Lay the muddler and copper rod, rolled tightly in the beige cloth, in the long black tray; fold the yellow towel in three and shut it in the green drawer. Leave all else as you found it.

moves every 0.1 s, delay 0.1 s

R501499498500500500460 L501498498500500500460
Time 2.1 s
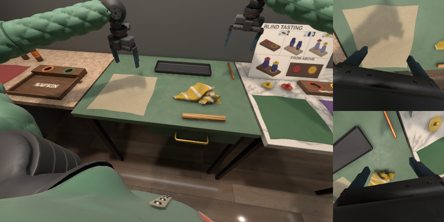C549 R595570415500600500591500459110e654532304 L455584399500600500591500459110e345546339 E524549

R504504505500498499460 L509499494500503500460
R510512515500495498460 L521500486500508500460
R517521526499493498460 L534502479500513500460
R521528534499491497466 L544503473500517500480
R523532537499489496500e469513527 L549504469500519500500e529497531
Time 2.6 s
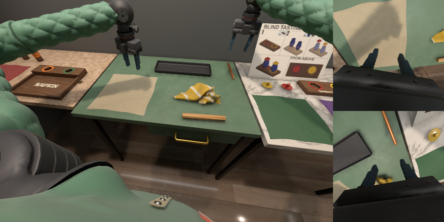C549 R600577424503600499594497466052e650535307 L465585393500600500584500446055e349546344 E524549

R523532537500488495500e466513528 L550504468500519500500e533495533
R521532534500490496500e465516527 L550503467500519500500
R518534528500492497500 L550503467500520500500
R514534520501495497500 L550502468500520499500
R510536512501497498500 L551503468500519499500
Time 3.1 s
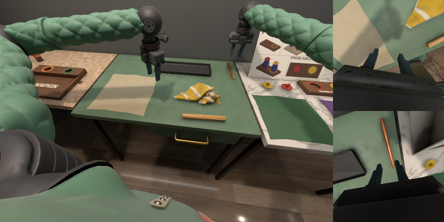C549 R610596442509600498598491484036e636542318 L492588376499600500559501419055e366543360 E524549

R506532507 L550504468500519500500
R504527503 L549503469500519500500e551498530
R502517501e487511508 L550503468500519499500
R501506499e488504507 L549503468500519500500
Re488503508 L549503468500519500500
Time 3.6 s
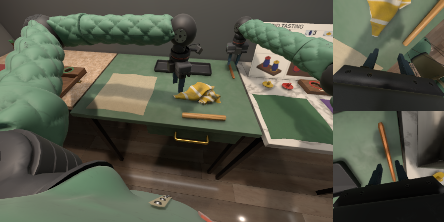C549 R613610445510599498598490485036e632550321 L519590359500600500526501404055e393541377 E524549

L549505469499519499500
L545507472499517499500
L539512475500515500500
L530520481500510500500
L520528487500506499500
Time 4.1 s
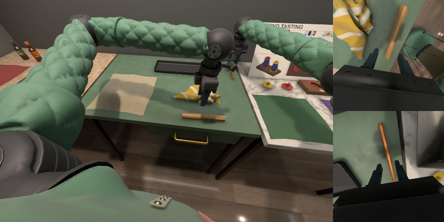C549 R612610445510599499598490485036e632549321 L543595345499600500495500400055e424542388 E524549

L512530493
L507528496
L504517497
L502507497
hold
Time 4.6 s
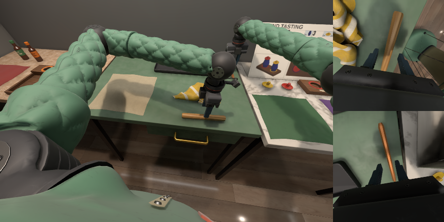C549 R612610445510599499598490485036e632549321 L548609342500600500492500400055e432551389 E524549

hold
hold
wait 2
R500497498 L501497498
hold
hold
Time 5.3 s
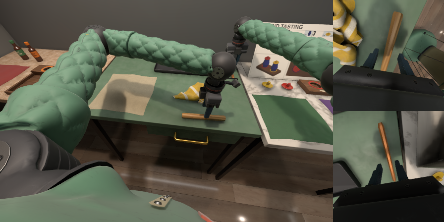C549 R612610445510599499598490485036e632549321 L548609342500600500492500400055e432551389 E524549

hold
R502507497 L500508498
R504515496 L500518497
R505518496 L500521497e500511500
R504516497 L500518498e502510499
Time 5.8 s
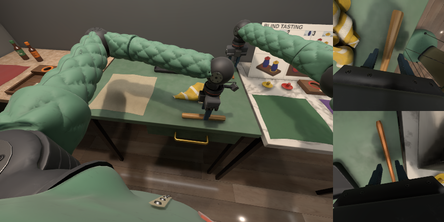C549 R613615445510599499598490485036e633551320 L548614342500600500492500400055e432554389 E524549

R502512498 L500514498
R501509498 L500510498
R500505498 L500505499
L500501499
hold
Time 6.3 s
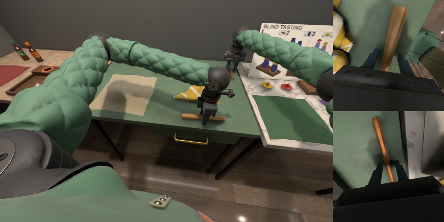C549 R614621444510599499598490485036e633555320 L548621341500600500492500400055e432558389 E524549

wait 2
R501498499500500500464 L500499499500500500460
L500499499500500500460
R500498498 L501499499500500500460
L501498499500500501473
hold
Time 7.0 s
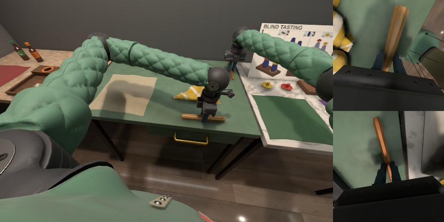C549 R614621444510599498598490485014e633555320 L548621342500600500492500400026e432558389 E524549

hold
L500499498
hold
hold
hold
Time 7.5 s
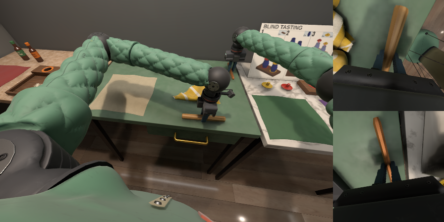C549 R614621444510599498598490485014e633555320 L548621341500600500492500400025e432558389 E524549

R500496499 L500496499
R500491499e489499506 L500491499e500495500
R500485498e489493506 L501485499e500489500
R501479498e489487506 L501480498e500484500
R500475498e489483507 L501476498e501481499
R500472498e488482507 L500473498e500479500
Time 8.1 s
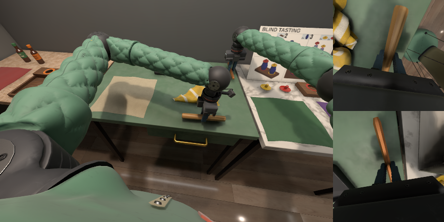C549 R614621444510599498598490485014e633555320 L548620341500600500492500400025e432558389 E524549

R500469498e489481507 L500470499e499477500
R500473499e488482507 L501473499e500479500
R500475499e488483507 L501475499e500480500
R500477499e488485507 L501477499e500481500
R501479498e489487507 L500480498e499483499
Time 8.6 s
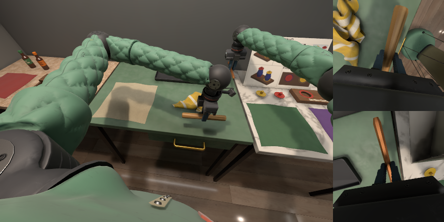C549 R614619444510599498598490485014e633554320 L548619341500600500492500400025e432557389 E524549

R500478498e489486507 L500478498e500483499
R500476498e488484507 L501476499e500482500
R500475498e488483507 L501476499e500481500
R500477498e488485507 L500477498e500481500
R500480499e487488508 L500480498e499484499
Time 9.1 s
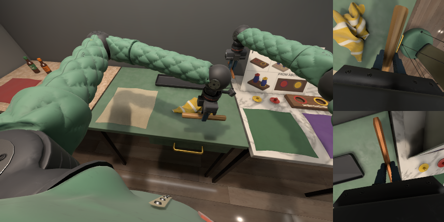C549 R614619444510599498598490485014e633554319 L547619341500600500492500400025e432557389 E524549

R501479499e487487508 L501479499e499484500
R501478498e488486507 L501479499e500483500
R500476498e488484507 L501477498e500481500
R500477498e487485508 L500477498e500481499
R500476498e487484508 L500476498e499481500
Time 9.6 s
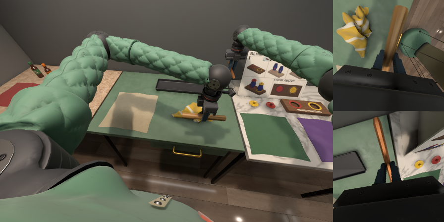C549 R614619444510599498598490485014e633554319 L547619341500600500492500400025e432557389 E524549

R500477498e487485508 L500478498e500483500
R500482498e487489508 L501482498e500487500
R501486499e486491508 L501487499e500488500
R501492498 L501493499
R500497498
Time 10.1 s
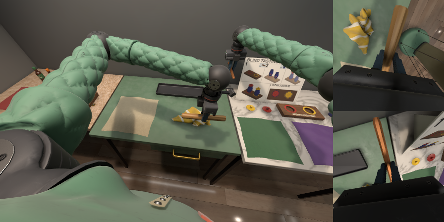C549 R614620444510599498598490485014e633554319 L547620341500600500492500400025e432557389 E524549

hold
hold
hold
hold
B497502505
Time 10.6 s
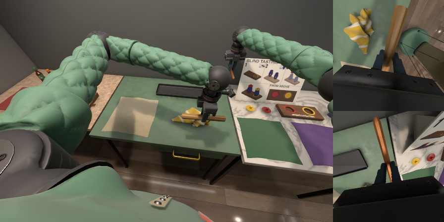C549 R614620444510599498598490485014e633554319 L547620341500600500492500400025e432557389 E524549

B490508519
B482515536
B475520550
B469523560
B467523562
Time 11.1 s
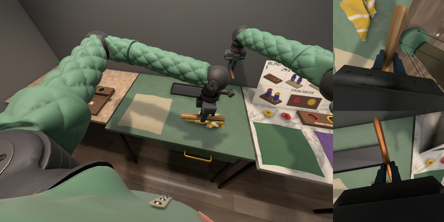C549 R611621443510600498598490485014e635554316 L545620340499600500492499400025e434556390 E524549

B471521556
B478518543
B487512526
hold
hold
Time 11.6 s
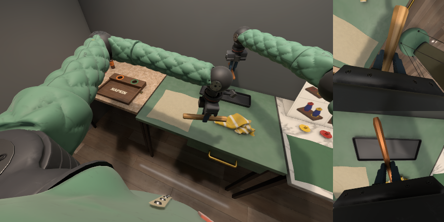C549 R616619444511599499598489485014e637555320 L550620341500600500492500400025e438557390 E524549

hold
hold
L494496497501500499500
hold
L500498498
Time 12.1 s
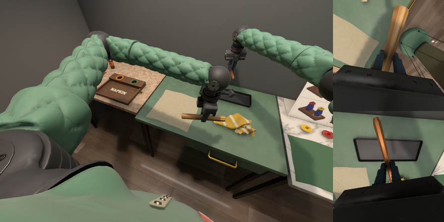C549 R613620443511599499598489485014e634554319 L547620341500600500492500400025e432557388 E524549

hold
hold
hold
R499497497 E493500
E471500
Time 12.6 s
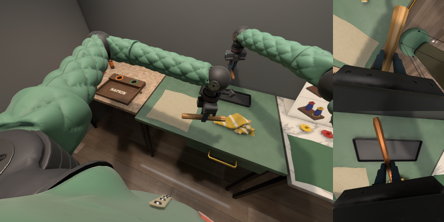C549 R613620444510599498598490485014e633554319 L547620341500600500492500400025e432557388 E524549

E441500
E418500
E415500
E435500
hold
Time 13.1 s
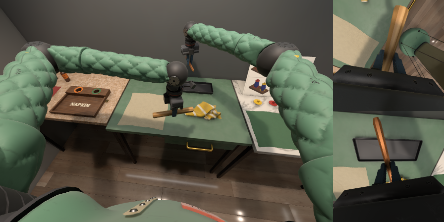C549 R537620468510599502598490519014e596554357 L508620349500600500525500403025e383557356 E505549

hold
hold
hold
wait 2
R501499496500499500500 L499500500
R501503484500494500500 L492506508500502500500
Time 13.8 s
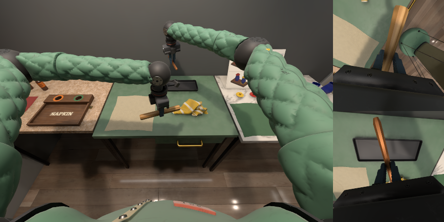C549 R516620469510599503596490527014e585554364 L497620349500600500533500406025e373557345 E500549

R500507469499487501500 L483513518500504500500
R500510456498481502500 L476520527500505500500
R499512449498478502500e532509492 L471524531500506500500
R499514447498477501500 L469525533501506500500
R499513447498477501500 L468525534501506500500
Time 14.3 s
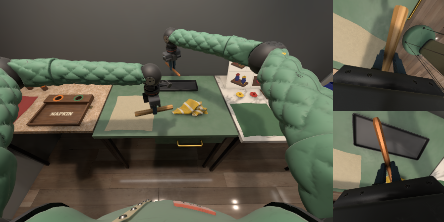C549 R515625452508600504585491551014e602556361 L487629360500600499526499403025e364561338 E500549

R499514445497477501500 L468526534500507500500e486507488
R499514445497477501500 L469525534501507501500
R499515446497477502500e520512491 L470524534501507501500
R499515445497476502500e519511491 L469525533500506500500
R499513445498476501500e516510492 L469525534501506500500
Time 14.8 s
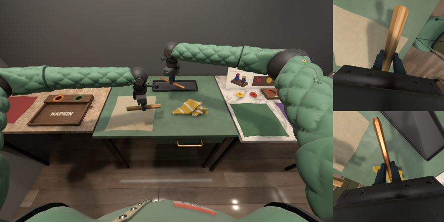C549 R514634424504600504556495583014e619561355 L469644379500600500514500401025e355564331 E500549

R499514446498477501500e513510493 L469525533501506500500
R499514446498477501500e512510493 L469524532501506500500
R499514447498478501500e511512493 L471525531501506500500
R499512453498480501500e509512494 L476524527500504500500
R500510462498484501500e505510496 L481524522500502500500
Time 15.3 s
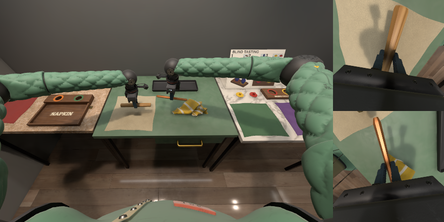C549 R513642395501600502516498599014e629564350 L452658398500600500502500400025e352569327 E500549

R500505478498491501500e501504499 L488522514501501501500
Re498502501 L494519508
R501498498 L497514503
L500510500
L501504499
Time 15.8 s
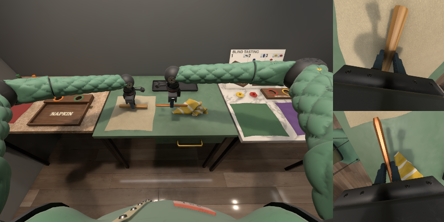C549 R513645385500600500501500600014e631565348 L445670405500600500500500400025e353573328 E500549

hold
hold
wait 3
L500498498
hold
hold
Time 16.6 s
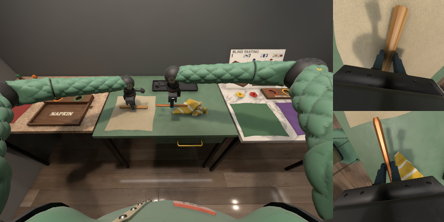C549 R513645385500600500501500600014e631565348 L445672405500600500500500400025e354574328 E500549

hold
L501498499500500500510
L501498499500500500509
hold
hold
hold
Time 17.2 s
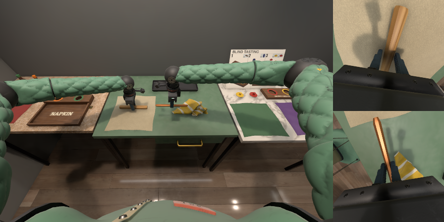C549 R513645385500600500501500600014e631565348 L445672405500600500500500400034e353574328 E500549

hold
R498499499 L501492500
R493500499 L500481500
R487501499 L496474503
R483502499 L489473509
R481503499 L481477518
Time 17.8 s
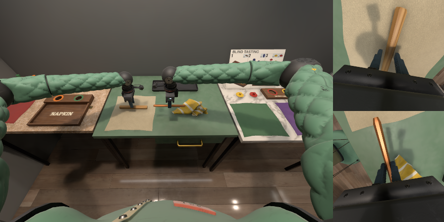C549 R508646385500600500501500600014e628566350 L443664406500600500500500400034e352572327 E500549

R481503499 L472485526e503494504
R481503499 L465491531e504495505
R481502500 L463492533
R476503499 L463492533
R467504498 L464493533
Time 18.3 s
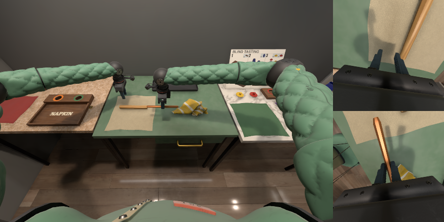C549 R498648385500600500501500600014e619569354 L427658422500600500500500400034e351567326 E500549

R458507499e456509514 L467494530
R450509499e447509515 L472494526
R446509499 L481495517
R445510498
R447510499 L500497500
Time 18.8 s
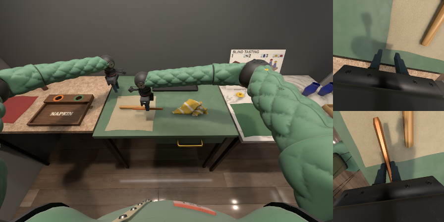C549 R472654385500600499501501600014e597573360 L412656435500600500500500400034e353567327 E500549

R451511499e446512505
R458515499
R468521499
R479525499
R488524499
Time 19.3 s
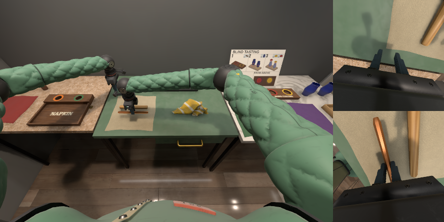C549 R449664385500600499501501600014e572580362 L412656436500600500500500400034e353567328 E500549

R495519499
R499513499
R501508499
R501503499
hold
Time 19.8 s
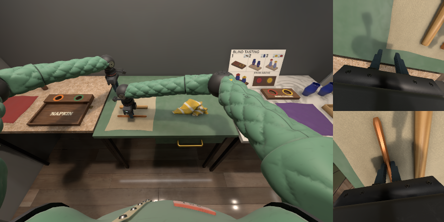C549 R446672385500600500501500600014e567586361 L412656436500600500500500400034e353567328 E500549

hold
R501498499
hold
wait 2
R501499499500500500510
hold
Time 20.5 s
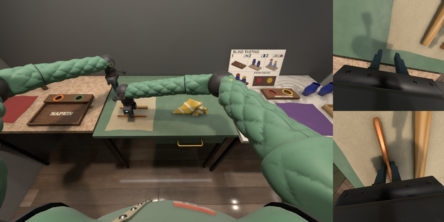C549 R446672385500600500501500600014e567586361 L412656436500600500500500400034e353567328 E500549

hold
hold
hold
hold
R501493499 L506501499
R501481500 L516508499
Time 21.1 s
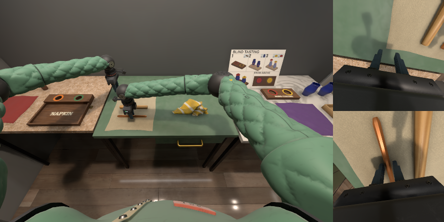C549 R446672385500600500501500600024e567586361 L412656436500600500500500400034e353567328 E500549

R503473506 L525514499
R509475518 L529516498
R515483531 L526513498
R519492543e500495501 L514507499
R522499550e499498500
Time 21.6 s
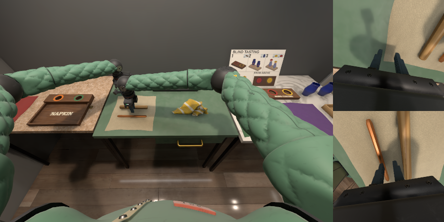C549 R449663391500600500501500600024e570581362 L423663436500600500500500400034e359571332 E500549

R523501552501499500500e495501500
R523501551e493504499
R524500552e488503500
R524501550
R520501543
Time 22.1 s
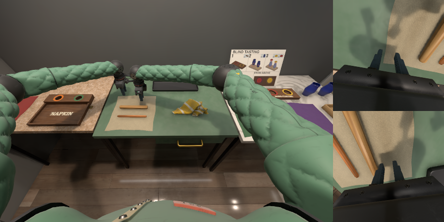C549 R461663421500600500500500600024e571579362 L424664435500600500500500400034e359572332 E500549

R515500532
R507499515
hold
hold
R501498499
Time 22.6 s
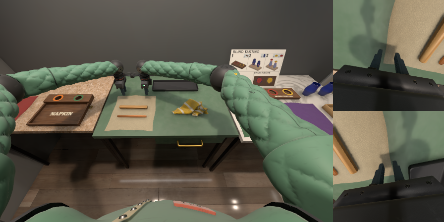C549 R467664435500600500500500600024e568580362 L424664435500600500500500400034e359572332 E500549

R501502499 L501502499500500500492
R501512500 L501512499e512509508
R501519500 L501518499
R501516499 L501516499
R501512499 L501513499
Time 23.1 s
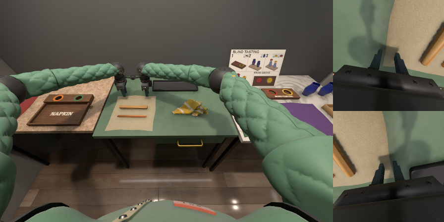C549 R467669436500600500500500600024e567583362 L424669435500600500500500400034e360573333 E500549

R501508499 L501509499
R500506498 L501506499
R500503498
R500503498500500500503
R500503499500500500503
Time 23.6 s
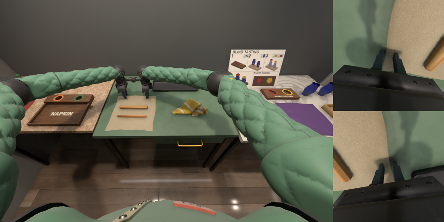C549 R467673436500600500500500600024e566585361 L424673436500600500500500400026e361576333 E500549

hold
hold
hold
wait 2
R501503498501500500473 L501502498500500500474
hold
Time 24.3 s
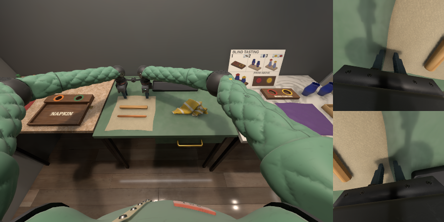C549 R467673437500600500500500600027e565586362 L424673436500600500500500400027e361576334 E500549

hold
hold
L500502499
hold
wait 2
R501495498e491499500 L500494498
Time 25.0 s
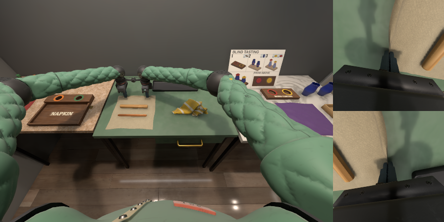C549 R467673436500600500500500600002e565585362 L424673436500600499500499400002e361576334 E500549

R501485496e495493502 L500484495501500500500
R501474490502500500500 L501474490503500500500
R502469484504500500500 L501469484505500500500
R502468479507500500500 L502468478507500500500e483488487
R501471475509500500500 L501470475509500500500e480488483
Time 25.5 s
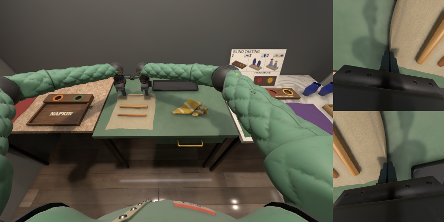C549 R467665432500600504500496600002e572579362 L425665431500600504500504400002e356571328 E500549

R500477473511500500500 L500477473511500500500e478493479
R500485472511500500500 L500485472511500500500e480498479
R500492470511500500500 L501492470511500500500e481502478
R501498468511500500500 L501497470512500500500e482502478
R501501469511500500500 L501501470512500500500
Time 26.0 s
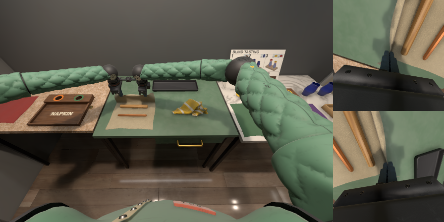C549 R467655418500597524500476597002e584571363 L424655418500597524500524403002e341566315 E500549

R502503469512500500500 L501503469511500500500
R501506470512500500500e500505499 L501507470511500500500
R500509473511500500500e498507499 L501510473511500500500
R500511476510500500500e495510499 L500511476510500500500
R501513478509500500500e494512499 L500513478509500500500
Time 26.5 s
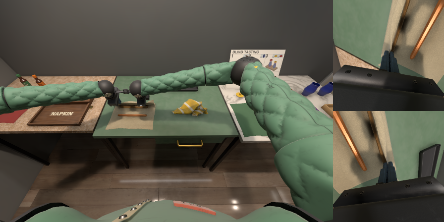C549 R467657404500591542500458591002e587572363 L424657404500591542500542409002e332569302 E500549

R501513482507500500500 L501513482508501500500
R501513485506500500500 L501512485507501500500
R501512488505500500500 L501511488505500500500
R501509489504500500500 L502509490504500500500
R501504494 L502504494
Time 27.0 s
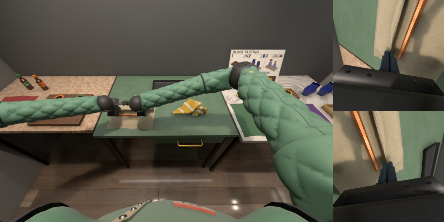C549 R467666394500583556500444583002e586577362 L424665394500583556500556417002e328574295 E500549

R501501497501500500500
R501499499
hold
hold
hold
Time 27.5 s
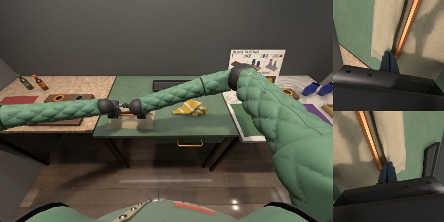C549 R467667393500582557500443582002e586578362 L425667393501582557500557418002e328575294 E500549

L501499499
hold
L501499499
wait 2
R501498499500500500512 L501498499501499500512
hold
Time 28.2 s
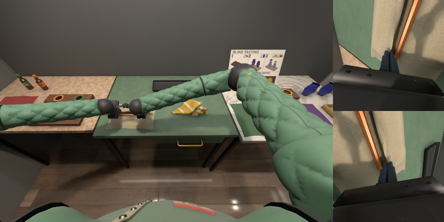C549 R467667393500582557500443582002e586578362 L425667393500582557500557418002e328575294 E500549

hold
hold
R501499498 L501498498
R501497493 L501496493
R501493488 L501493488
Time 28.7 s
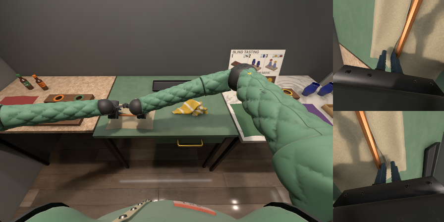C549 R467667392500582557500443582014e586578362 L425667392500582558500558418014e328575294 E500549

R501487485 L500487485499500501500
R500482484499500500500e498492502 L501482484498501501500
R500479487498500500500e500490502 L501479488497500500500
R500479491497500500500e499490502 L501480491
R501487496 L501487496499500500500
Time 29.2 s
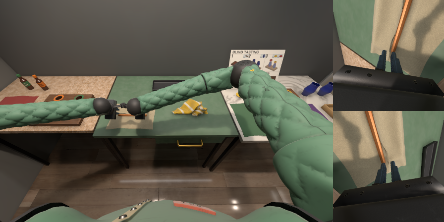C549 R467659385500583556500444583014e587575363 L425659386500583555500555417014e326572290 E500549

L501495498
hold
hold
R501498498500500500532 L502500495496501495486
R500498499 L503501490492502490500
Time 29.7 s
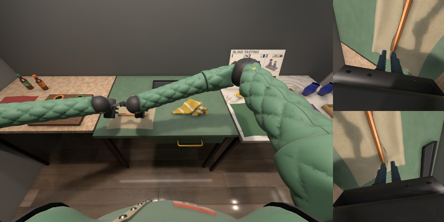C549 R467657385500584554500446584014e587573363 L425657385501584554500554416014e325571289 E500549

R493499506495500500500 L503501487490503486500
R486500514489500500500 L503501485488504483500
R480500520483500501500 L503501485486504480500
R477499523480500501500 L504501485486504480500
R475498525479500500500 L508502484486505480500e498496496
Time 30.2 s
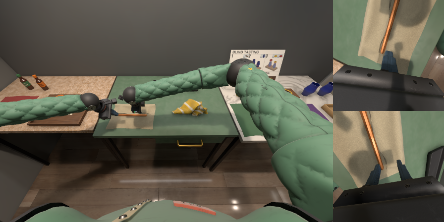C549 R462658391500591541500459591046e583573364 L426659379526589536507536407000e321567281 E500549

R474499526480500500500 L511505484486505481500
R476502524481500501500 L518509484486506481500
R481505521484500501500 L524514484487507483500
R488509517489500500500 L527515486489507486500
R493511512494500500500 L525514488492506489500
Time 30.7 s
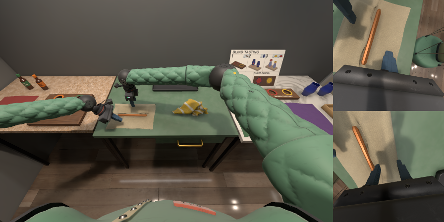C549 R448660405500600503500497600046e568579363 L435664370561579508504506400000e321569281 E500549

R497507505 L516509492495504494500
R501501500
hold
hold
R500504500 L500501499
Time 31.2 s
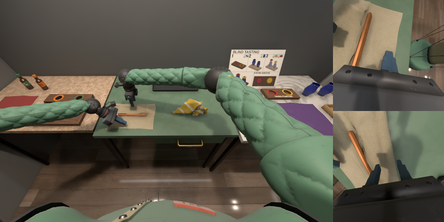C549 R447663407500600500500500600046e563582363 L440668367567574500500500400000e324574284 E500549

R500510500e488506498 L501505500
R501513499 L501507500
R501512500 L501506499
R501513499 L501506498
R501510499 L501504498
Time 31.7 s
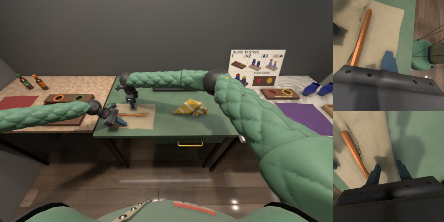C549 R447669407500600500500500600046e562584362 L440671367567574500500500400000e324575285 E500549

R501505499 L501502498
R501501499
hold
hold
hold
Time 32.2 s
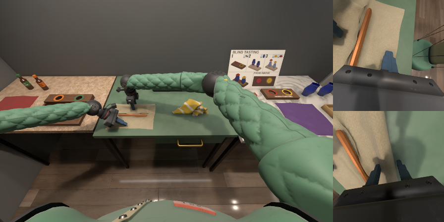C549 R446672408500600500500500600046e561586362 L440672368567574500500500400000e324576285 E500549

R500498499500500500460
R500498499500500500460
R501498499500500500460
hold
R501498499500500500490
R501498499500500501490
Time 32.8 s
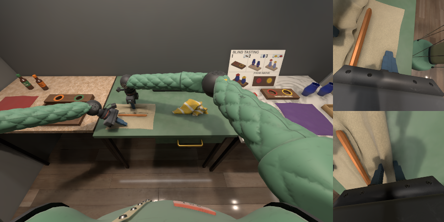C549 R446672408500600500500500600028e561586362 L440672368567574500500500400000e324576285 E500549

R501498499500500501490
hold
hold
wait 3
R501492497503500500500
R501486494505500500500
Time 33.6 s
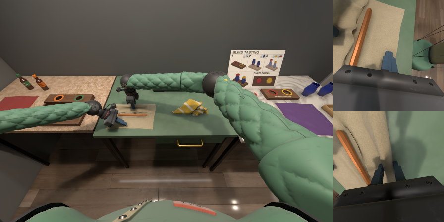C549 R446672408500600500500500600028e561586362 L440672368567574500500500400000e324576285 E500549

R501486489505500500500
R501489485506500500500
R501493482506500500500e502495501
R501495479506500500500
R500497479507500500500
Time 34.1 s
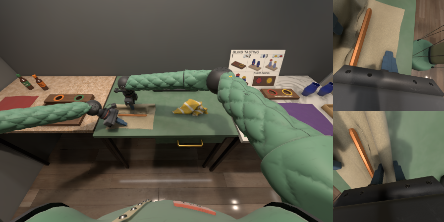C549 R446667402500599510500490599028e566582363 L440672368567574500500500400000e324576285 E500549

R500497480508500500500
R501497481511500500500
R501498482515500500500
R501499484517500500500
R501499485517500500500e490496501
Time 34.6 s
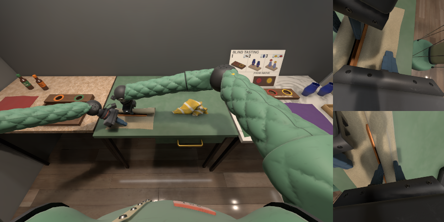C549 R446666391500596530500470596028e568579363 L440672368567574500500500400000e324576285 E500549

R501501486517500500500
R501502488516500500500
R500503490515500500500
R500502493512500499500
R501502501507501499500
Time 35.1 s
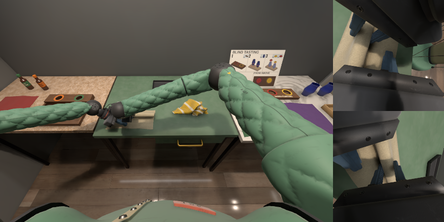C549 R446668385499582557500443582028e565578364 L440672368567574500500500400000e324576285 E500549

R501502509
R501502515498500500500e498500500
R501501516495499501500e500500500
R502500516494500501500e501500500
R502500516493500500500e501504499
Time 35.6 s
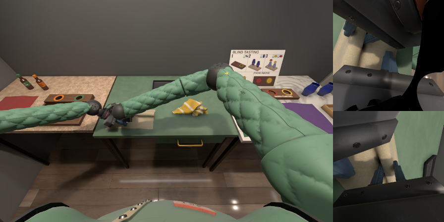C549 R446669390500580559500441580028e564578364 L440672368567574500500500400000e324576286 E500549

R501500514493500500500e499504499
R501500511494500501500e499504499
R500499506496500501500e498504499
Re497504499
hold
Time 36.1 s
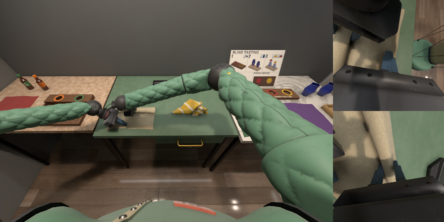C549 R446670397500587550500450587028e565579364 L440672368567574500500500400000e324576285 E500549

hold
hold
hold
R501499501
R501499504
R501498505
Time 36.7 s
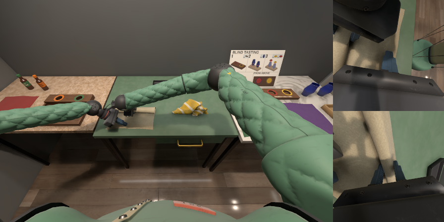C549 R446670398500587550500450587028e565579364 L440672368567574500500500400000e324576285 E500549

R501498505
R501499505
R501499505
R501498505
R501498505
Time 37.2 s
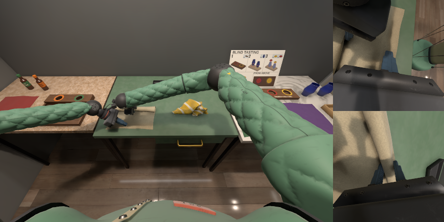C549 R446671401500587550501450587028e565579364 L440672368567574500500500400000e324576285 E500549

R501499505
R501499505
R501498498 L501498499500500500500
R501499496
hold
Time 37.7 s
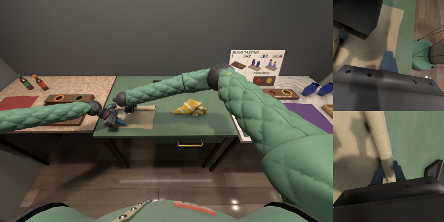C549 R446670403500587550500450587028e565579364 L440672368567574500500500400000e324576285 E500549

hold
hold
hold
R501499499500500500510 L500490499500500501526
L498482498500500504500
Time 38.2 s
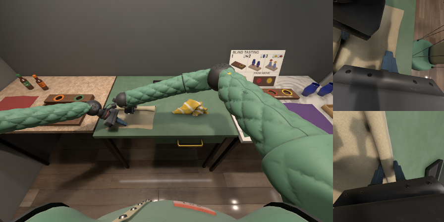C549 R446670402500587550500450587028e565579363 L440672368567574500500500400000e324576285 E500549

R502495497501500499500 L491480497500500511500
R502492494502500499500 L485482496500500518500
R501484490506500500500 L481484496500500523500
R503479485508500500500 L479487495500500526500e505484515
R510479477502500500500 L481493494500500528500e508487521
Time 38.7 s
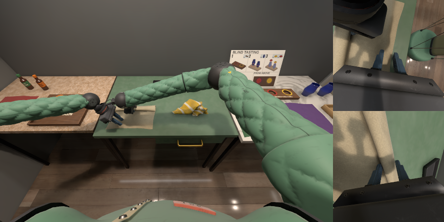C549 R447667400501585553500447585038e566577364 L434663366548588500500500400026e323568285 E500549

R517481470494500500500 L484500494500500527500
R526487463484500500500e526496500 L489504494500500524500
R532493457477500500500e533501498 L492505495500500521500
R531500455474500500500e534511495 L497503496500500513500
R529507453473500500500e530518493 L499500498
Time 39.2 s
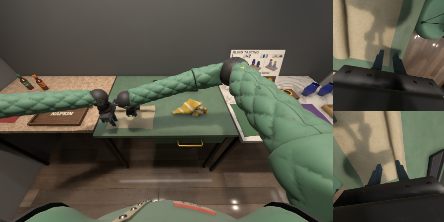C549 R457659383500592539500461592038e578573364 L425663364505600501500501400026e327564295 E500549

R523512456475500500500e523523492
R517514464480500500500e515522493
R510510479488500500500
R505503492 L501499499
R501499498
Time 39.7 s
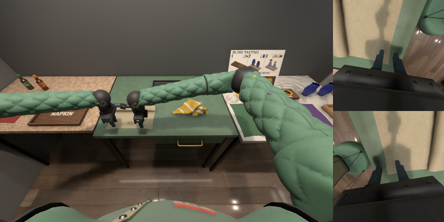C549 R467665364500600502500498600038e590581361 L424664364500600501500501400026e327564296 E500549

R501499499499500500500
hold
hold
R500508498500500500488 L502509498
R500517498 L502519498499501500500
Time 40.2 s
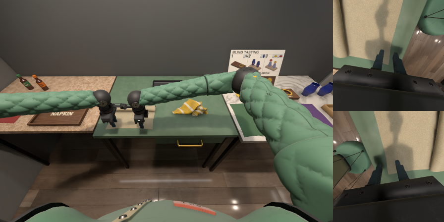C549 R468665364500600500500500600038e591581361 L425664364500600501500501400026e328564296 E500549

R501518498 L501520498
R501513500 L501514499500500500500
R501509499 L501510499
R501507498 L502508499
R501503499
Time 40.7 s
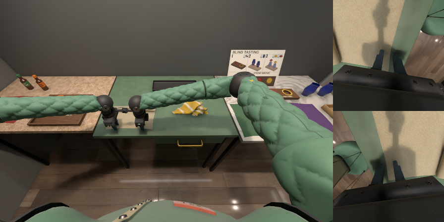C549 R467673363500600500500500600026e590586359 L425673363500600500500500400026e329568298 E500549

L501501499
hold
hold
R501502499500500500474 L500501499500500500474
hold
hold
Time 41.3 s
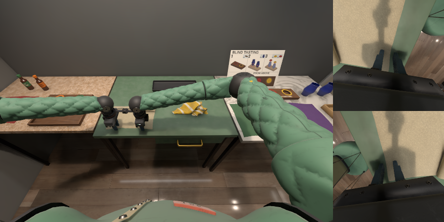C549 R467674364500600501500499600026e589587360 L425674364500600500500500400026e329569299 E500549

L501501498
hold
hold
L501501498499500500500
hold
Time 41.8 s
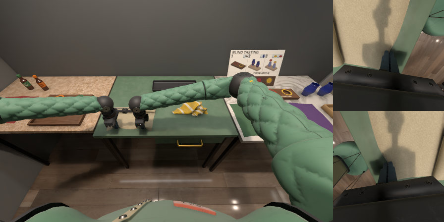C549 R467674364500600501500499600002e589587360 L425674364500600501500501400002e329569298 E500549

hold
R501490500 L501489500
R501478502e500489503 L501477502
R501467505e499481505 L501467505
R501462508 L501462508e500484504
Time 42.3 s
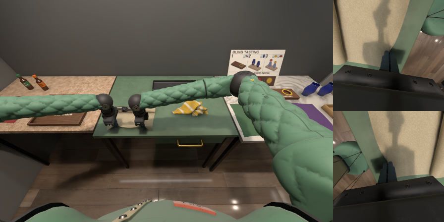C549 R467670364500600500500500600002e590584360 L425669364500600500500500400002e329567297 E500549

R501460515 L501460515
R501461521 L501461522
R501465528498500500500 L501465528498500500500
R501470533496500500500 L501470533496500500500
R501476537495500500500e491490503 L501476537495500501500
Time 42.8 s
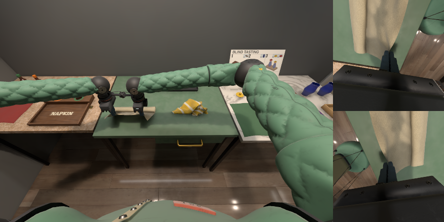C549 R467650374500600499500501600002e591572363 L425649374501600499500499400002e329559300 E500549

R501481539494500500500e487493503 L501481540494500501500
R501487541493500500500e483499503 L501487541493500500500
R501494541492500500500e480507502 L501494541492500500500
R501502540490500500500e474511502 L501502539490500500500
R500507538489501500500 L502507538489500501500
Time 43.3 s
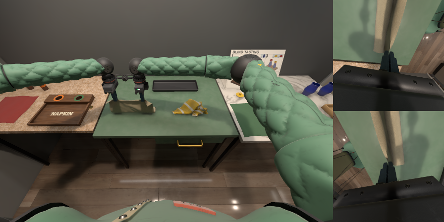C549 R467642396501599486500514599002e586570363 L425642396500599486500486401002e340556315 E500549

R501514534489501500500 L502515534489500501500
R501519530489500500500 L501519530489500500500e540515538
R501522524490500500500 L500522525490500500500
R501524520490500500500 L501522521490500501500
R501525515491500500500 L501524514491500501500
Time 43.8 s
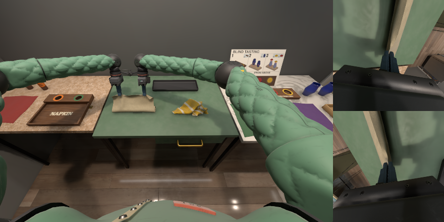C549 R467650414501593464500536593002e572577363 L425650414501593464499464407002e357561332 E500549

R501525511492500500500e455519494 L501525510492500501500
R502524505494500500500e461516494 L501524506494500500500
R502520502497500500500 L501520503496500500500
R501518500498500500500 L501518500497500501500
R501515500498500500500 L501514499498501500500
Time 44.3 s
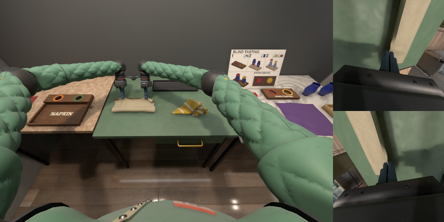C549 R467664419500588452500548588002e558586360 L425664419500587452500452413002e369571339 E500549

R501508499 L501507499
hold
L501499499
hold
hold
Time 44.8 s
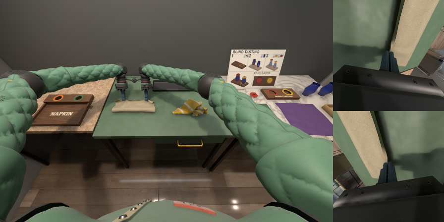C549 R467669420500587450500550587002e556588359 L425669420500587450499450413002e371573341 E500549

hold
hold
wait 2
R501498498500500500512 L501497499500500501512
hold
L501498499
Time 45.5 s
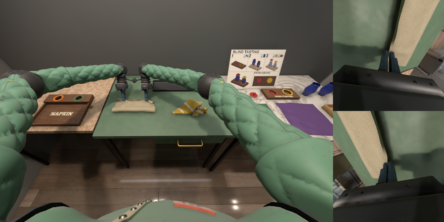C549 R467669420501587450500550587006e555588359 L425669420499587450499450413014e372573341 E500549

hold
R501498500
R501496504 L501496504
R501492507501500500500 L501492508501500500500
R501486509503500500500 L501485510503500500500
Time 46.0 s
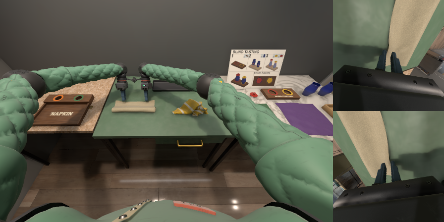C549 R467668421501587450500550587014e554588359 L425668421499587450500450413014e372573341 E500549

R501479510506500500500 L501479510505500500500e508493506
R501475507507500500500 L501475507507500500500e502490503
R502476504506500500500 L501476504507500500500e501492503
R501486501504500501500 L500485501
R500494500
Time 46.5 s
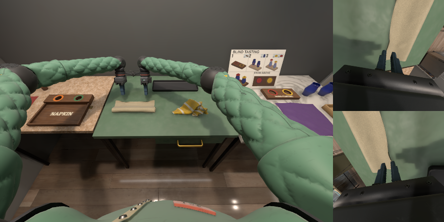C549 R468659425501591458500542591014e558582361 L425659425500591458499458409014e370567341 E500549

R501499499500500500500
hold
R501498498500500500540 L499498499501500500500
R501497498500500500540 L489493496503500500500
R500497496501500500540 L477488493506500500500
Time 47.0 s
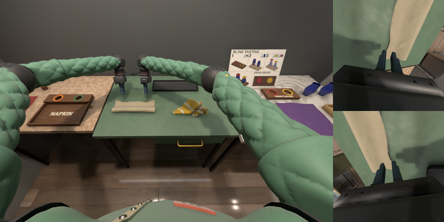C549 R467658426500591459500541591030e558581361 L424658426500591460499460409014e369566340 E500549

R493497488504500500525 L465484492508500500500
R486496479506500500500e497499500 L458482490509500500500e473492479
R478496471509500500500e498498500 L455481490510500500500e470490477
R473498466511500500500e497499500 L456480491510500500500e473492475
R472503464511500500500e493503499 L463484492508500500500e480497480
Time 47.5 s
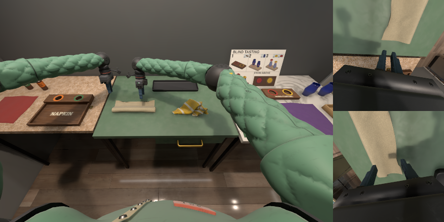C549 R460657416501595470500530595066e563579362 L403650422500597475499475403014e351560327 E500549

R472506466510500501500e489504499 L471487494506500500500e486499485
R476507471509500501500 L485492496503500500500
R482506478507500500500
R490503487504500500500 L501498499
hold
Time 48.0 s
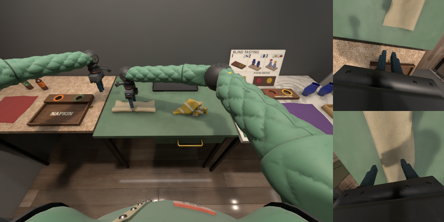C549 R447661402501599486500514599066e563578363 L393646420500598482499482402014e343557318 E500549

R501498498
hold
hold
R500498499
hold
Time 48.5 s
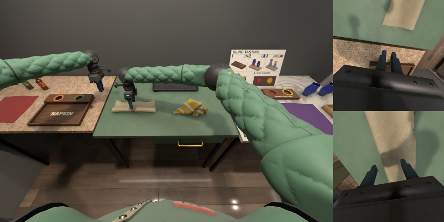C549 R447661401501599486500514599066e562578363 L393646420500598482499482402014e342557317 E500549

L502498499
hold
L501497499
hold
hold
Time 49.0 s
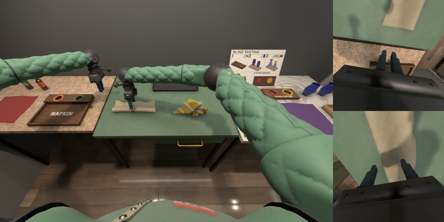C549 R446661401501599486500514599066e562579363 L393645420500598482499482402014e342557317 E500549

R501506498
R501514497
R501518496
R501517496
R501515497
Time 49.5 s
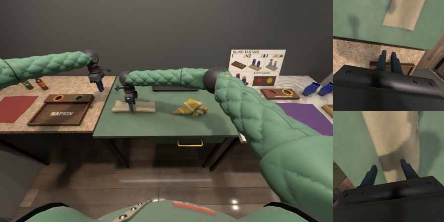C549 R447667400501599486500514599066e562582362 L393645420500598482499482402014e342557317 E500549

R501511498
R501506498
hold
R501499498
hold
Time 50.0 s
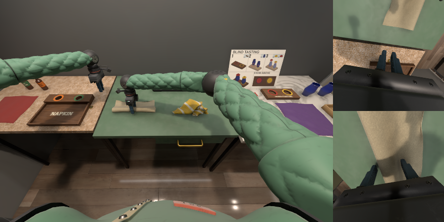C549 R447672400501599486500514599066e561585361 L393645420500598482499482402014e342557317 E500549

hold
hold
R501499499500500500492
hold
R501499499500500500492
R501499499500500500492
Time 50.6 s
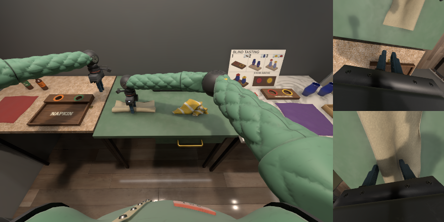C549 R447672400501599487500513599057e561585361 L393645420500598482499482402014e342557317 E500549

hold
R501499499500500500492
hold
R501498498500500500492
Re490502499
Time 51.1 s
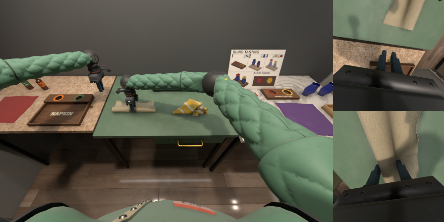C549 R447672400501599487500513599044e561585361 L393645420500598482499482402014e342557317 E500549

R501498499500500501492
hold
R501499499
hold
hold
R501499499
R501500499
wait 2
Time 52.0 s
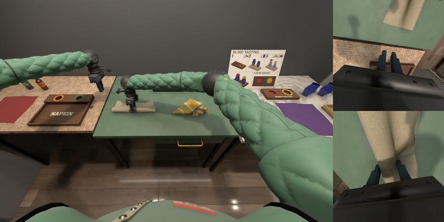C549 R447672400500599487500513599044e561585361 L393645420500598482499482402014e342557317 E500549

hold
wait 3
R501488500 L507497487503500500500
R501476502 L513497473506499500500
R501463503e493486504 L517496462507499500500
R502458504e493481505 L520495457508500500500
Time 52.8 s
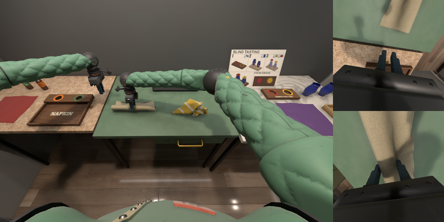C549 R447666400500599486500514599044e562583361 L396645412500599488500488401014e338557312 E500549

R510462508 L522495454509500500500
R518471511 L523495454509500500500e484501475
R530482515 L524496453509500500500e486498477
R538490517 L523496454509500500500
R544496518e521499500 L523496452509499500500
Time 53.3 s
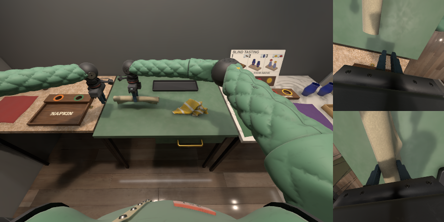C549 R456651407500599487500513599044e569573364 L408643389499600505500505400014e328555296 E500549

R544497518500499500500 L523495452509499499500
R545498518 L522496453509500499500
R545499517 L521496455508500500500
R544498518500500499500e519500497 L518496462507500500500
R545498519e518498497 L515497470505500500500
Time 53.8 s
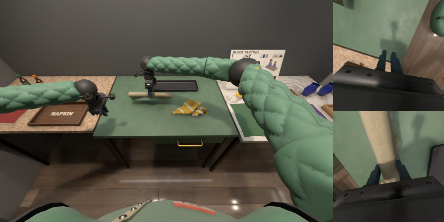C549 R480651418500599487499513599044e587573363 L420642364500598522501522402014e320556282 E500549

R544498518e517501497 L508498483503500500500
R544498518e518501496
R545498519e518502495
R544497518500499500500e516502495
R544498517e515501495
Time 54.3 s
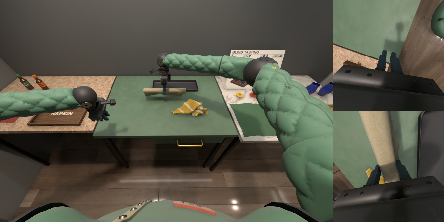C549 R503651428501599486499514599044e601571360 L422641358500597526501526403014e319557279 E500549

R543497516e511500497
R539497515e509501497
R530497512e504502498
R517499506 L501499499
hold
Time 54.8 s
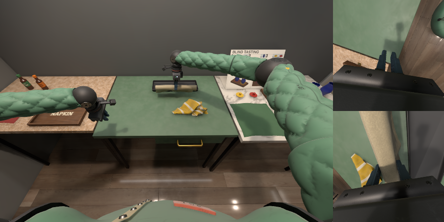C549 R522651436501599486499514599044e611570357 L422642358500597526501526403014e318557278 E500549

hold
hold
hold
hold
hold
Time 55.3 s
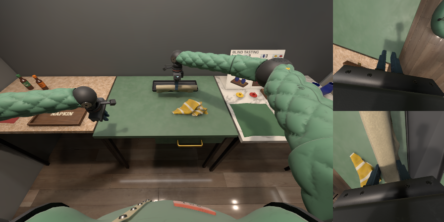C549 R523651437501599486498514599044e612570357 L422642358500597526501526403014e319557278 E500549

hold
hold
hold
hold
hold
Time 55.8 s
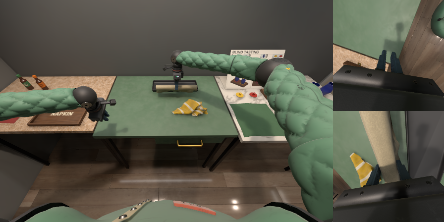C549 R523651437501599486498514599044e612570357 L422642358500597526501526403014e319557278 E500549

hold
hold
hold
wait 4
R501507510
R501515521
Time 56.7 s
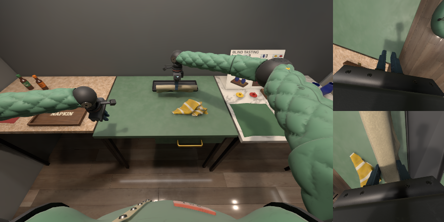C549 R523651437501599486498514599044e612570357 L422642358500597526501526403014e319557279 E500549

R500516528
R500512534
R500507536e451509511
R501504535e448507510
R501504533e444510508
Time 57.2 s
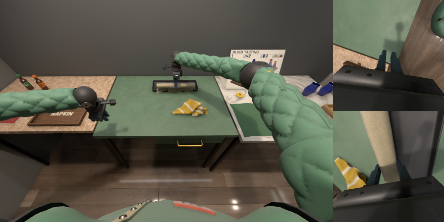C549 R522659453501599485498515599044e596575360 L422642358500597526501526403014e319557278 E500549

R501507528e441512506
R501510522
R501512516
R502514508
R502514503
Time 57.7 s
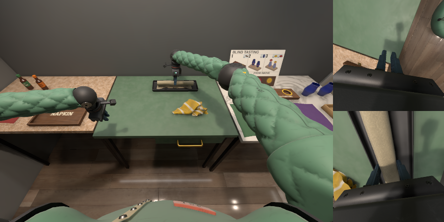C549 R522665468501599486498514599044e575579363 L422642358500597526501526403014e319557278 E500549

R502511499
R501507497
R501502497
hold
hold
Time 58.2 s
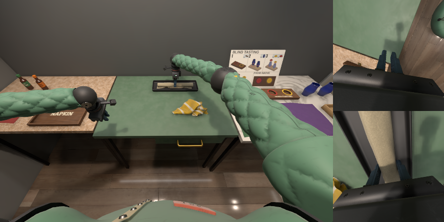C549 R523671469501599486498514599044e569582362 L422642358500597526501526403014e319557278 E500549

hold
R501498497500500500516
hold
hold
hold
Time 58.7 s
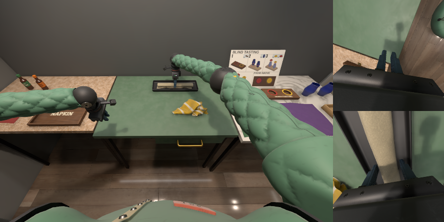C549 R522671469501599486498514599060e568582362 L422642358500597526501526403014e319557278 E500549

hold
hold
R501494497 L511499498501500500500
R501488497 L528501496502500500500
R502478497 L543502494504500500500
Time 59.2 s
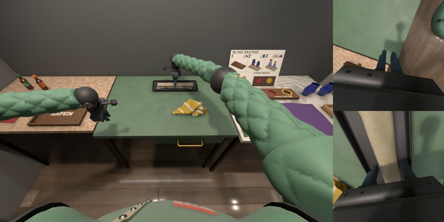C549 R523670470501599486499514599060e569582362 L425642358500596527501527404014e320557280 E500549

R502470497 L552502494505500500500
R505463495501501501500e507484503 L558503492505500500500e531514556
R511461489502504500500e523481502 L557503493506500500500e534513556
R522461483503508500500e541482499 L557503492506500500500
R532463477504511500500e554484493 L558504492506500500500
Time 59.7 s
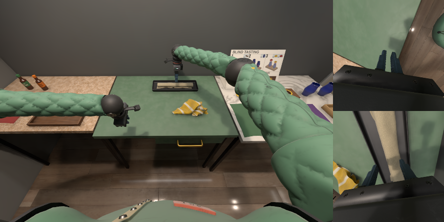C549 R524655467501599488501512599060e583573363 L451644355500594535501535406014e333564304 E500549

R539466473505513500500e559485489 L558503492505501500500
R540466472505514500500e556485485 L557503492505501500500
R539469471505515500500e551487483 L556504492506500500500
R539470470505515501500e552487478 L557504493506500500500
R538478467505515503500e551494475 L556504493505500500500
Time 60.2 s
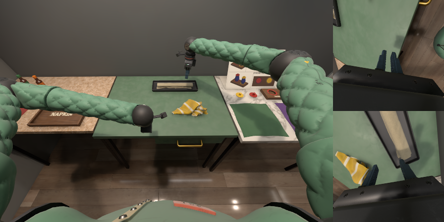C549 R545636452500600499528501596060e619561354 L484647351500589545501545411014e358575332 E500549

R537483463507517505500e555497469 L556503493505500500500
R536489458508518507500 L557503492506500500500
R535491458508517509500 L556503492506500500500
R535491458508517509500 L553503493505500500500e560516521
R534493457508518509500 L547502494505500500500e554510517
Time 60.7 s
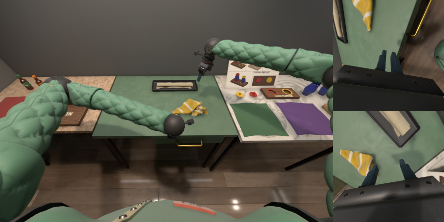C549 R564628432490598515557493582060e652558334 L514649348499584554501554416014e391586350 E500549

R533492457508518509500 L531501495504500500500e536508509
R534491457509518509500 L513500497
R532491458508517508500
R534491458508518508500
R535490458509518508500
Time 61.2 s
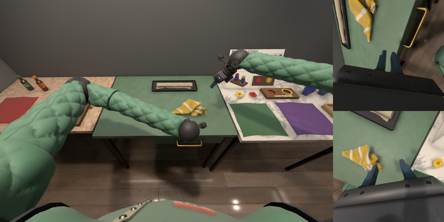C549 R582625410483592536582493557060e678559304 L525650347499582557501557418014e407590355 E500549

R535492458509517509500 L500499499
R533492461508516508500
R531492464507515507500
R520493475505510505500
R507497488502504502500
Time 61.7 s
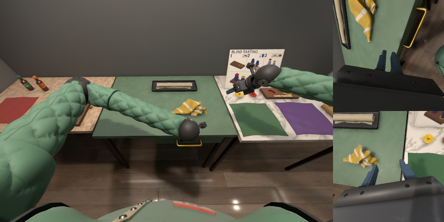C549 R601621390484582554596499529060e693558271 L525650347499582557501557418014e407590356 E500549

R500499498
hold
hold
hold
hold
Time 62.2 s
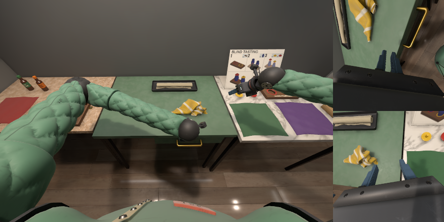C549 R602621389485582555596499527060e695558266 L525651347499582557501557418014e407590355 E500549

R498497497 L498499498
L497499499
hold
hold
hold
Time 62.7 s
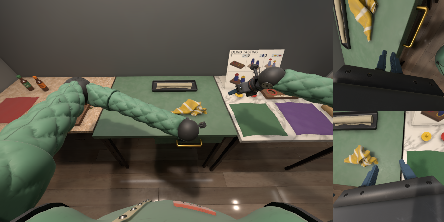C549 R601620388485582555596499527060e695558266 L524651347499582557501557418014e407590356 E500549

L507513493502500500520
L514528486505500500500
L519538482507500500500
L521543480508500500500e536530497
Re499498505 L522544479508500500500e539530495
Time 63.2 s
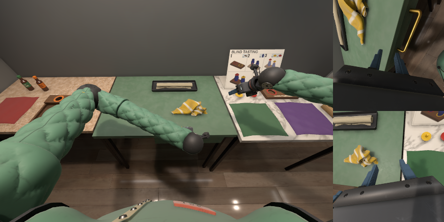C549 R602620388485582555596499527060e695558266 L531664342499578563501563422034e415599355 E500549

L522544480508500500500e539532492
L519541485507500500500e532528491
L515538492506501500500e525523491
L509532506e512513494
L503526517501500499500e501506497
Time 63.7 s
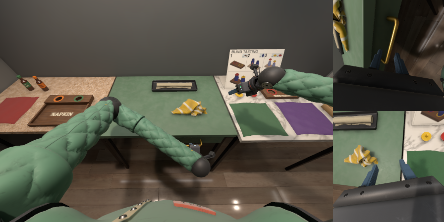C549 R601620389485582555596499527060e694557267 L541687335499569573500573431034e434614351 E500549

L499520520e497502498
L499516516e498501499
L499511513
L499507508
L500502504
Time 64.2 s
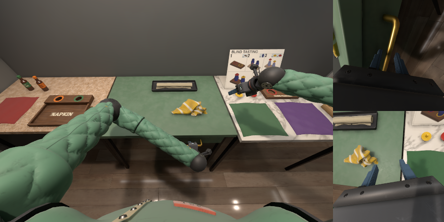C549 R601620388485582555596499527060e694557267 L541697345499568573501573432034e433616350 E500549

R499498499 L500500501
hold
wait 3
L499499500
hold
hold
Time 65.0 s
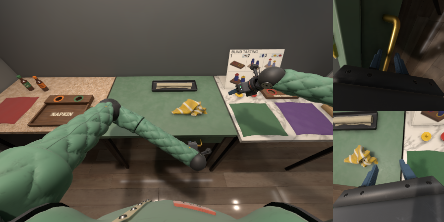C549 R601620389485582555596499527060e694557267 L541698346499568573501573432034e433616350 E500549

hold
L499498499500500500466
hold
hold
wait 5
L500499489
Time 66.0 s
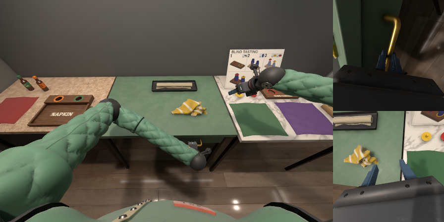C549 R601620389485582555596499527060e694557267 L541697346499569573501573432014e433616350 E500549

L500499478499500500500
L500499467497500500500e507510495
L500500462495500500500e507511494
L500500457492501500500e505514492
L500500456489501500500e502515491
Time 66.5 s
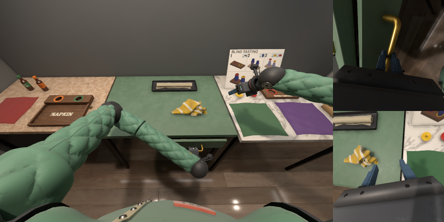C549 R601620388485582555596499527060e694557266 L541697334499571571501571429014e435620347 E500549

L500501457487500500500e500515491
L500501455485500500500e499516489
L500502456485501500500e498516489
L500502455484501500500e498517488
L499502455484501500500e497518487
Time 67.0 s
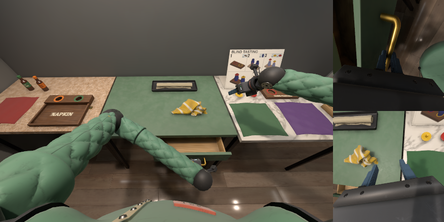C549 R601620389485582555596499527060e694557267 L542698312500585553501553415014e434628342 E500549

L499501455484501500500e497517487
L499501457485501501500e500517487
L499501457485501501500e500517486
L499501462488501500500e500514488
L499500467490501500500
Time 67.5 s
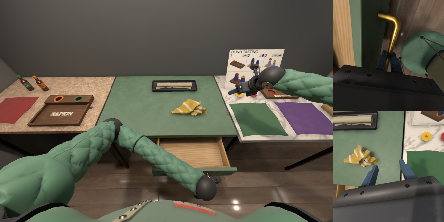C549 R601620389485582555596499527060e694557267 L542698289500596528502528404014e433638335 E500549

L499500475493501501500
L499500483496501501500
L499500490
hold
hold
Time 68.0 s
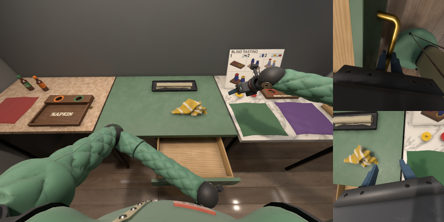C549 R601620389485582555596499527060e694557267 L542698278500598518502518402014e434643331 E500549

hold
L499499499500500500500
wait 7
L499499499500500500518
hold
hold
hold
L499496499
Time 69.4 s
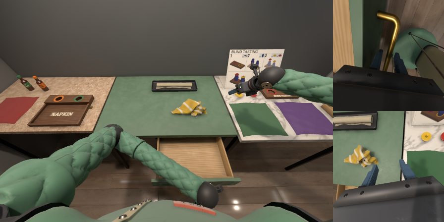C549 R601620389485582555596499527060e694557267 L542698278500598518502518402032e434643331 E500549

L499487497497501500500
L500476496495501500500
L500464498492500500500
L499456501490500500500
L499453510487500500500
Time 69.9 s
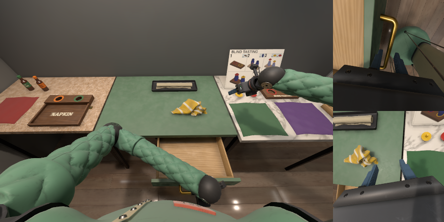C549 R601620389485582555596499527060e694557267 L542686277500600508501508400032e433641332 E500549

L499456521486500500500e486482513
L499465535487500500500e481479515
L498472546488499500500
L496477550491496500500
L493476552495492500500
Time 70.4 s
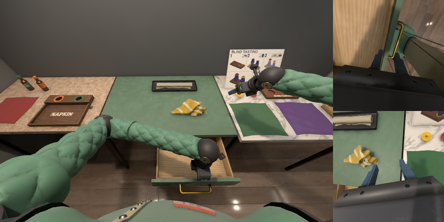C549 R601620389485582555596499527060e694557267 L542667295500599485502485401032e424632338 E500549

L487475550502486501500
L483473551506481502500
L481473551509478503500
L480474551509477503500e481473512
L481478551508477502500e480460517
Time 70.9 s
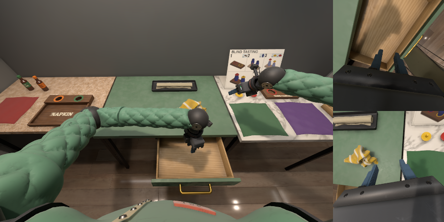C549 R601620389485582555596499527060e695557267 L534653323501600492534492406032e412622342 E500549

L482485552506478502500e481466513
L484496553504479502500e484485503
L485506554502478501500e487497497
L486510556501477500500e489500496
L486511554501478500500
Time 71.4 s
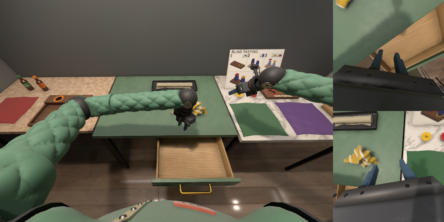C549 R602620388485582555596499527060e695557266 L526651352500600499569500428032e401609346 E500549

L486511555501478500500
L486512555501478500500
L486512556501478500500
L486512553500479500500
L488510547501481499500e507500503
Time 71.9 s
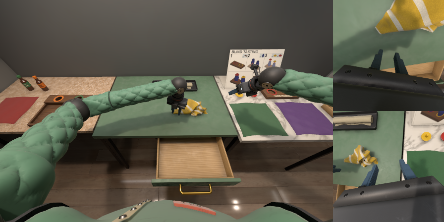C549 R602620388485582555596499527060e695557266 L519657383500600499593500462032e399611344 E500549

L490508539501484500500
L494503522501491500500
L498500505
hold
hold
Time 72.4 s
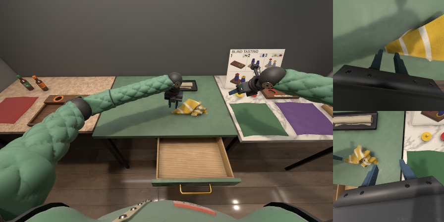C549 R602620388485582555596499527060e695557266 L515660396500600499598500480032e400610344 E500549

hold
L499500499500500500503
L499508499
L500516499
L500520498
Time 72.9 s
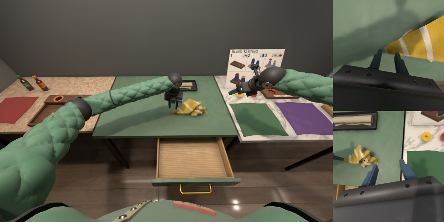C549 R602620388485582555596499527060e695557266 L515663396500600500598500480035e400611344 E500549

L499519499
L499516499
L499511498
L499507499
L499505499
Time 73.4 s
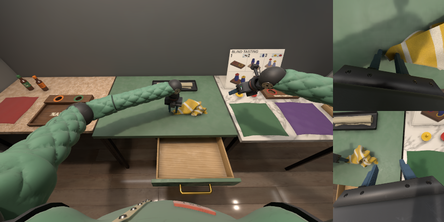C549 R602620388485582555596499527060e695557266 L515672396500600499598500480035e401615342 E500549

L500503499
hold
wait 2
L499501499500500500465
hold
hold
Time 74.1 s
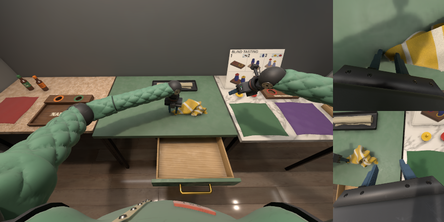C549 R602620388485582555596499527060e695557266 L515673396500600500598500480035e401616342 E500549

hold
hold
hold
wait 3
R496500492508499503484 L499486498
R492501485515498505500 L499472498
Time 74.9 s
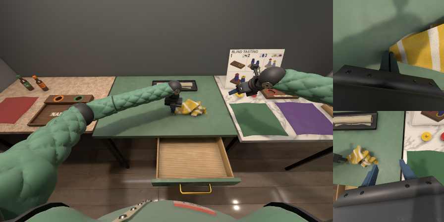C549 R601620388484581557596500528060e695557266 L515673396500600499598500480002e401616342 E500549

R491500480518497506500 L500462499501501500500e501484509
R490500479520497507500 L499458499501503499500e500481510
R491501480520497507500 L498460500501503499500
R491501482517496506500 L498465501501504498500
R492500485514497505500 L497469502502505498500
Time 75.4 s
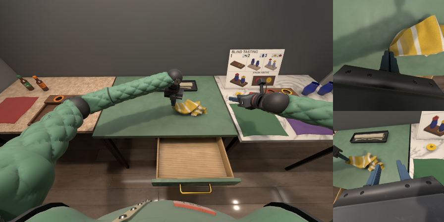C549 R597621379472555579595501533044e698557251 L515653396501600502597499477002e399608346 E500549

R493500486513498504500 L497469502502506498500
R493500485514497504500 L497467501502507498500
R493499484514497505500 L497460501503509497500
R493499484513497505500 L496454502504510496500e494478507
R494499488510498503500 L495447503505512496500
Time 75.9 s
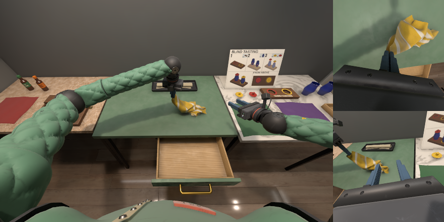C549 R594622371464531588593500537044e699557243 L514634398507600506593496463002e395601348 E500549

R496498495505499501500 L495442503505514495500
R498498499 L497438503505515494500
L499438503505516494500
L503437502506517494500e500473508
L507436500507518494500
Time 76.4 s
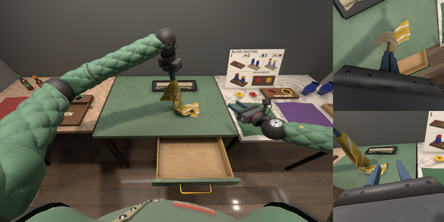C549 R593622369463524589592499539044e699557242 L513602400519597512578492438002e390587350 E500549

L513443499507518494500
L520450498507518493500
L528464496506516493500
L537480494506514494500
L545492493505513495500
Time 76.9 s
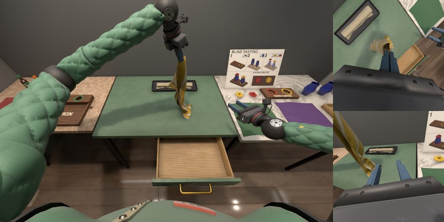C549 R593622369463524589592499539044e699557242 L525577399535593515554494416002e394576355 E500549

L550499492505512496500
L552502492505512496500e538506510
R499498498 L550503491505511495500e539504509
L547503492504510496500
L541502494503508497500
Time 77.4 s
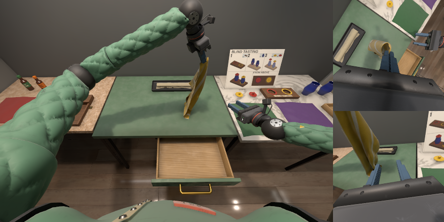C549 R592622369463524589592500539044e699557242 L552578396544588514534498406002e412577360 E500549

L535500495502505497500
L528499497501502498500
L522499498501501499500
L517499498
L510498498
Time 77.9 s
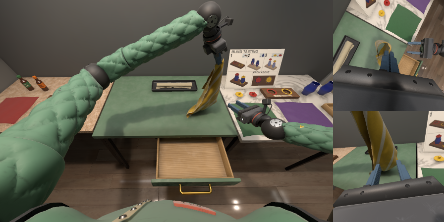C549 R592622369463524589592499539044e698557242 L569579394548587513527500404002e427578363 E500549

hold
L499498499
hold
hold
hold
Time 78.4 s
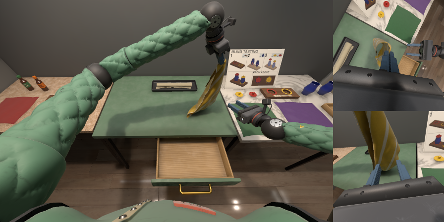C549 R592622369463524589592499539044e699557242 L571579394548587513527500404002e429578363 E500549

hold
R499499500
hold
hold
hold
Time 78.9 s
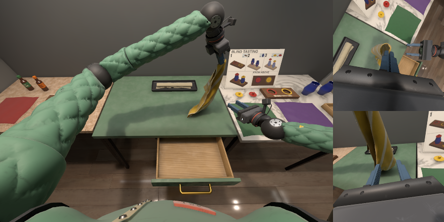C549 R592622369463524589592499539044e698558243 L571579394548587513527500404002e429578363 E500549

hold
hold
hold
hold
hold
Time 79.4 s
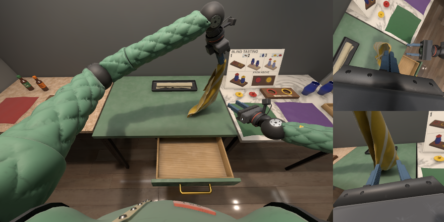C549 R592622369463524589592499539044e699558243 L571579394548587513527500404002e429578363 E500549

hold
hold
hold
hold
hold
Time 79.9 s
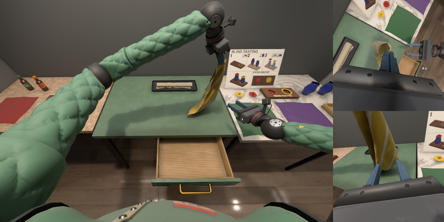C549 R592622369463524589592499539044e699558242 L571579394548587513527500404002e429578363 E500549

hold
hold
hold
hold
hold
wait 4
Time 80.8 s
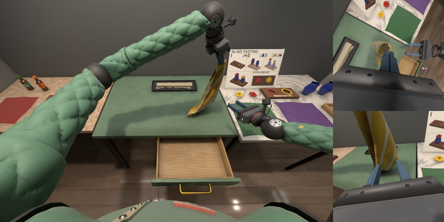C549 R592622369463524589592499539044e699558243 L571579394548587513527500404002e429578363 E500549

hold
hold
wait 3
L500498498500507500500
L500498498500515501500
L501498498500521502500
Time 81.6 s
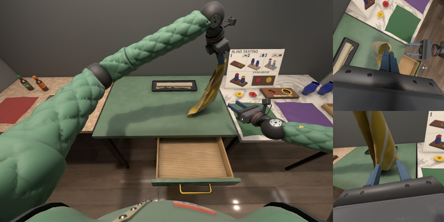C549 R592622369463524589592499539044e699558243 L571579394549587511523500403002e430578363 E500549

L501497498500525502500
L501497498500526501500
L500497498501527501500
L501497497501527502500
L501497497501526502500
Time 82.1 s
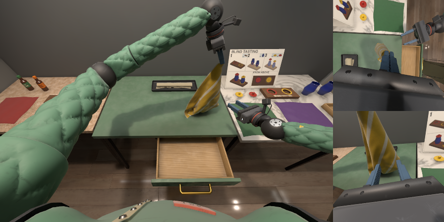C549 R592622369463524589592499539044e698558242 L572578394546588489477500403002e435577364 E500549

L500498497501527502500
L500498497501527502500e524489502
L500498498501527502500
L501497498502527501500
L501498497502526501500e525485501
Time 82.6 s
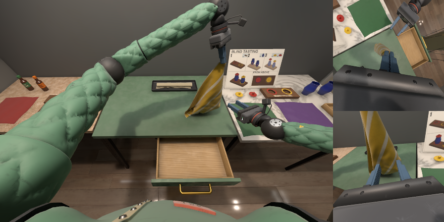C549 R592622369463524589592499539044e698558242 L573578393532590470432500426002e445572365 E500549

L500498497502527502500e520470502
L499497498502528501500e518460503
L500497497503527501500e519457502
L500498497503526500500e519461501
L500497498503527500500e522464498
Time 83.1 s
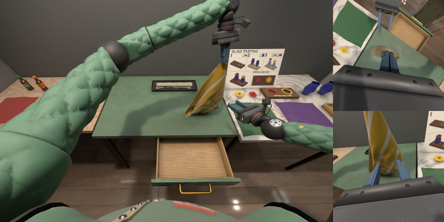C549 R592622369463524589592499539044e698557242 L574577392512592462405500468002e452555366 E500549

L499498499503527500500e523471497
L500499498503526500500e524471496
L500498498503522500500e523471496
L500497498502517500500e519477495
L499497498501510500500
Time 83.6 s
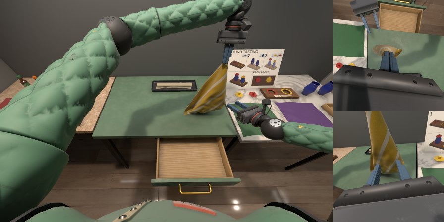C549 R592623369463524589592499539044e698558243 L574578392494594465401500516002e459538365 E500549

hold
hold
hold
hold
hold
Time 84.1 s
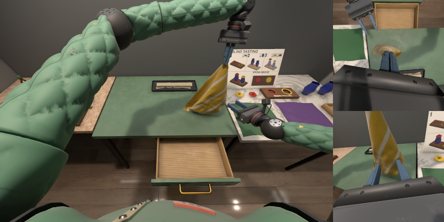C549 R592622369463524589592499539044e698558243 L574578392491594466403500524002e460534364 E500549

L499498498500501500500
hold
hold
hold
hold
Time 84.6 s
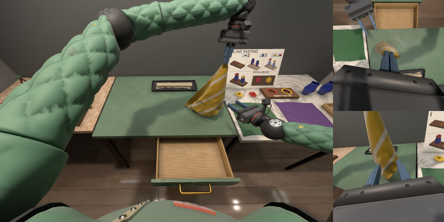C549 R592622369463524589592499539044e698558243 L574578392491594466403500525002e460534364 E500549

hold
L499498499
hold
hold
hold
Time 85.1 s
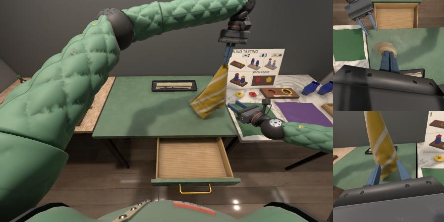C549 R592622369463524589592499539044e698558243 L574578392491594466403500525002e460534364 E500549

hold
hold
hold
hold
hold
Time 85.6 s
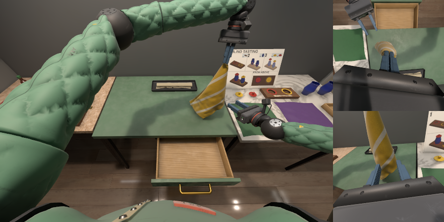C549 R592622369463524589592499539044e698558243 L574578392491594466403500525002e460534364 E500549

hold
hold
hold
hold
hold
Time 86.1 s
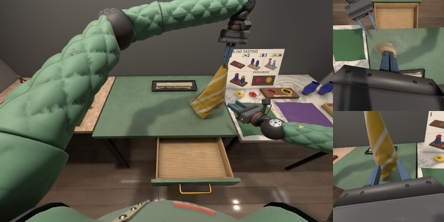C549 R592622369463524589592499539044e698558243 L574578392491594466403500525002e460534364 E500549

hold
hold
hold
hold
hold
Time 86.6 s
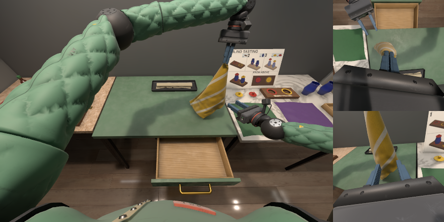C549 R592622369463524589592499539044e698558243 L574578392491594466403500525002e460534364 E500549

hold
hold
hold
L500500503506497500500
L503501508512495501500e509489497
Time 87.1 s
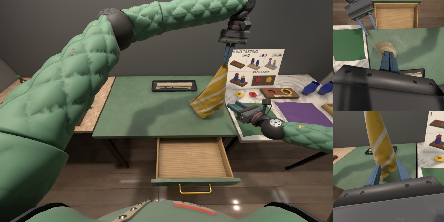C549 R592622369463524589592499539044e698558243 L574578392491594467403499525002e460534364 E500549

L504501512516493503500
L505502513519492504500
L505502515521491504500
L505502516522491503500
L505501516522491503500e517482493
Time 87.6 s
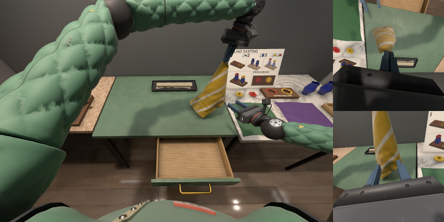C549 R592622369463524589592499539044e698558243 L577580400488599498401488508002e462525363 E500549

L505501516522490504500
L505500516521490504500
L505500516522491504500
L505499515522491503500
L504499515522491503500e529490490
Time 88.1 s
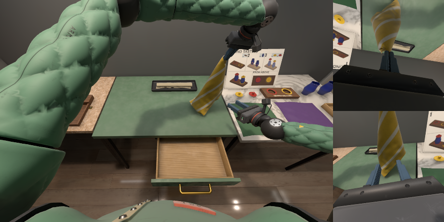C549 R592622369463524589592499539044e698558243 L581581410478591534403483484002e469515359 E500549

L503499515521491504500
L504498514520491504500
L504498511518492503500
L502498508515494502500
L500498504508496501500
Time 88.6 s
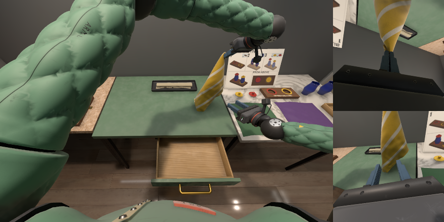C549 R592622369463524589592500539044e698558243 L583581418465572560408486463002e481509354 E500549

hold
hold
hold
hold
hold
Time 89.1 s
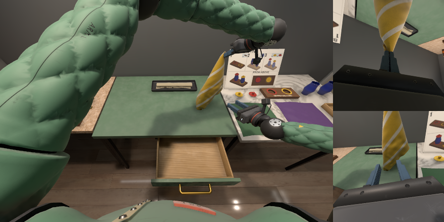C549 R591622369463524589592499539044e698558243 L583581418464570562409488460002e484509353 E500549

hold
L499499498
hold
hold
hold
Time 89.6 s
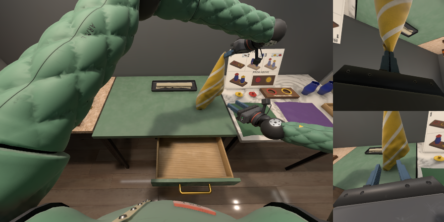C549 R592622369463524589592499539044e698558243 L583581418464570562409487460002e484509353 E500549

hold
hold
hold
hold
hold
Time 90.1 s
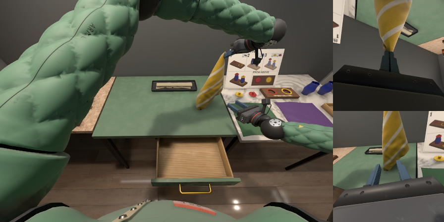C549 R592622369463524589592499539044e698558243 L583581418464570562409487460002e484509353 E500549

hold
hold
hold
hold
hold
hold
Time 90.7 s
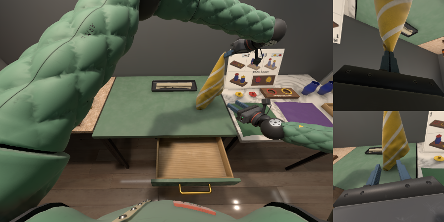C549 R592622369463524589592499539044e698558243 L584581418464570562409487460002e484509353 E500549

hold
hold
hold
hold
hold
hold
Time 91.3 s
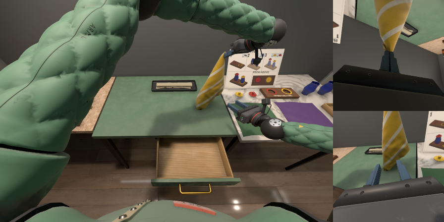C549 R592622369463524589592499539044e698558243 L583581418464570562409487460002e484509353 E500549

hold
hold
Re500505501 Le510508500
hold
hold
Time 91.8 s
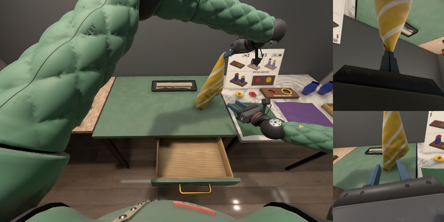C549 R591622369463524589592499539044e698558243 L584581418464570562409487460002e484509353 E500549

hold
hold
Re499505500
hold
hold
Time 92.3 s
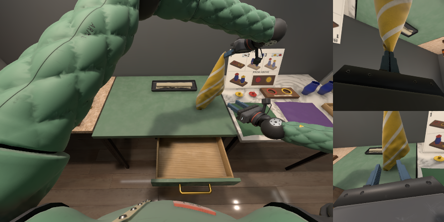C549 R592622369463525589592499539044e698558242 L583581418464570562409487460002e484509353 E500549

hold
hold
Re499507500 Le509507500
hold
hold
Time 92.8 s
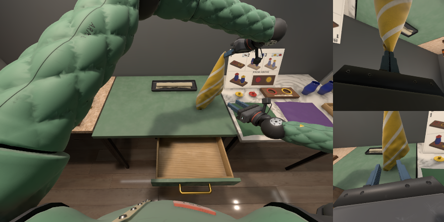C549 R591622369462524589592499539044e698559242 L583581418464570562409488460002e484509353 E500549

hold
hold
Re499508499
hold
hold
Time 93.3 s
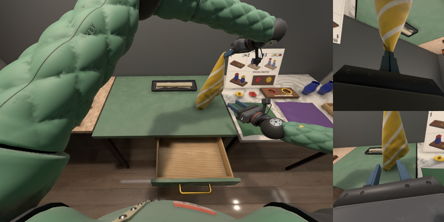C549 R592622369463524589592499539044e698560241 L584581418464570562409488460002e484509353 E500549

hold
Re499509498
hold
hold
R499500499e499511498
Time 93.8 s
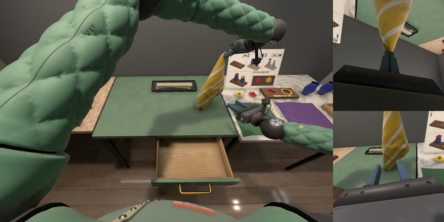C549 R591623369463525589592500539044e698562240 L584582418464570562409488460002e484509353 E500549

Re499510498
hold
Re499512496
hold
Re499513495
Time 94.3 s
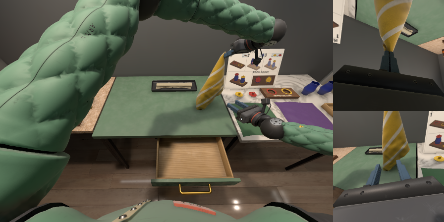C549 R591623369462525589592500539044e698564239 L583581418464570562409488460002e484509353 E500549

hold
Re498516494
hold
Re499517491
Re497519492
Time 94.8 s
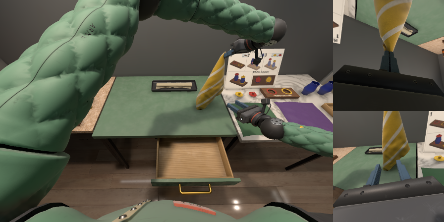C549 R591622369463525589592500539044e697568237 L584581418464570562409487460002e484509353 E500549

Re497520491
Re497519492
Re497520491
Re496519492
Re496519492
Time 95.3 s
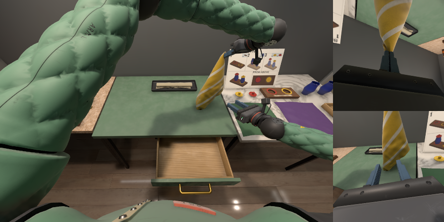C549 R591622369463525589592500539044e696576233 L584581418464570562409487460002e484509353 E500549

Re496519492
Re496519492
Re495518493
Re495517494
Re495517494
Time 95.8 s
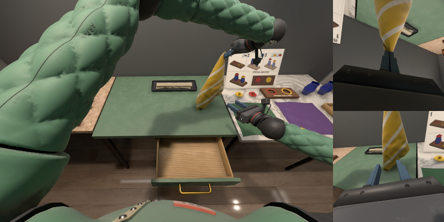C549 R591622369463524589592500539044e694585228 L584581418464570562409487460002e484509353 E500549

Re495517494
Re495516495
Re495516495
Re495515495
Re495514496
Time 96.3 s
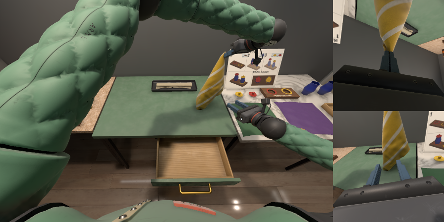C549 R591622369463525589592500539044e692593224 L584581418464570562409487460002e484509353 E500549

Re494515496
Re494515496
Re494515496
Re494514497
Re494514497
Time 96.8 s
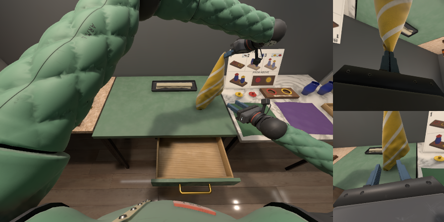C549 R592623369463525589592500539044e688601220 L584582418464570562409487460002e484509353 E500549

R502499502499498499540e501499504
R508500510496494498500e515466520
R513500516495492496500e523440533
R510500512496494497500e518447528
R506499507497496498500e511463520
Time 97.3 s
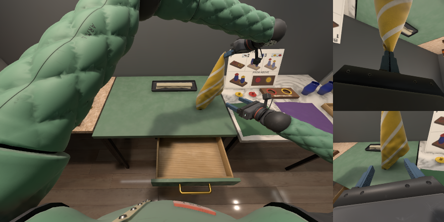C549 R596623374456530585589498546084e692591226 L584581419464570562409487460002e484509353 E500549

R504499502498497499500
R504497502498498498500
R503498502498498498500
R504499503498497499500
R505499503498497499500
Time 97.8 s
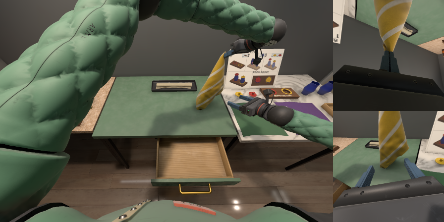C549 R598623377453535581586498551084e696576233 L583581418464570562409488460002e484509353 E500549

R504499502498497499500e503481511
R503498501498497498500
R504498500498498498500
R505498500499498498500
R504500499498497499500
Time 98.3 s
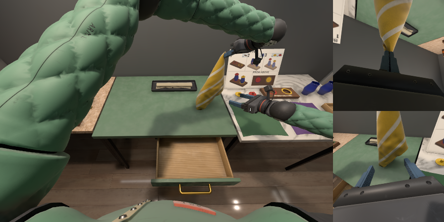C549 R600624380450539577583498555084e697566238 L583581418464570562409487460002e484509353 E500549

R503499499498497499500
R504499500499498499500
R504499502499498499500
R503500503498497498500
R504499505498496498500
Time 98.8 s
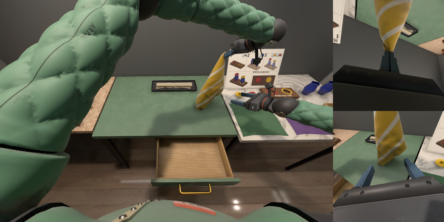C549 R603624383447542573581498559084e698561241 L583581418464570562409487460002e484509353 E500549

R504499505498496499500
R503499506498497499500
R502499506498497498500
R503499506498496498500
R504499506498496499500
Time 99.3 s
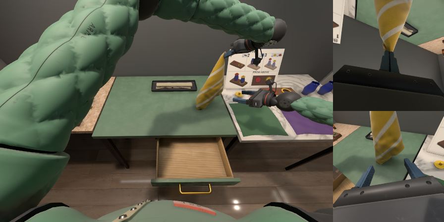C549 R607625386443547568576498565084e697562243 L583581418464570562409487460002e484509353 E500549

R503499506498496499500
R504500509498495498500
R507502518499490500500e491549514
R511505528499484502500e484572522
R510509531502481506500
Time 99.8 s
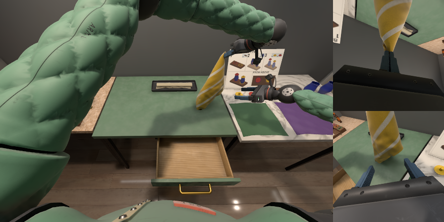C549 R611626394435549558566500575084e696572247 L583581418464570562409488460002e484509353 E500549

R506508534505480509500
R503510533506480510500
R502508532506480510500
R501507526506483509500
R501505521505486507500e468530544
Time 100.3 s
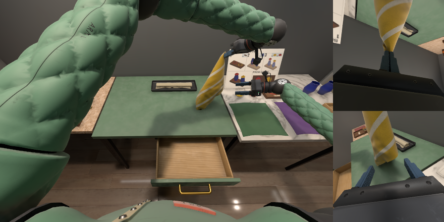C549 R614632411411532532534501594084e680609265 L583582418464570562409487460002e483509353 E500549

R500502511502493504500
hold
R500498498500500500500
hold
hold
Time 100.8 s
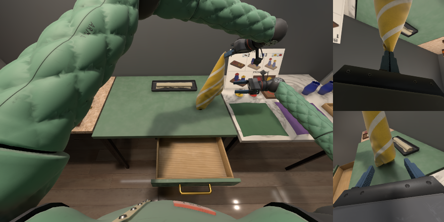C549 R615633415406526524524500597084e673616275 L583581417464570562409488460002e484509352 E500549

hold
hold
hold
hold
hold
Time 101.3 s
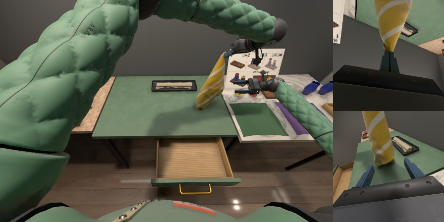C549 R615633416406526524525500597084e673616275 L583581418464570562409487460002e484509352 E500549

hold
hold
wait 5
R499498499
R497498500
R489500503
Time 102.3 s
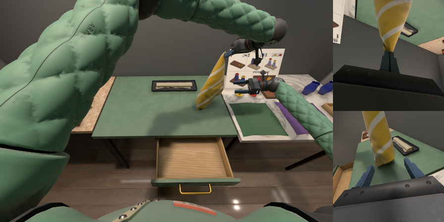C549 R615633416406526524525500597084e673616275 L583581418464570562409487460002e484509352 E500549

R482502505
R477504507
R477503507
R478503506
R480503504e489507514
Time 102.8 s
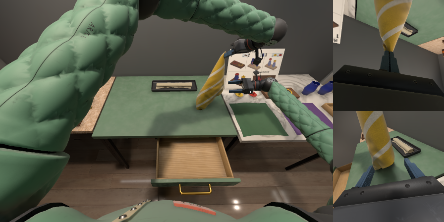C549 R606635419406526524525500597084e669619279 L583581418464570562409487460002e484509352 E500549

R483503503
R484502503
R484502502
R488501502
R493500501
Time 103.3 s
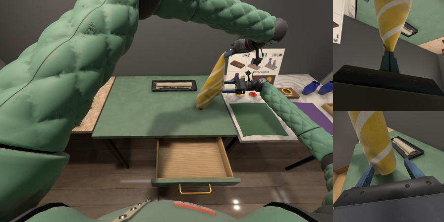C549 R597638421406526524525500597084e666622282 L584581417464570562409487460002e484509352 E500549

hold
hold
hold
hold
hold
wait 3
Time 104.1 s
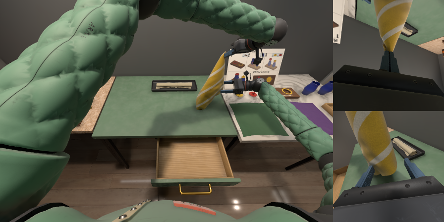C549 R595638422406526524525500597084e665623283 L584581418464570562409487460002e484509352 E500549

hold
R499498498501500500460
R499498498501500500460
R499498499500500499460
R499498499500500499460
R499498499500500500490
R499498499500500500490
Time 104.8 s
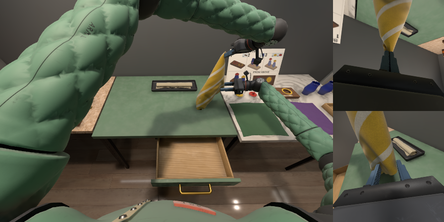C549 R595638422407526524525499597043e665622283 L584581418464570562409487460002e484509352 E500549

R500498499500500500490
R500498499500500500472
R499498499
hold
hold
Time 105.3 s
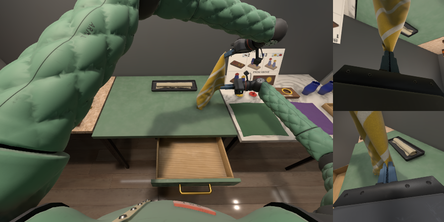C549 R595638422406526524525500597003e665623283 L584581418464570562409487460002e484509352 E500549

hold
hold
hold
hold
hold
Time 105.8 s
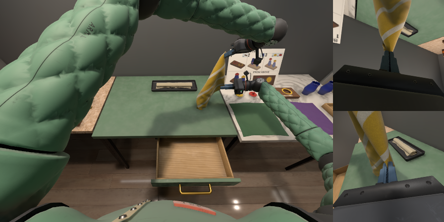C549 R595638422406526524525500597003e665623283 L584581418464570562409487460002e484509352 E500549

hold
hold
hold
hold
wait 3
R495489500500499496500 L488494501498495496500
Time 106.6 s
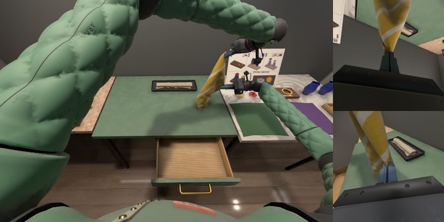C549 R595638422406526524525500597003e665623283 L584581418464570562409487460002e484509352 E500549

R491479502499498492500 L477489503496489491500
R488470505499497488500 L467484506493485486500e474506510
R485466505498496486500 L462482507492483484500
R485463505498496485500e500471531 L460480507491481483500
R486462505498495484500e497471532 L460481507491480483500
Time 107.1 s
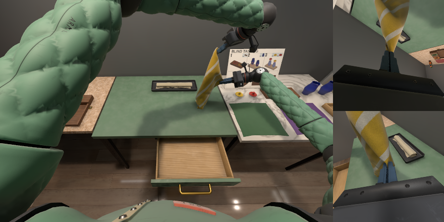C549 R591628424411541519520498598003e667614290 L571576420466581548418499443002e469508356 E500549

R487462506498495484500e493473534 L461480508491480482500
R485464506499496485500e490475534 L462482508491480482500
R485465506499496485500 L462486508491480483500
R485465506498496484500 L461487508491480483500
R485468507498496484500 L461490508491481482500e462521505
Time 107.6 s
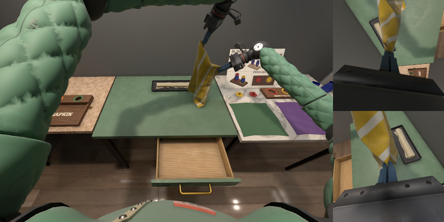C549 R584609428425565511512497599003e667598304 L551567425483596523446510416002e443512360 E500549

R484468508498495485500 L460491510491481482500e461521503
R485469507498495485500 L461492510491480482500e462523502
R485470507498496485500 L463493509491481483500e465525501
R485472507499496486500 L464492509492483484500e467523499
R484476507499497488500 L467492509493486487500e473520498
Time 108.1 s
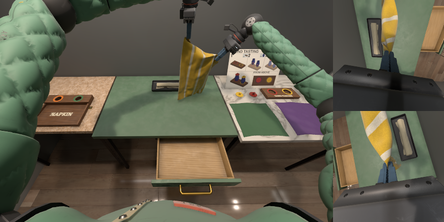C549 R576593432446584503503499600003e659584321 L531563430511599505483507402002e418521360 E500549

R484481506499498492500 L473493508495490491500e483516499
R484487505500498495500 L477495507497493494500e490512500
R486492504 L483496505
R488495503 L487496503
R493497501500500500500 L493497501
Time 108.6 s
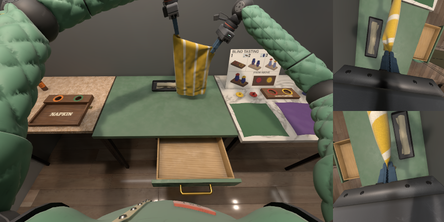C549 R569585436458591500499500600003e651576331 L518560435526597500501500400002e404526357 E500549

hold
R499498499
hold
hold
hold
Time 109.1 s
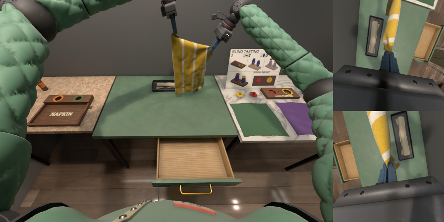C549 R567584436458591500499500600003e650576332 L516560436526597500501500400002e403526357 E500549

L498498499
hold
hold
hold
hold
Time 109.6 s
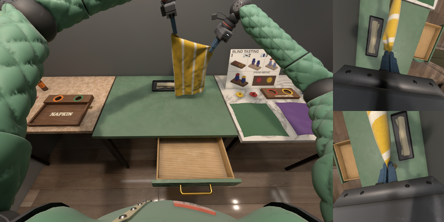C549 R567584436458591500499500600003e650576332 L516560436526597500501500400002e403526357 E500549

hold
hold
hold
hold
hold
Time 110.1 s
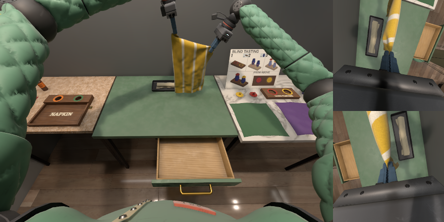C549 R567584436458591500499500600003e650576332 L516560436526597500501500400002e403526357 E500549

hold
hold
hold
hold
hold
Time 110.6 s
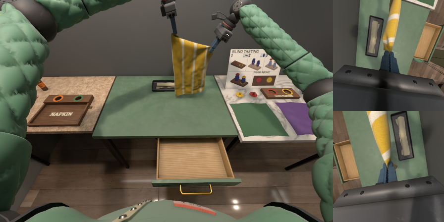C549 R567584436458591500499500600003e650576332 L516560436526597500501500400002e403526357 E500549

hold
hold
hold
hold
hold
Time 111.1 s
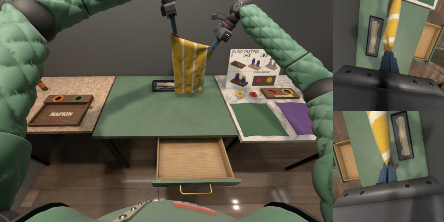C549 R567584436458591500499500600003e650576332 L516560436526597500501500400002e403526357 E500549

hold
hold
hold
hold
hold
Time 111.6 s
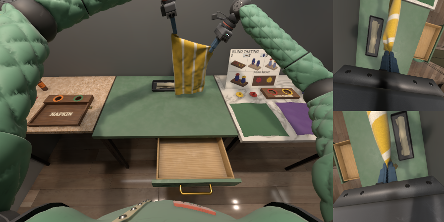C549 R567584436458591500499500600003e650576332 L516560436526597500501500400002e403526357 E500549

hold
R497505495 L499501495
R497513491 L500504491
R497520485501500500500 L501509484501500500500
R497522480502500500500 L502513477502500500500
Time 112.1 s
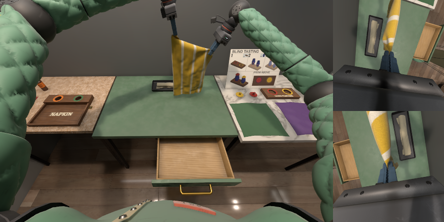C549 R567589434458591500499499600003e651578331 L516562433526597500501500400002e402527356 E500549

R498523474504500500500 L501519468504500500500e488511498
R499525469505500500500 L499524462505500500500e482510495
R499527467506500501500 L499526459505500499500
R499529466506499501500 L499528460505500499500
R500531465505499500500e518514473 L499532460505500500500
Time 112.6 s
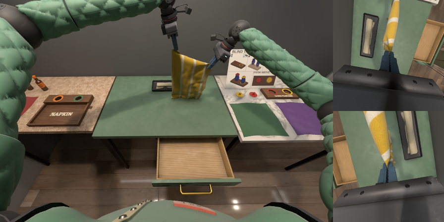C549 R566603419458590508499490600003e661586319 L517574416526596509501509400002e391530353 E500549

R500534465504500500500e517512473 L499535461504500500500
R500534465504500500500 L499535462504500500500
R499535464504500500500 L499536461504500500500e492517498
R499535464504500500500 L499535460504500500500e493515498
R500536464504500500500 L499536459504500500500e496516499
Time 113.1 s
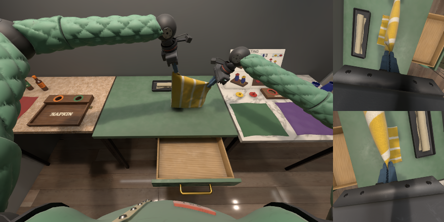C549 R566623401458589516499482598003e673592301 L517594395526595517501518402002e382538350 E500549

R500535464504500500500 L499536461504500500500
R500535465504500500500 L499536462504500500500
R499534466504499500500 L499535462504500500500
R499534467505499500500 L499535462504500500500
R500530471506500500500 L499532465505500500500
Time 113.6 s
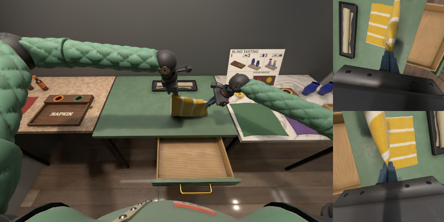C549 R567642383458588522498475597003e681595285 L517614375526593525501525403002e379546350 E500549

R500529473506500500500 L500532466506500500500
R500526476506500500500 L500530468507500500500e507520503
R500527476507500500500 L499530468507500500500
R499526476507500500500 L499529468507500500500
R499526477507500500500 L499530468506500500500
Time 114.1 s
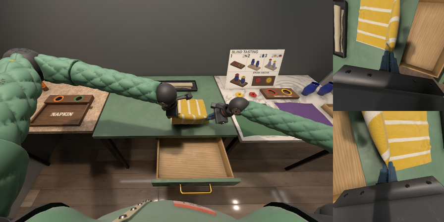C549 R567659369458584533498463593003e686596271 L517632357526590536501537407002e380558351 E500549

R499521481506500500500 L499528471506500501500
R500516485506500500500 L499528473506500501500
R499509491505500500500 L499526477506500500500e510525501
R499503496505500500500 L499526480505500500500e508522501
R499500499505500500500 L499524482504500500500
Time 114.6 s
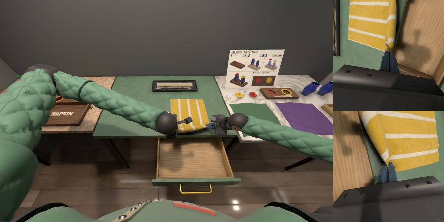C549 R567668362457580542498453588003e687598263 L517648344525585546501547412002e385573352 E500549

R499499499505500500500 L499524483505500500500
R499499499505500500500 L499525482505500500500
R500500499505500500500 L499524482504500500500
R500500500504500500500 L499521484504500500500
R499499500503500500500 L500516488504500500500e507515499
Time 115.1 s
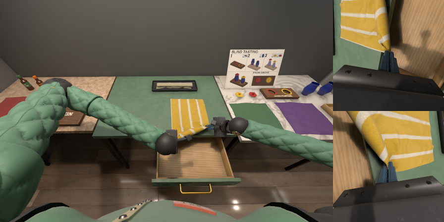C549 R567669362457576549498446584003e688598261 L517662335525582552501554416002e389587350 E500549

R499499499 L499509493
hold
hold
hold
R499499499500500500525 L499499499500500500526
hold
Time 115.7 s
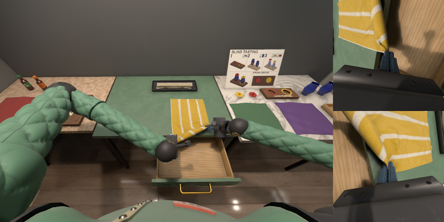C549 R567669362457575550498444583003e688599260 L517665332525580554501556417002e391592350 E500549

hold
hold
hold
hold
hold
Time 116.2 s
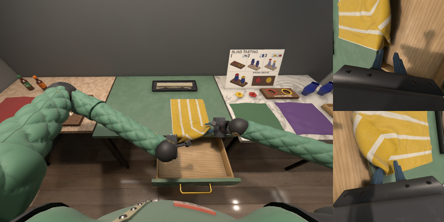C549 R567669362457575550499444583028e688599260 L517666332525580554501556417028e391592350 E500549

hold
R502494496 L498495496
R506487491 L496488491
R509480488500501499500 L495480491499500500500
R510476487499501499500 L494475496496498502500
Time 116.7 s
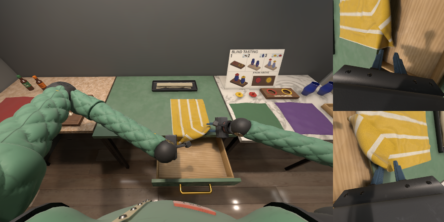C549 R569666360457575550499444583028e689596258 L516662330525581554501555417028e391591349 E500549

R511474496495503497500 L496474509491496505500e500472509
R509472509489505493500 L499473524485494508500e502462512
R505474522483507490500 L501478537484494508500e500465509
R502476532480509488500 L501484545485496507500e498470506
R499482539482507488500e472524561 L500493549488498505500e498479503
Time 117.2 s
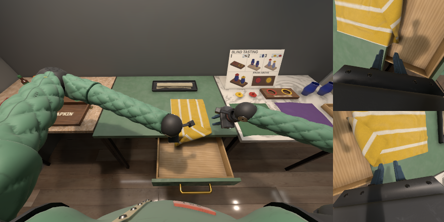C549 R574653365471588537502461592028e690590264 L516650342511592536503536407028e390577354 E500549

R496491545485504490500e468522561 L499499550492499503500e498487502
R495498550488502491500 L499502552493500502500e499492501
R494503553490501492500 L500503552493501502500e504493503
R494506554491501493500 L500503552494501502500e507496504
R494507555491501493500 L500503552494501502500e511498505
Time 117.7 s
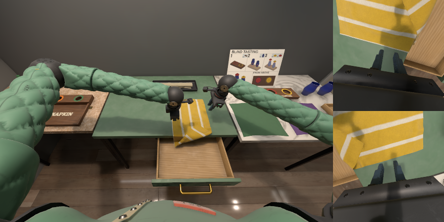C549 R573651390488598515502485599028e674601293 L516651370506598520501520402028e390569354 E500549

R494507554492500493500 L500504552494501501500e513502505
R493508553492500493500 L500504553494501501500e517504506
R495510547494500494500 L499504551494501502500e523504508
R497515540497500496500 L499503552494501502500e527505509
R499517532 L500504551494501502500e530508509
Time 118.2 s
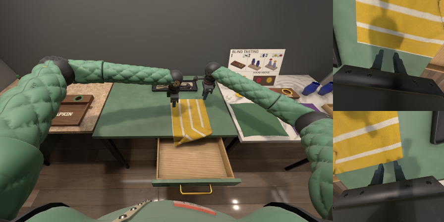C549 R570657418499600500502500600028e653605318 L517654399502600508499508400028e397568356 E500549

R500517525 L500505549495501502500e531510508
R500511515 L500509541497501501500e530512507
R499504506 L499514536e529514506
R499499501 L499516528500500500500
L500515522
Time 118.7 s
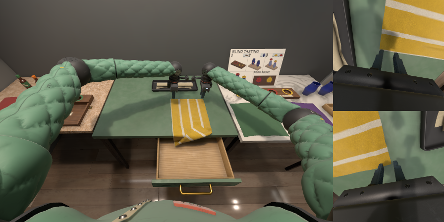C549 R570664427500600500502500600028e645606324 L517660423500600500497500400028e410571359 E500549

L499512514
L499505506
hold
hold
hold
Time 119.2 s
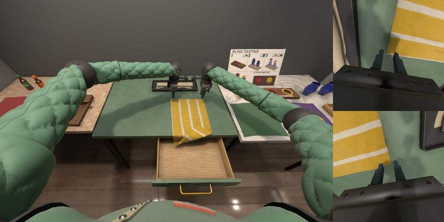C549 R570664427500600500502500600028e645606324 L517664428500600500497500400028e414574360 E500549

hold
R500508499 L499508497
R501517499 L499517495
R501518499 L499518496
R500513500 L499513498
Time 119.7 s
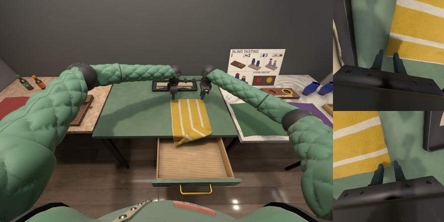C549 R571669427500600500502500600028e644608323 L517669427500600500497500400028e415577360 E500549

R499510499 L499510498
R499506499 L498507498
R499502499 L498503499
hold
R499500499
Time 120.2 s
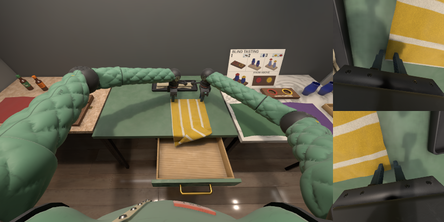C549 R571673427500600500502500600028e643610323 L517673427500600500497500400028e415580359 E500549

L499500499
hold
hold
R499500499 L499501499e509503501
R499501499 L499502499
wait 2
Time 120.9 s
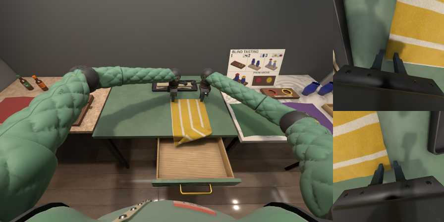C549 R571674428500600500502500600028e643610323 L517674427500600500497500400028e416579360 E500549

R499501499500500500473 L499502499500500500472
hold
hold
hold
hold
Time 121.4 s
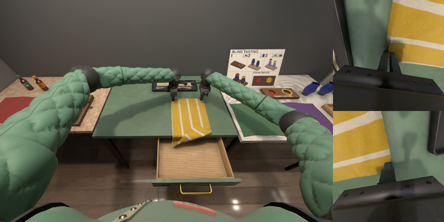C549 R571674428500600500502500600000e643610324 L517673428500600500497500400004e416579360 E500549

hold
hold
hold
hold
hold
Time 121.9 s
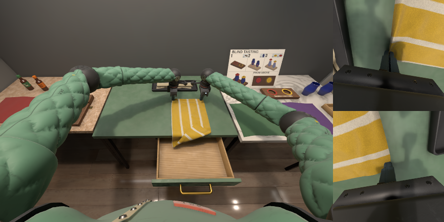C549 R571673428500600500502500600000e643610324 L517673428500600500497500400002e416579360 E500549

hold
hold
hold
hold
hold
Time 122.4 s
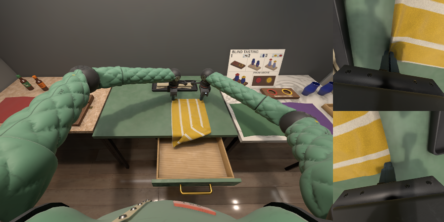C549 R571673428500600500502500600000e643610324 L517673428500600500497500400002e416579360 E500549

R499496500
R500490501
R500486501
R499485501
R499490500
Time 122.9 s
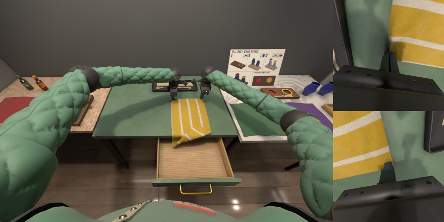C549 R571670428500600500502500600000e643609324 L517673428500600500497500400002e416579360 E500549

hold
hold
hold
hold
hold
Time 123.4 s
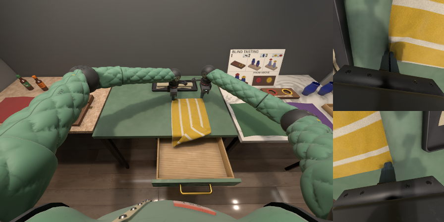C549 R571668429500600500502500600000e644608324 L517673428500600500497500400002e416579360 E500549

hold
hold
R496502502496500500528
R494507505493500500500
R495509504495500500500
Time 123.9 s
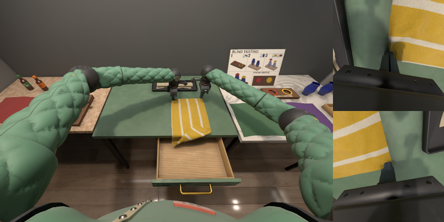C549 R570670430500600496502504600000e642609325 L517673428500600500498500400002e416579360 E500549

R498508500
R500507499
R501505499
R500503499
hold
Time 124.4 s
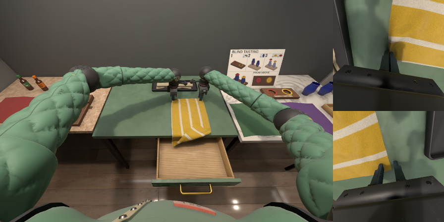C549 R570674430500600494502506600028e639610327 L517673428500600500498500400002e416579360 E500549

hold
hold
R500503499499500500473
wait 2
R499502497
hold
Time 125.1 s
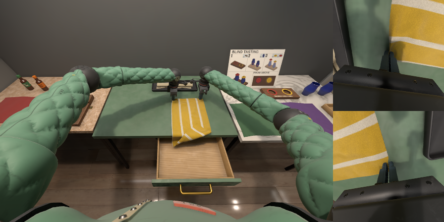C549 R570674431500600494502506600001e638610328 L517673428500600500497500400002e416579360 E500549

hold
hold
hold
hold
hold
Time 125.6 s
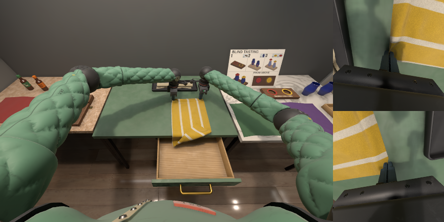C549 R570674431500600493502507600001e639610328 L517673428500600500497500400002e416579360 E500549

hold
hold
hold
hold
hold
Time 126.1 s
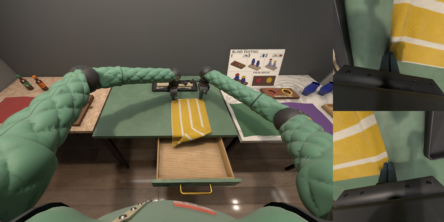C549 R570674431500600493502507600001e639610327 L517673428500600500498500400002e416579360 E500549

hold
R500493495 L499493497498499500500
R500482491499499499500 L499483494497499500500
R499470488499498499500 L499471491496499500500
R498462483499498500500 L498462487495498500500e499487502
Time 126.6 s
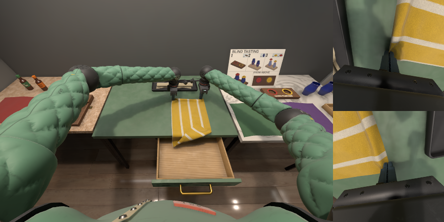C549 R570671428500600493501507600001e640609326 L517671426500600497498497400002e415578359 E500549

R499457477 L499457480496498500500e496484502
R500455472499499500500e513486497 L499456474497499500500e493483501
R499454468e514485496 L498455469e490483500
R499453465 L498453466498500500500e488483499
R499452463499500500500 L498452463e489482499
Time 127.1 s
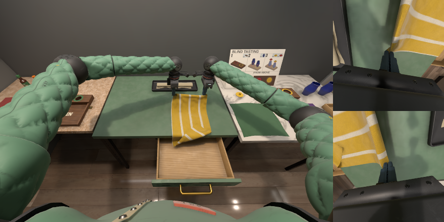C549 R570649416500600492499508600001e650602322 L517649415500600492501492400002e407567359 E500549

R499451463e516478496 L499451462e490480499
R499452463498500500500e518469497 L498453462e491481498
R499452462e519461497 L499452463498500500500e492481498
R499452463e516466496 L498452464
R499452463e513473495 L498453463500500501500
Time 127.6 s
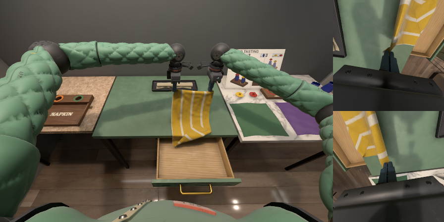C549 R569623396500600491499509600001e662586317 L516623396501600491501491400002e397554358 E500549

R499454464500500500500e514469494 L498454464
R499454465501500500500e513467494 L499455465501500500500
R499453466502500500500e514464492 L499455465502500500500
R499455466502500500500e511469492 L498455467502500500500
R499455466502500500500e509477492 L498455467502500500500
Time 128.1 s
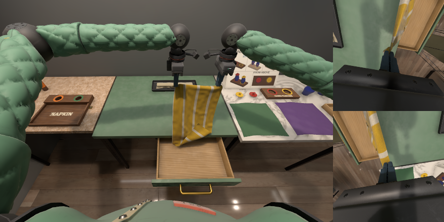C549 R569599378500600493499507600001e672568312 L516598377500600493501493400002e392540355 E500549

R499456466502500500500 L498456467502500500500
R499455466502500500500 L498455466502500500500
R499455467502500500500 L498456466502500500500
R499460468502500499500e505474494 L499461468502500501500
R499465470e506471492 L499466470502500501500e503479497
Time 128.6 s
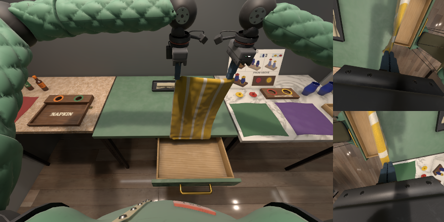C549 R569576360500600499499501600001e677557307 L515575360501600498501498400002e390527353 E500549

R499474473500500500500e505482493 L499474473e502485498
R498481477 L498481477e503491499
R499487482500500500500 L499488482e502495500
R499491487 L499492487
R499495492 L499495492
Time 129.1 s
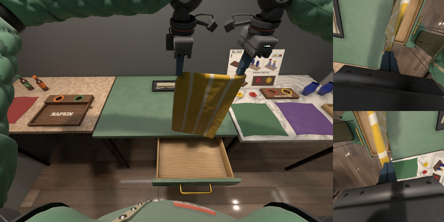C549 R569563348500600501499499600001e680547303 L515563347500600500501500400002e390517351 E500549

hold
hold
hold
hold
hold
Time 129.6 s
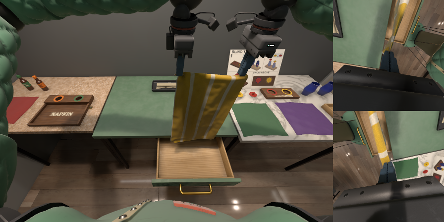C549 R569562346500600500499500600001e680546302 L515562345500600500501500400002e390517351 E500549

hold
hold
hold
hold
hold
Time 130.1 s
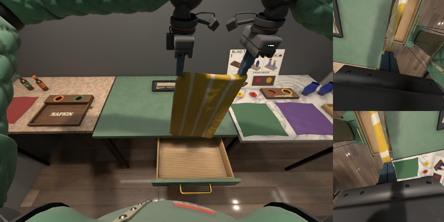C549 R569562346500600500499500600001e680546302 L515562345500600500501500400002e390517351 E500549

hold
hold
hold
hold
hold
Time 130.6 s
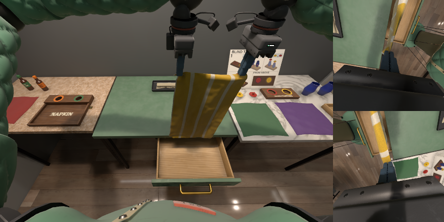C549 R569562346500600500499500600001e680546302 L515562345500600500501500400002e390517351 E500549

hold
hold
hold
hold
hold
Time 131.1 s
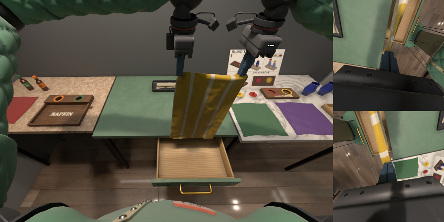C549 R569562346500600500499500600001e680546302 L515562345500600500501500400002e390517351 E500549

hold
hold
hold
hold
hold
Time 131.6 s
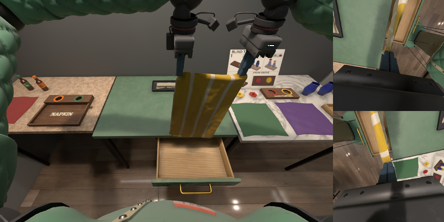C549 R569562346500600500499500600001e680546302 L515562345500600500501500400002e390517351 E500549

hold
hold
hold
hold
hold
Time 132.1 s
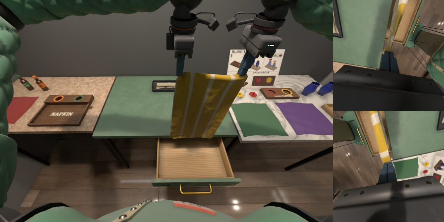C549 R569562346500600500499500600001e680546302 L515562345500600500501500400002e390517351 E500549

hold
hold
hold
hold
hold
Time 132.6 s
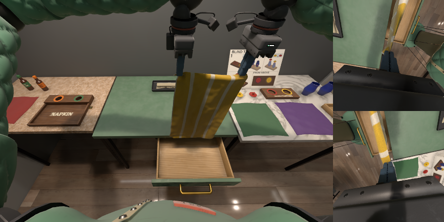C549 R569562346500600500499500600001e680546302 L515562345500600500501500400002e390517351 E500549

hold
hold
hold
hold
R499505492 L499508492
R499513487 L500519487
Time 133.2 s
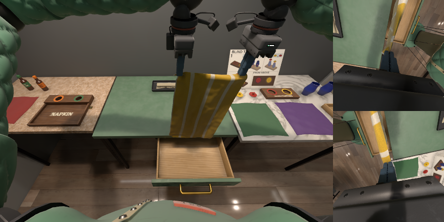C549 R569562346500600500499500600001e680546302 L515562345500600500501500400002e390517351 E500549

R499521487 L500527487
R498527490 L499531490
R498532496 L499534496e500521505
R498535500 L498536500e500521504
R499532501 L498532501
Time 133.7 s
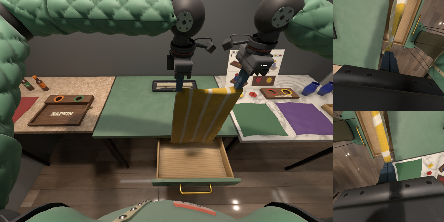C549 R569575341500600500499500600001e682551298 L516577340499600500501500400002e391524353 E500549

R499529498e502511495 L499529497
R499526490497500500500 L499525490497500500500
R499524482493500500500 L499524482493500499500
R499525473489500499500 L499525473489500499500
R500525467485500499500 L499526466485500500500
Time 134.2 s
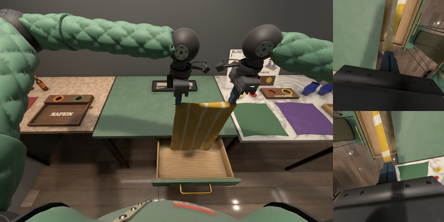C549 R569592338500600495499505600001e684557295 L516593337500600495501495400002e391534355 E500549

R500526464483500500500 L499527464483500500500
R500526464483500500500 L499526464483500500500
R499526462482500500500 L499526463482500500500e500536501
R499525463482500500500e500514496 L499526463482500500500
R499524465484500499500e500511497 L499525465483500500500
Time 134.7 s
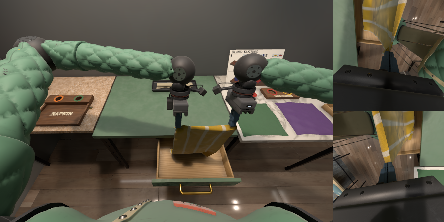C549 R569606319500594465499535594001e685564292 L516608319500594465501465406002e392552356 E500549

R499525469486500499500 L499525469486500499500
R500528484 L498528484
R500528503501500500500 L499529502501500500500
R499531518509500500500 L499531517508500500500
R499531527513500500500 L499532527514500500500
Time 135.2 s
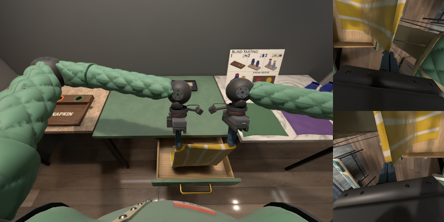C549 R570622309501586449499551586001e685571290 L516624308500586449501449414002e392568355 E500549

R499532530515500500500 L499532531516500500500
R499532531516500500500 L498532531516500500500
R499532531516500500500e497508503 L498531531516500500500
R499531532517500500500 L498531532516500500500
R499530532517500500500 L499531532516500500500e506501502
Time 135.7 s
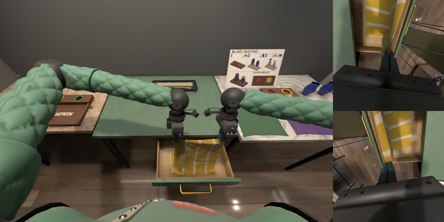C549 R569640325500596472499528596001e684576290 L516642324500596472501472404002e392570355 E500549

R499530532516500500500 L499531531516500500500
R499530532516500500500 L499531531516500500500
R499530528515500500500 L499530527515500500500
R499529515512500500500 L499528514512500500500
R499527499507500500500 L499526499507500500500
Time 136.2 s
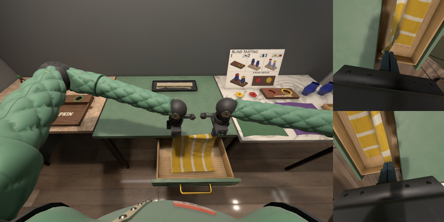C549 R569658342500600500499500600001e682583290 L516660341500600499501499400002e395573355 E500549

R500525485 L499525486
R500525476500500499500 L499524478500500500500e507517499
R499526473499500500500 L499524475499500500500
R499527473499500500500e500508495 L500524474498500500500
R500526473498500499500 L499525475498500500500
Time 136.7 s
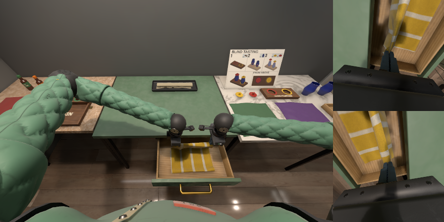C549 R569673334500600504499496600001e682589286 L516674334500600504501504400002e398582355 E500549

R500526473 L499525475498500500500
R500526473498500500500 L499524475
R500526473 L499524474499500500500
R500523475 L499522475
R500519476501500500500 L499519477501500500500
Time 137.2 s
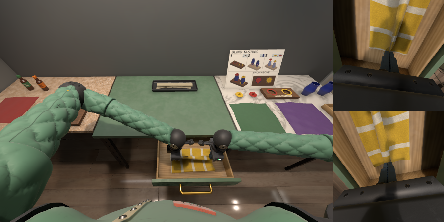C549 R569688320500600501499499600001e682594282 L516688321500600501501501400002e401595352 E500549

R500517478502500500500 L499516479503500500500
R500514480504500500500 L499514481504500500500e508514497
R500511483504500499500 L499511483503500500500e508511498
R500509485503500499500 L499509485503500500500e507510498
R499505491 L499505491
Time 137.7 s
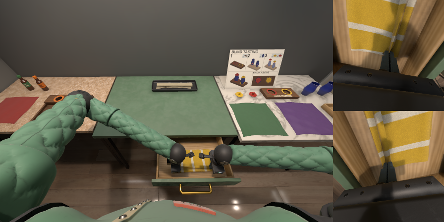C549 R570698309500600506499494600001e683598277 L516698310500600505501505400002e404604350 E500549

hold
hold
hold
R500498499500500500527 L499499499500500500526
hold
hold
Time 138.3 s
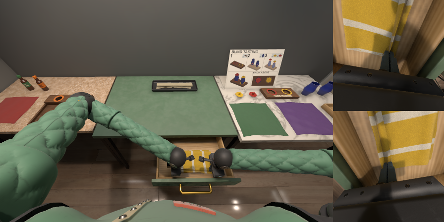C549 R570699307500600507499493600001e683599276 L516699308500600507501507400002e405606349 E500549

hold
hold
hold
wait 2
R501499497 L498498497
R505498492499500500500 L494497492
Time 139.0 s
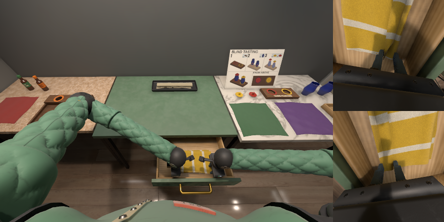C549 R570699307500600507499493600028e683599276 L516699308500600507501507400028e405606349 E500549

R510496489498500500500 L490496489498500500500
R515495490496500500500 L486496488496500500500
R515489492495500500500 L485491491495500500500
R513479495493500499500 L485484494494500500500
R508469500491500499500 L488474498492500500500
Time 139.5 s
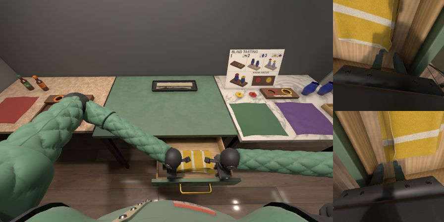C549 R576696303500600500499500600028e687593271 L510696303500600501501501400028e400605348 E500549

R504459506489500500500 L493464502490500500500e485474505
R501453510486500500500 L497456508488500500500e487468507
R500449515483500500500 L498452514485500500500e485465506
R502448519485500500500 L499451516484500500500e485467505
R508449522490500499500 L500454516485500500500e488474503
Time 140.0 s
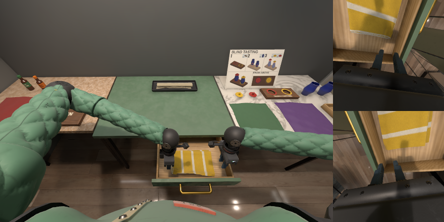C549 R579673308500597476499524597028e689583274 L507675308500598479501479402028e391591350 E500549

R516452523498500499500 L500466511489500500500e492484501
R524456524505500500500 L500484504494500500500e497492501
R530458525509500500500 L499496499
R531458526511500500500 L499500498500500500500
R530458527511500500500
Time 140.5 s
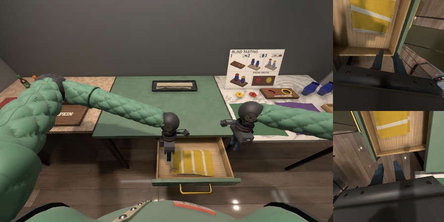C549 R591648322500598480499520598028e693570268 L507664311500594465501465406028e387582350 E500549

R530459527511500500500
R529461526510500500500
R526464523509500499500
R519473516507500499500
R509486507504500500500
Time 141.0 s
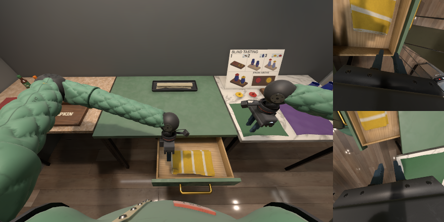C549 R606628336500600498499502600028e698558253 L507664312500594466501466406028e387582350 E500549

hold
R499499499
hold
hold
L512499488502500500472
L525500475503500500500
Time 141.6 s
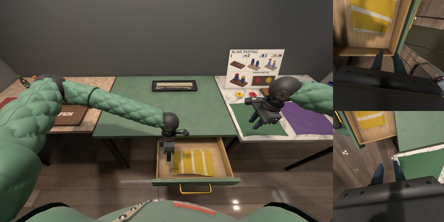C549 R608627337500600500499500600028e698556250 L508664311500594466501466406028e387582350 E500549

L536501466504500500500
L540501463505500500500
L541500462505500500500
R498498499 L540500461505500499500e561515510
L539502461505500499500
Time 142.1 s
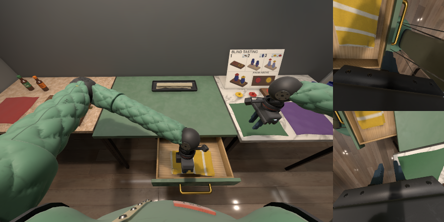C549 R607627337500600500499500600028e698556250 L528665293499596474501474404000e411591357 E500549

L534505462506500500500
L524515463509500500500
L514524465511500499500
L505532467512500499500
L500537471512500500500
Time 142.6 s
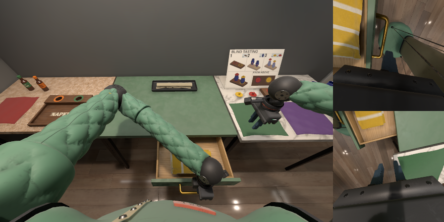C549 R607627337500600500499500600028e697556251 L542673273500599489501489401000e442601357 E500549

L499539481508500500500
L500540491505500500500e510520490
L499537500e502514493
L499529506502500499500e498508496
L498518513503500499500
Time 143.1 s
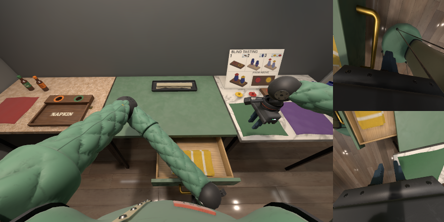C549 R607627337500600500499500600028e697557251 L542695268499600500501500400000e453613351 E500549

L499508520504500500500
L499503525505500500500
L499501530506500500500
L499500537508500500500e495482509
L499500544510500500500e496479510
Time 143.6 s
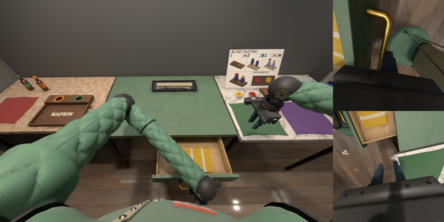C549 R607626337500600500499500600028e698557252 L542698281500600509501509400000e450611353 E500549

L499500549511500500500e496477510
L499499552511500500500e496477510
L499499553512500500500e496478509
L499499553512500500500e497480508
L499498550512500500500e498481507
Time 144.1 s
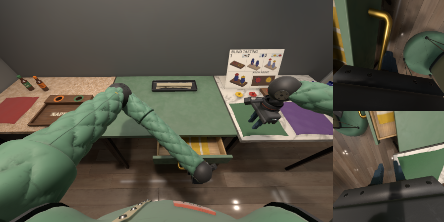C549 R607627337500600500499500600028e698557251 L541699308500596529501529404000e448599358 E500549

L499498550512500500500e498483506
L499497544509500500500e498485505
L499497537507500500500e498488504
L499497529e497490503
L499497522e497492502
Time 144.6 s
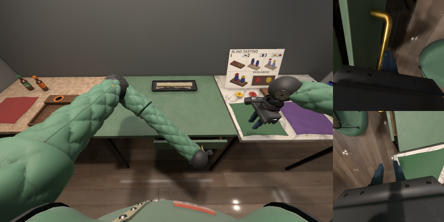C549 R607626337500600500499500600028e698557251 L541699332500589545501545411000e445590361 E500549

L499497517
L499497513
L499497507
L499497502
hold
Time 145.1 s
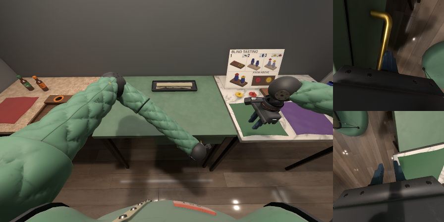C549 R607627336500600500499500600028e698556251 L541699339500589545501545411000e443588362 E500549

hold
L499497500
L499497502
L499497504
L499497505
L499497505
L499497505
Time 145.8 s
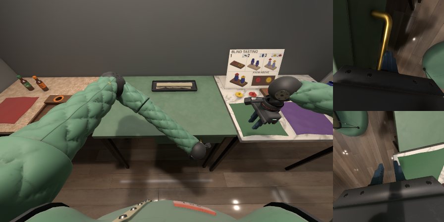C549 R607627336500600500499500600028e698556251 L541699341500589545501545411000e442587362 E500549

L499497506
L499498499
hold
hold
hold
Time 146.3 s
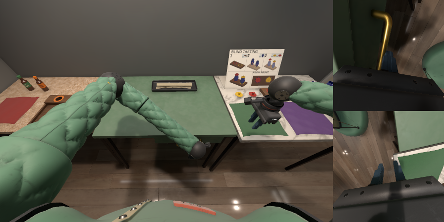C549 R607627337500600500499500600028e698557251 L541699341500590545501545410000e442587362 E500549

hold
hold
L499491490
L500483480
L500474473e508493502
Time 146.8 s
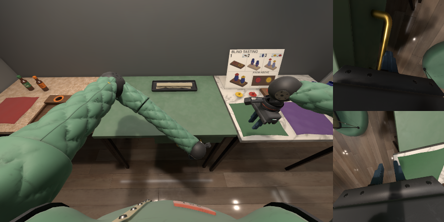C549 R607627336500600500499500600028e698556251 L541698340500589545501545411000e442587362 E500549

L500467473e509488503
L500457477e506482504
L499451482e502477505
L499445486e501471506
L499447489e501472505
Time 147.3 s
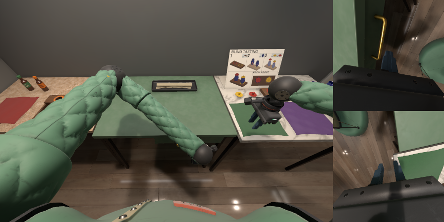C549 R607627337500600500499500600028e698556251 L541678328500589545501545411000e444579364 E500549

L499452491e500475504
L499462492e500480503
L500479495
L500493498
hold
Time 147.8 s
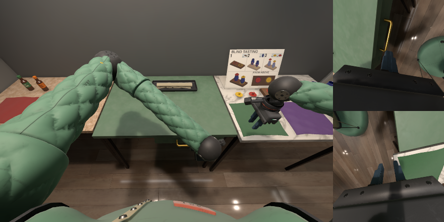C549 R607626337500600500499500600028e698556251 L542656323500589545501545411000e444566366 E500549

hold
hold
L499499499500500500540
hold
hold
hold
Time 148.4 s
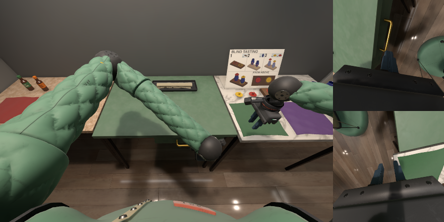C549 R607626337500600500499500600028e698556251 L542656323500589545501545411010e444566366 E500549

hold
hold
hold
hold
hold
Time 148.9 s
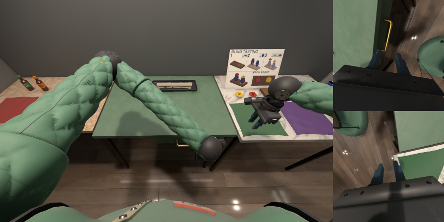C549 R607626337500600500499500600028e698556251 L542656323500589545501545411040e444566366 E500549

hold
hold
hold
hold
hold
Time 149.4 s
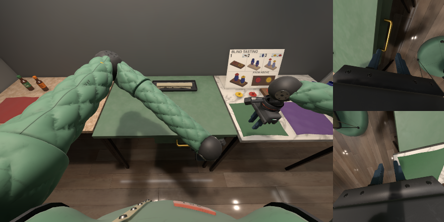C549 R607626337500600500499500600028e698556251 L542656323500589545501545411040e444566366 E500549

done
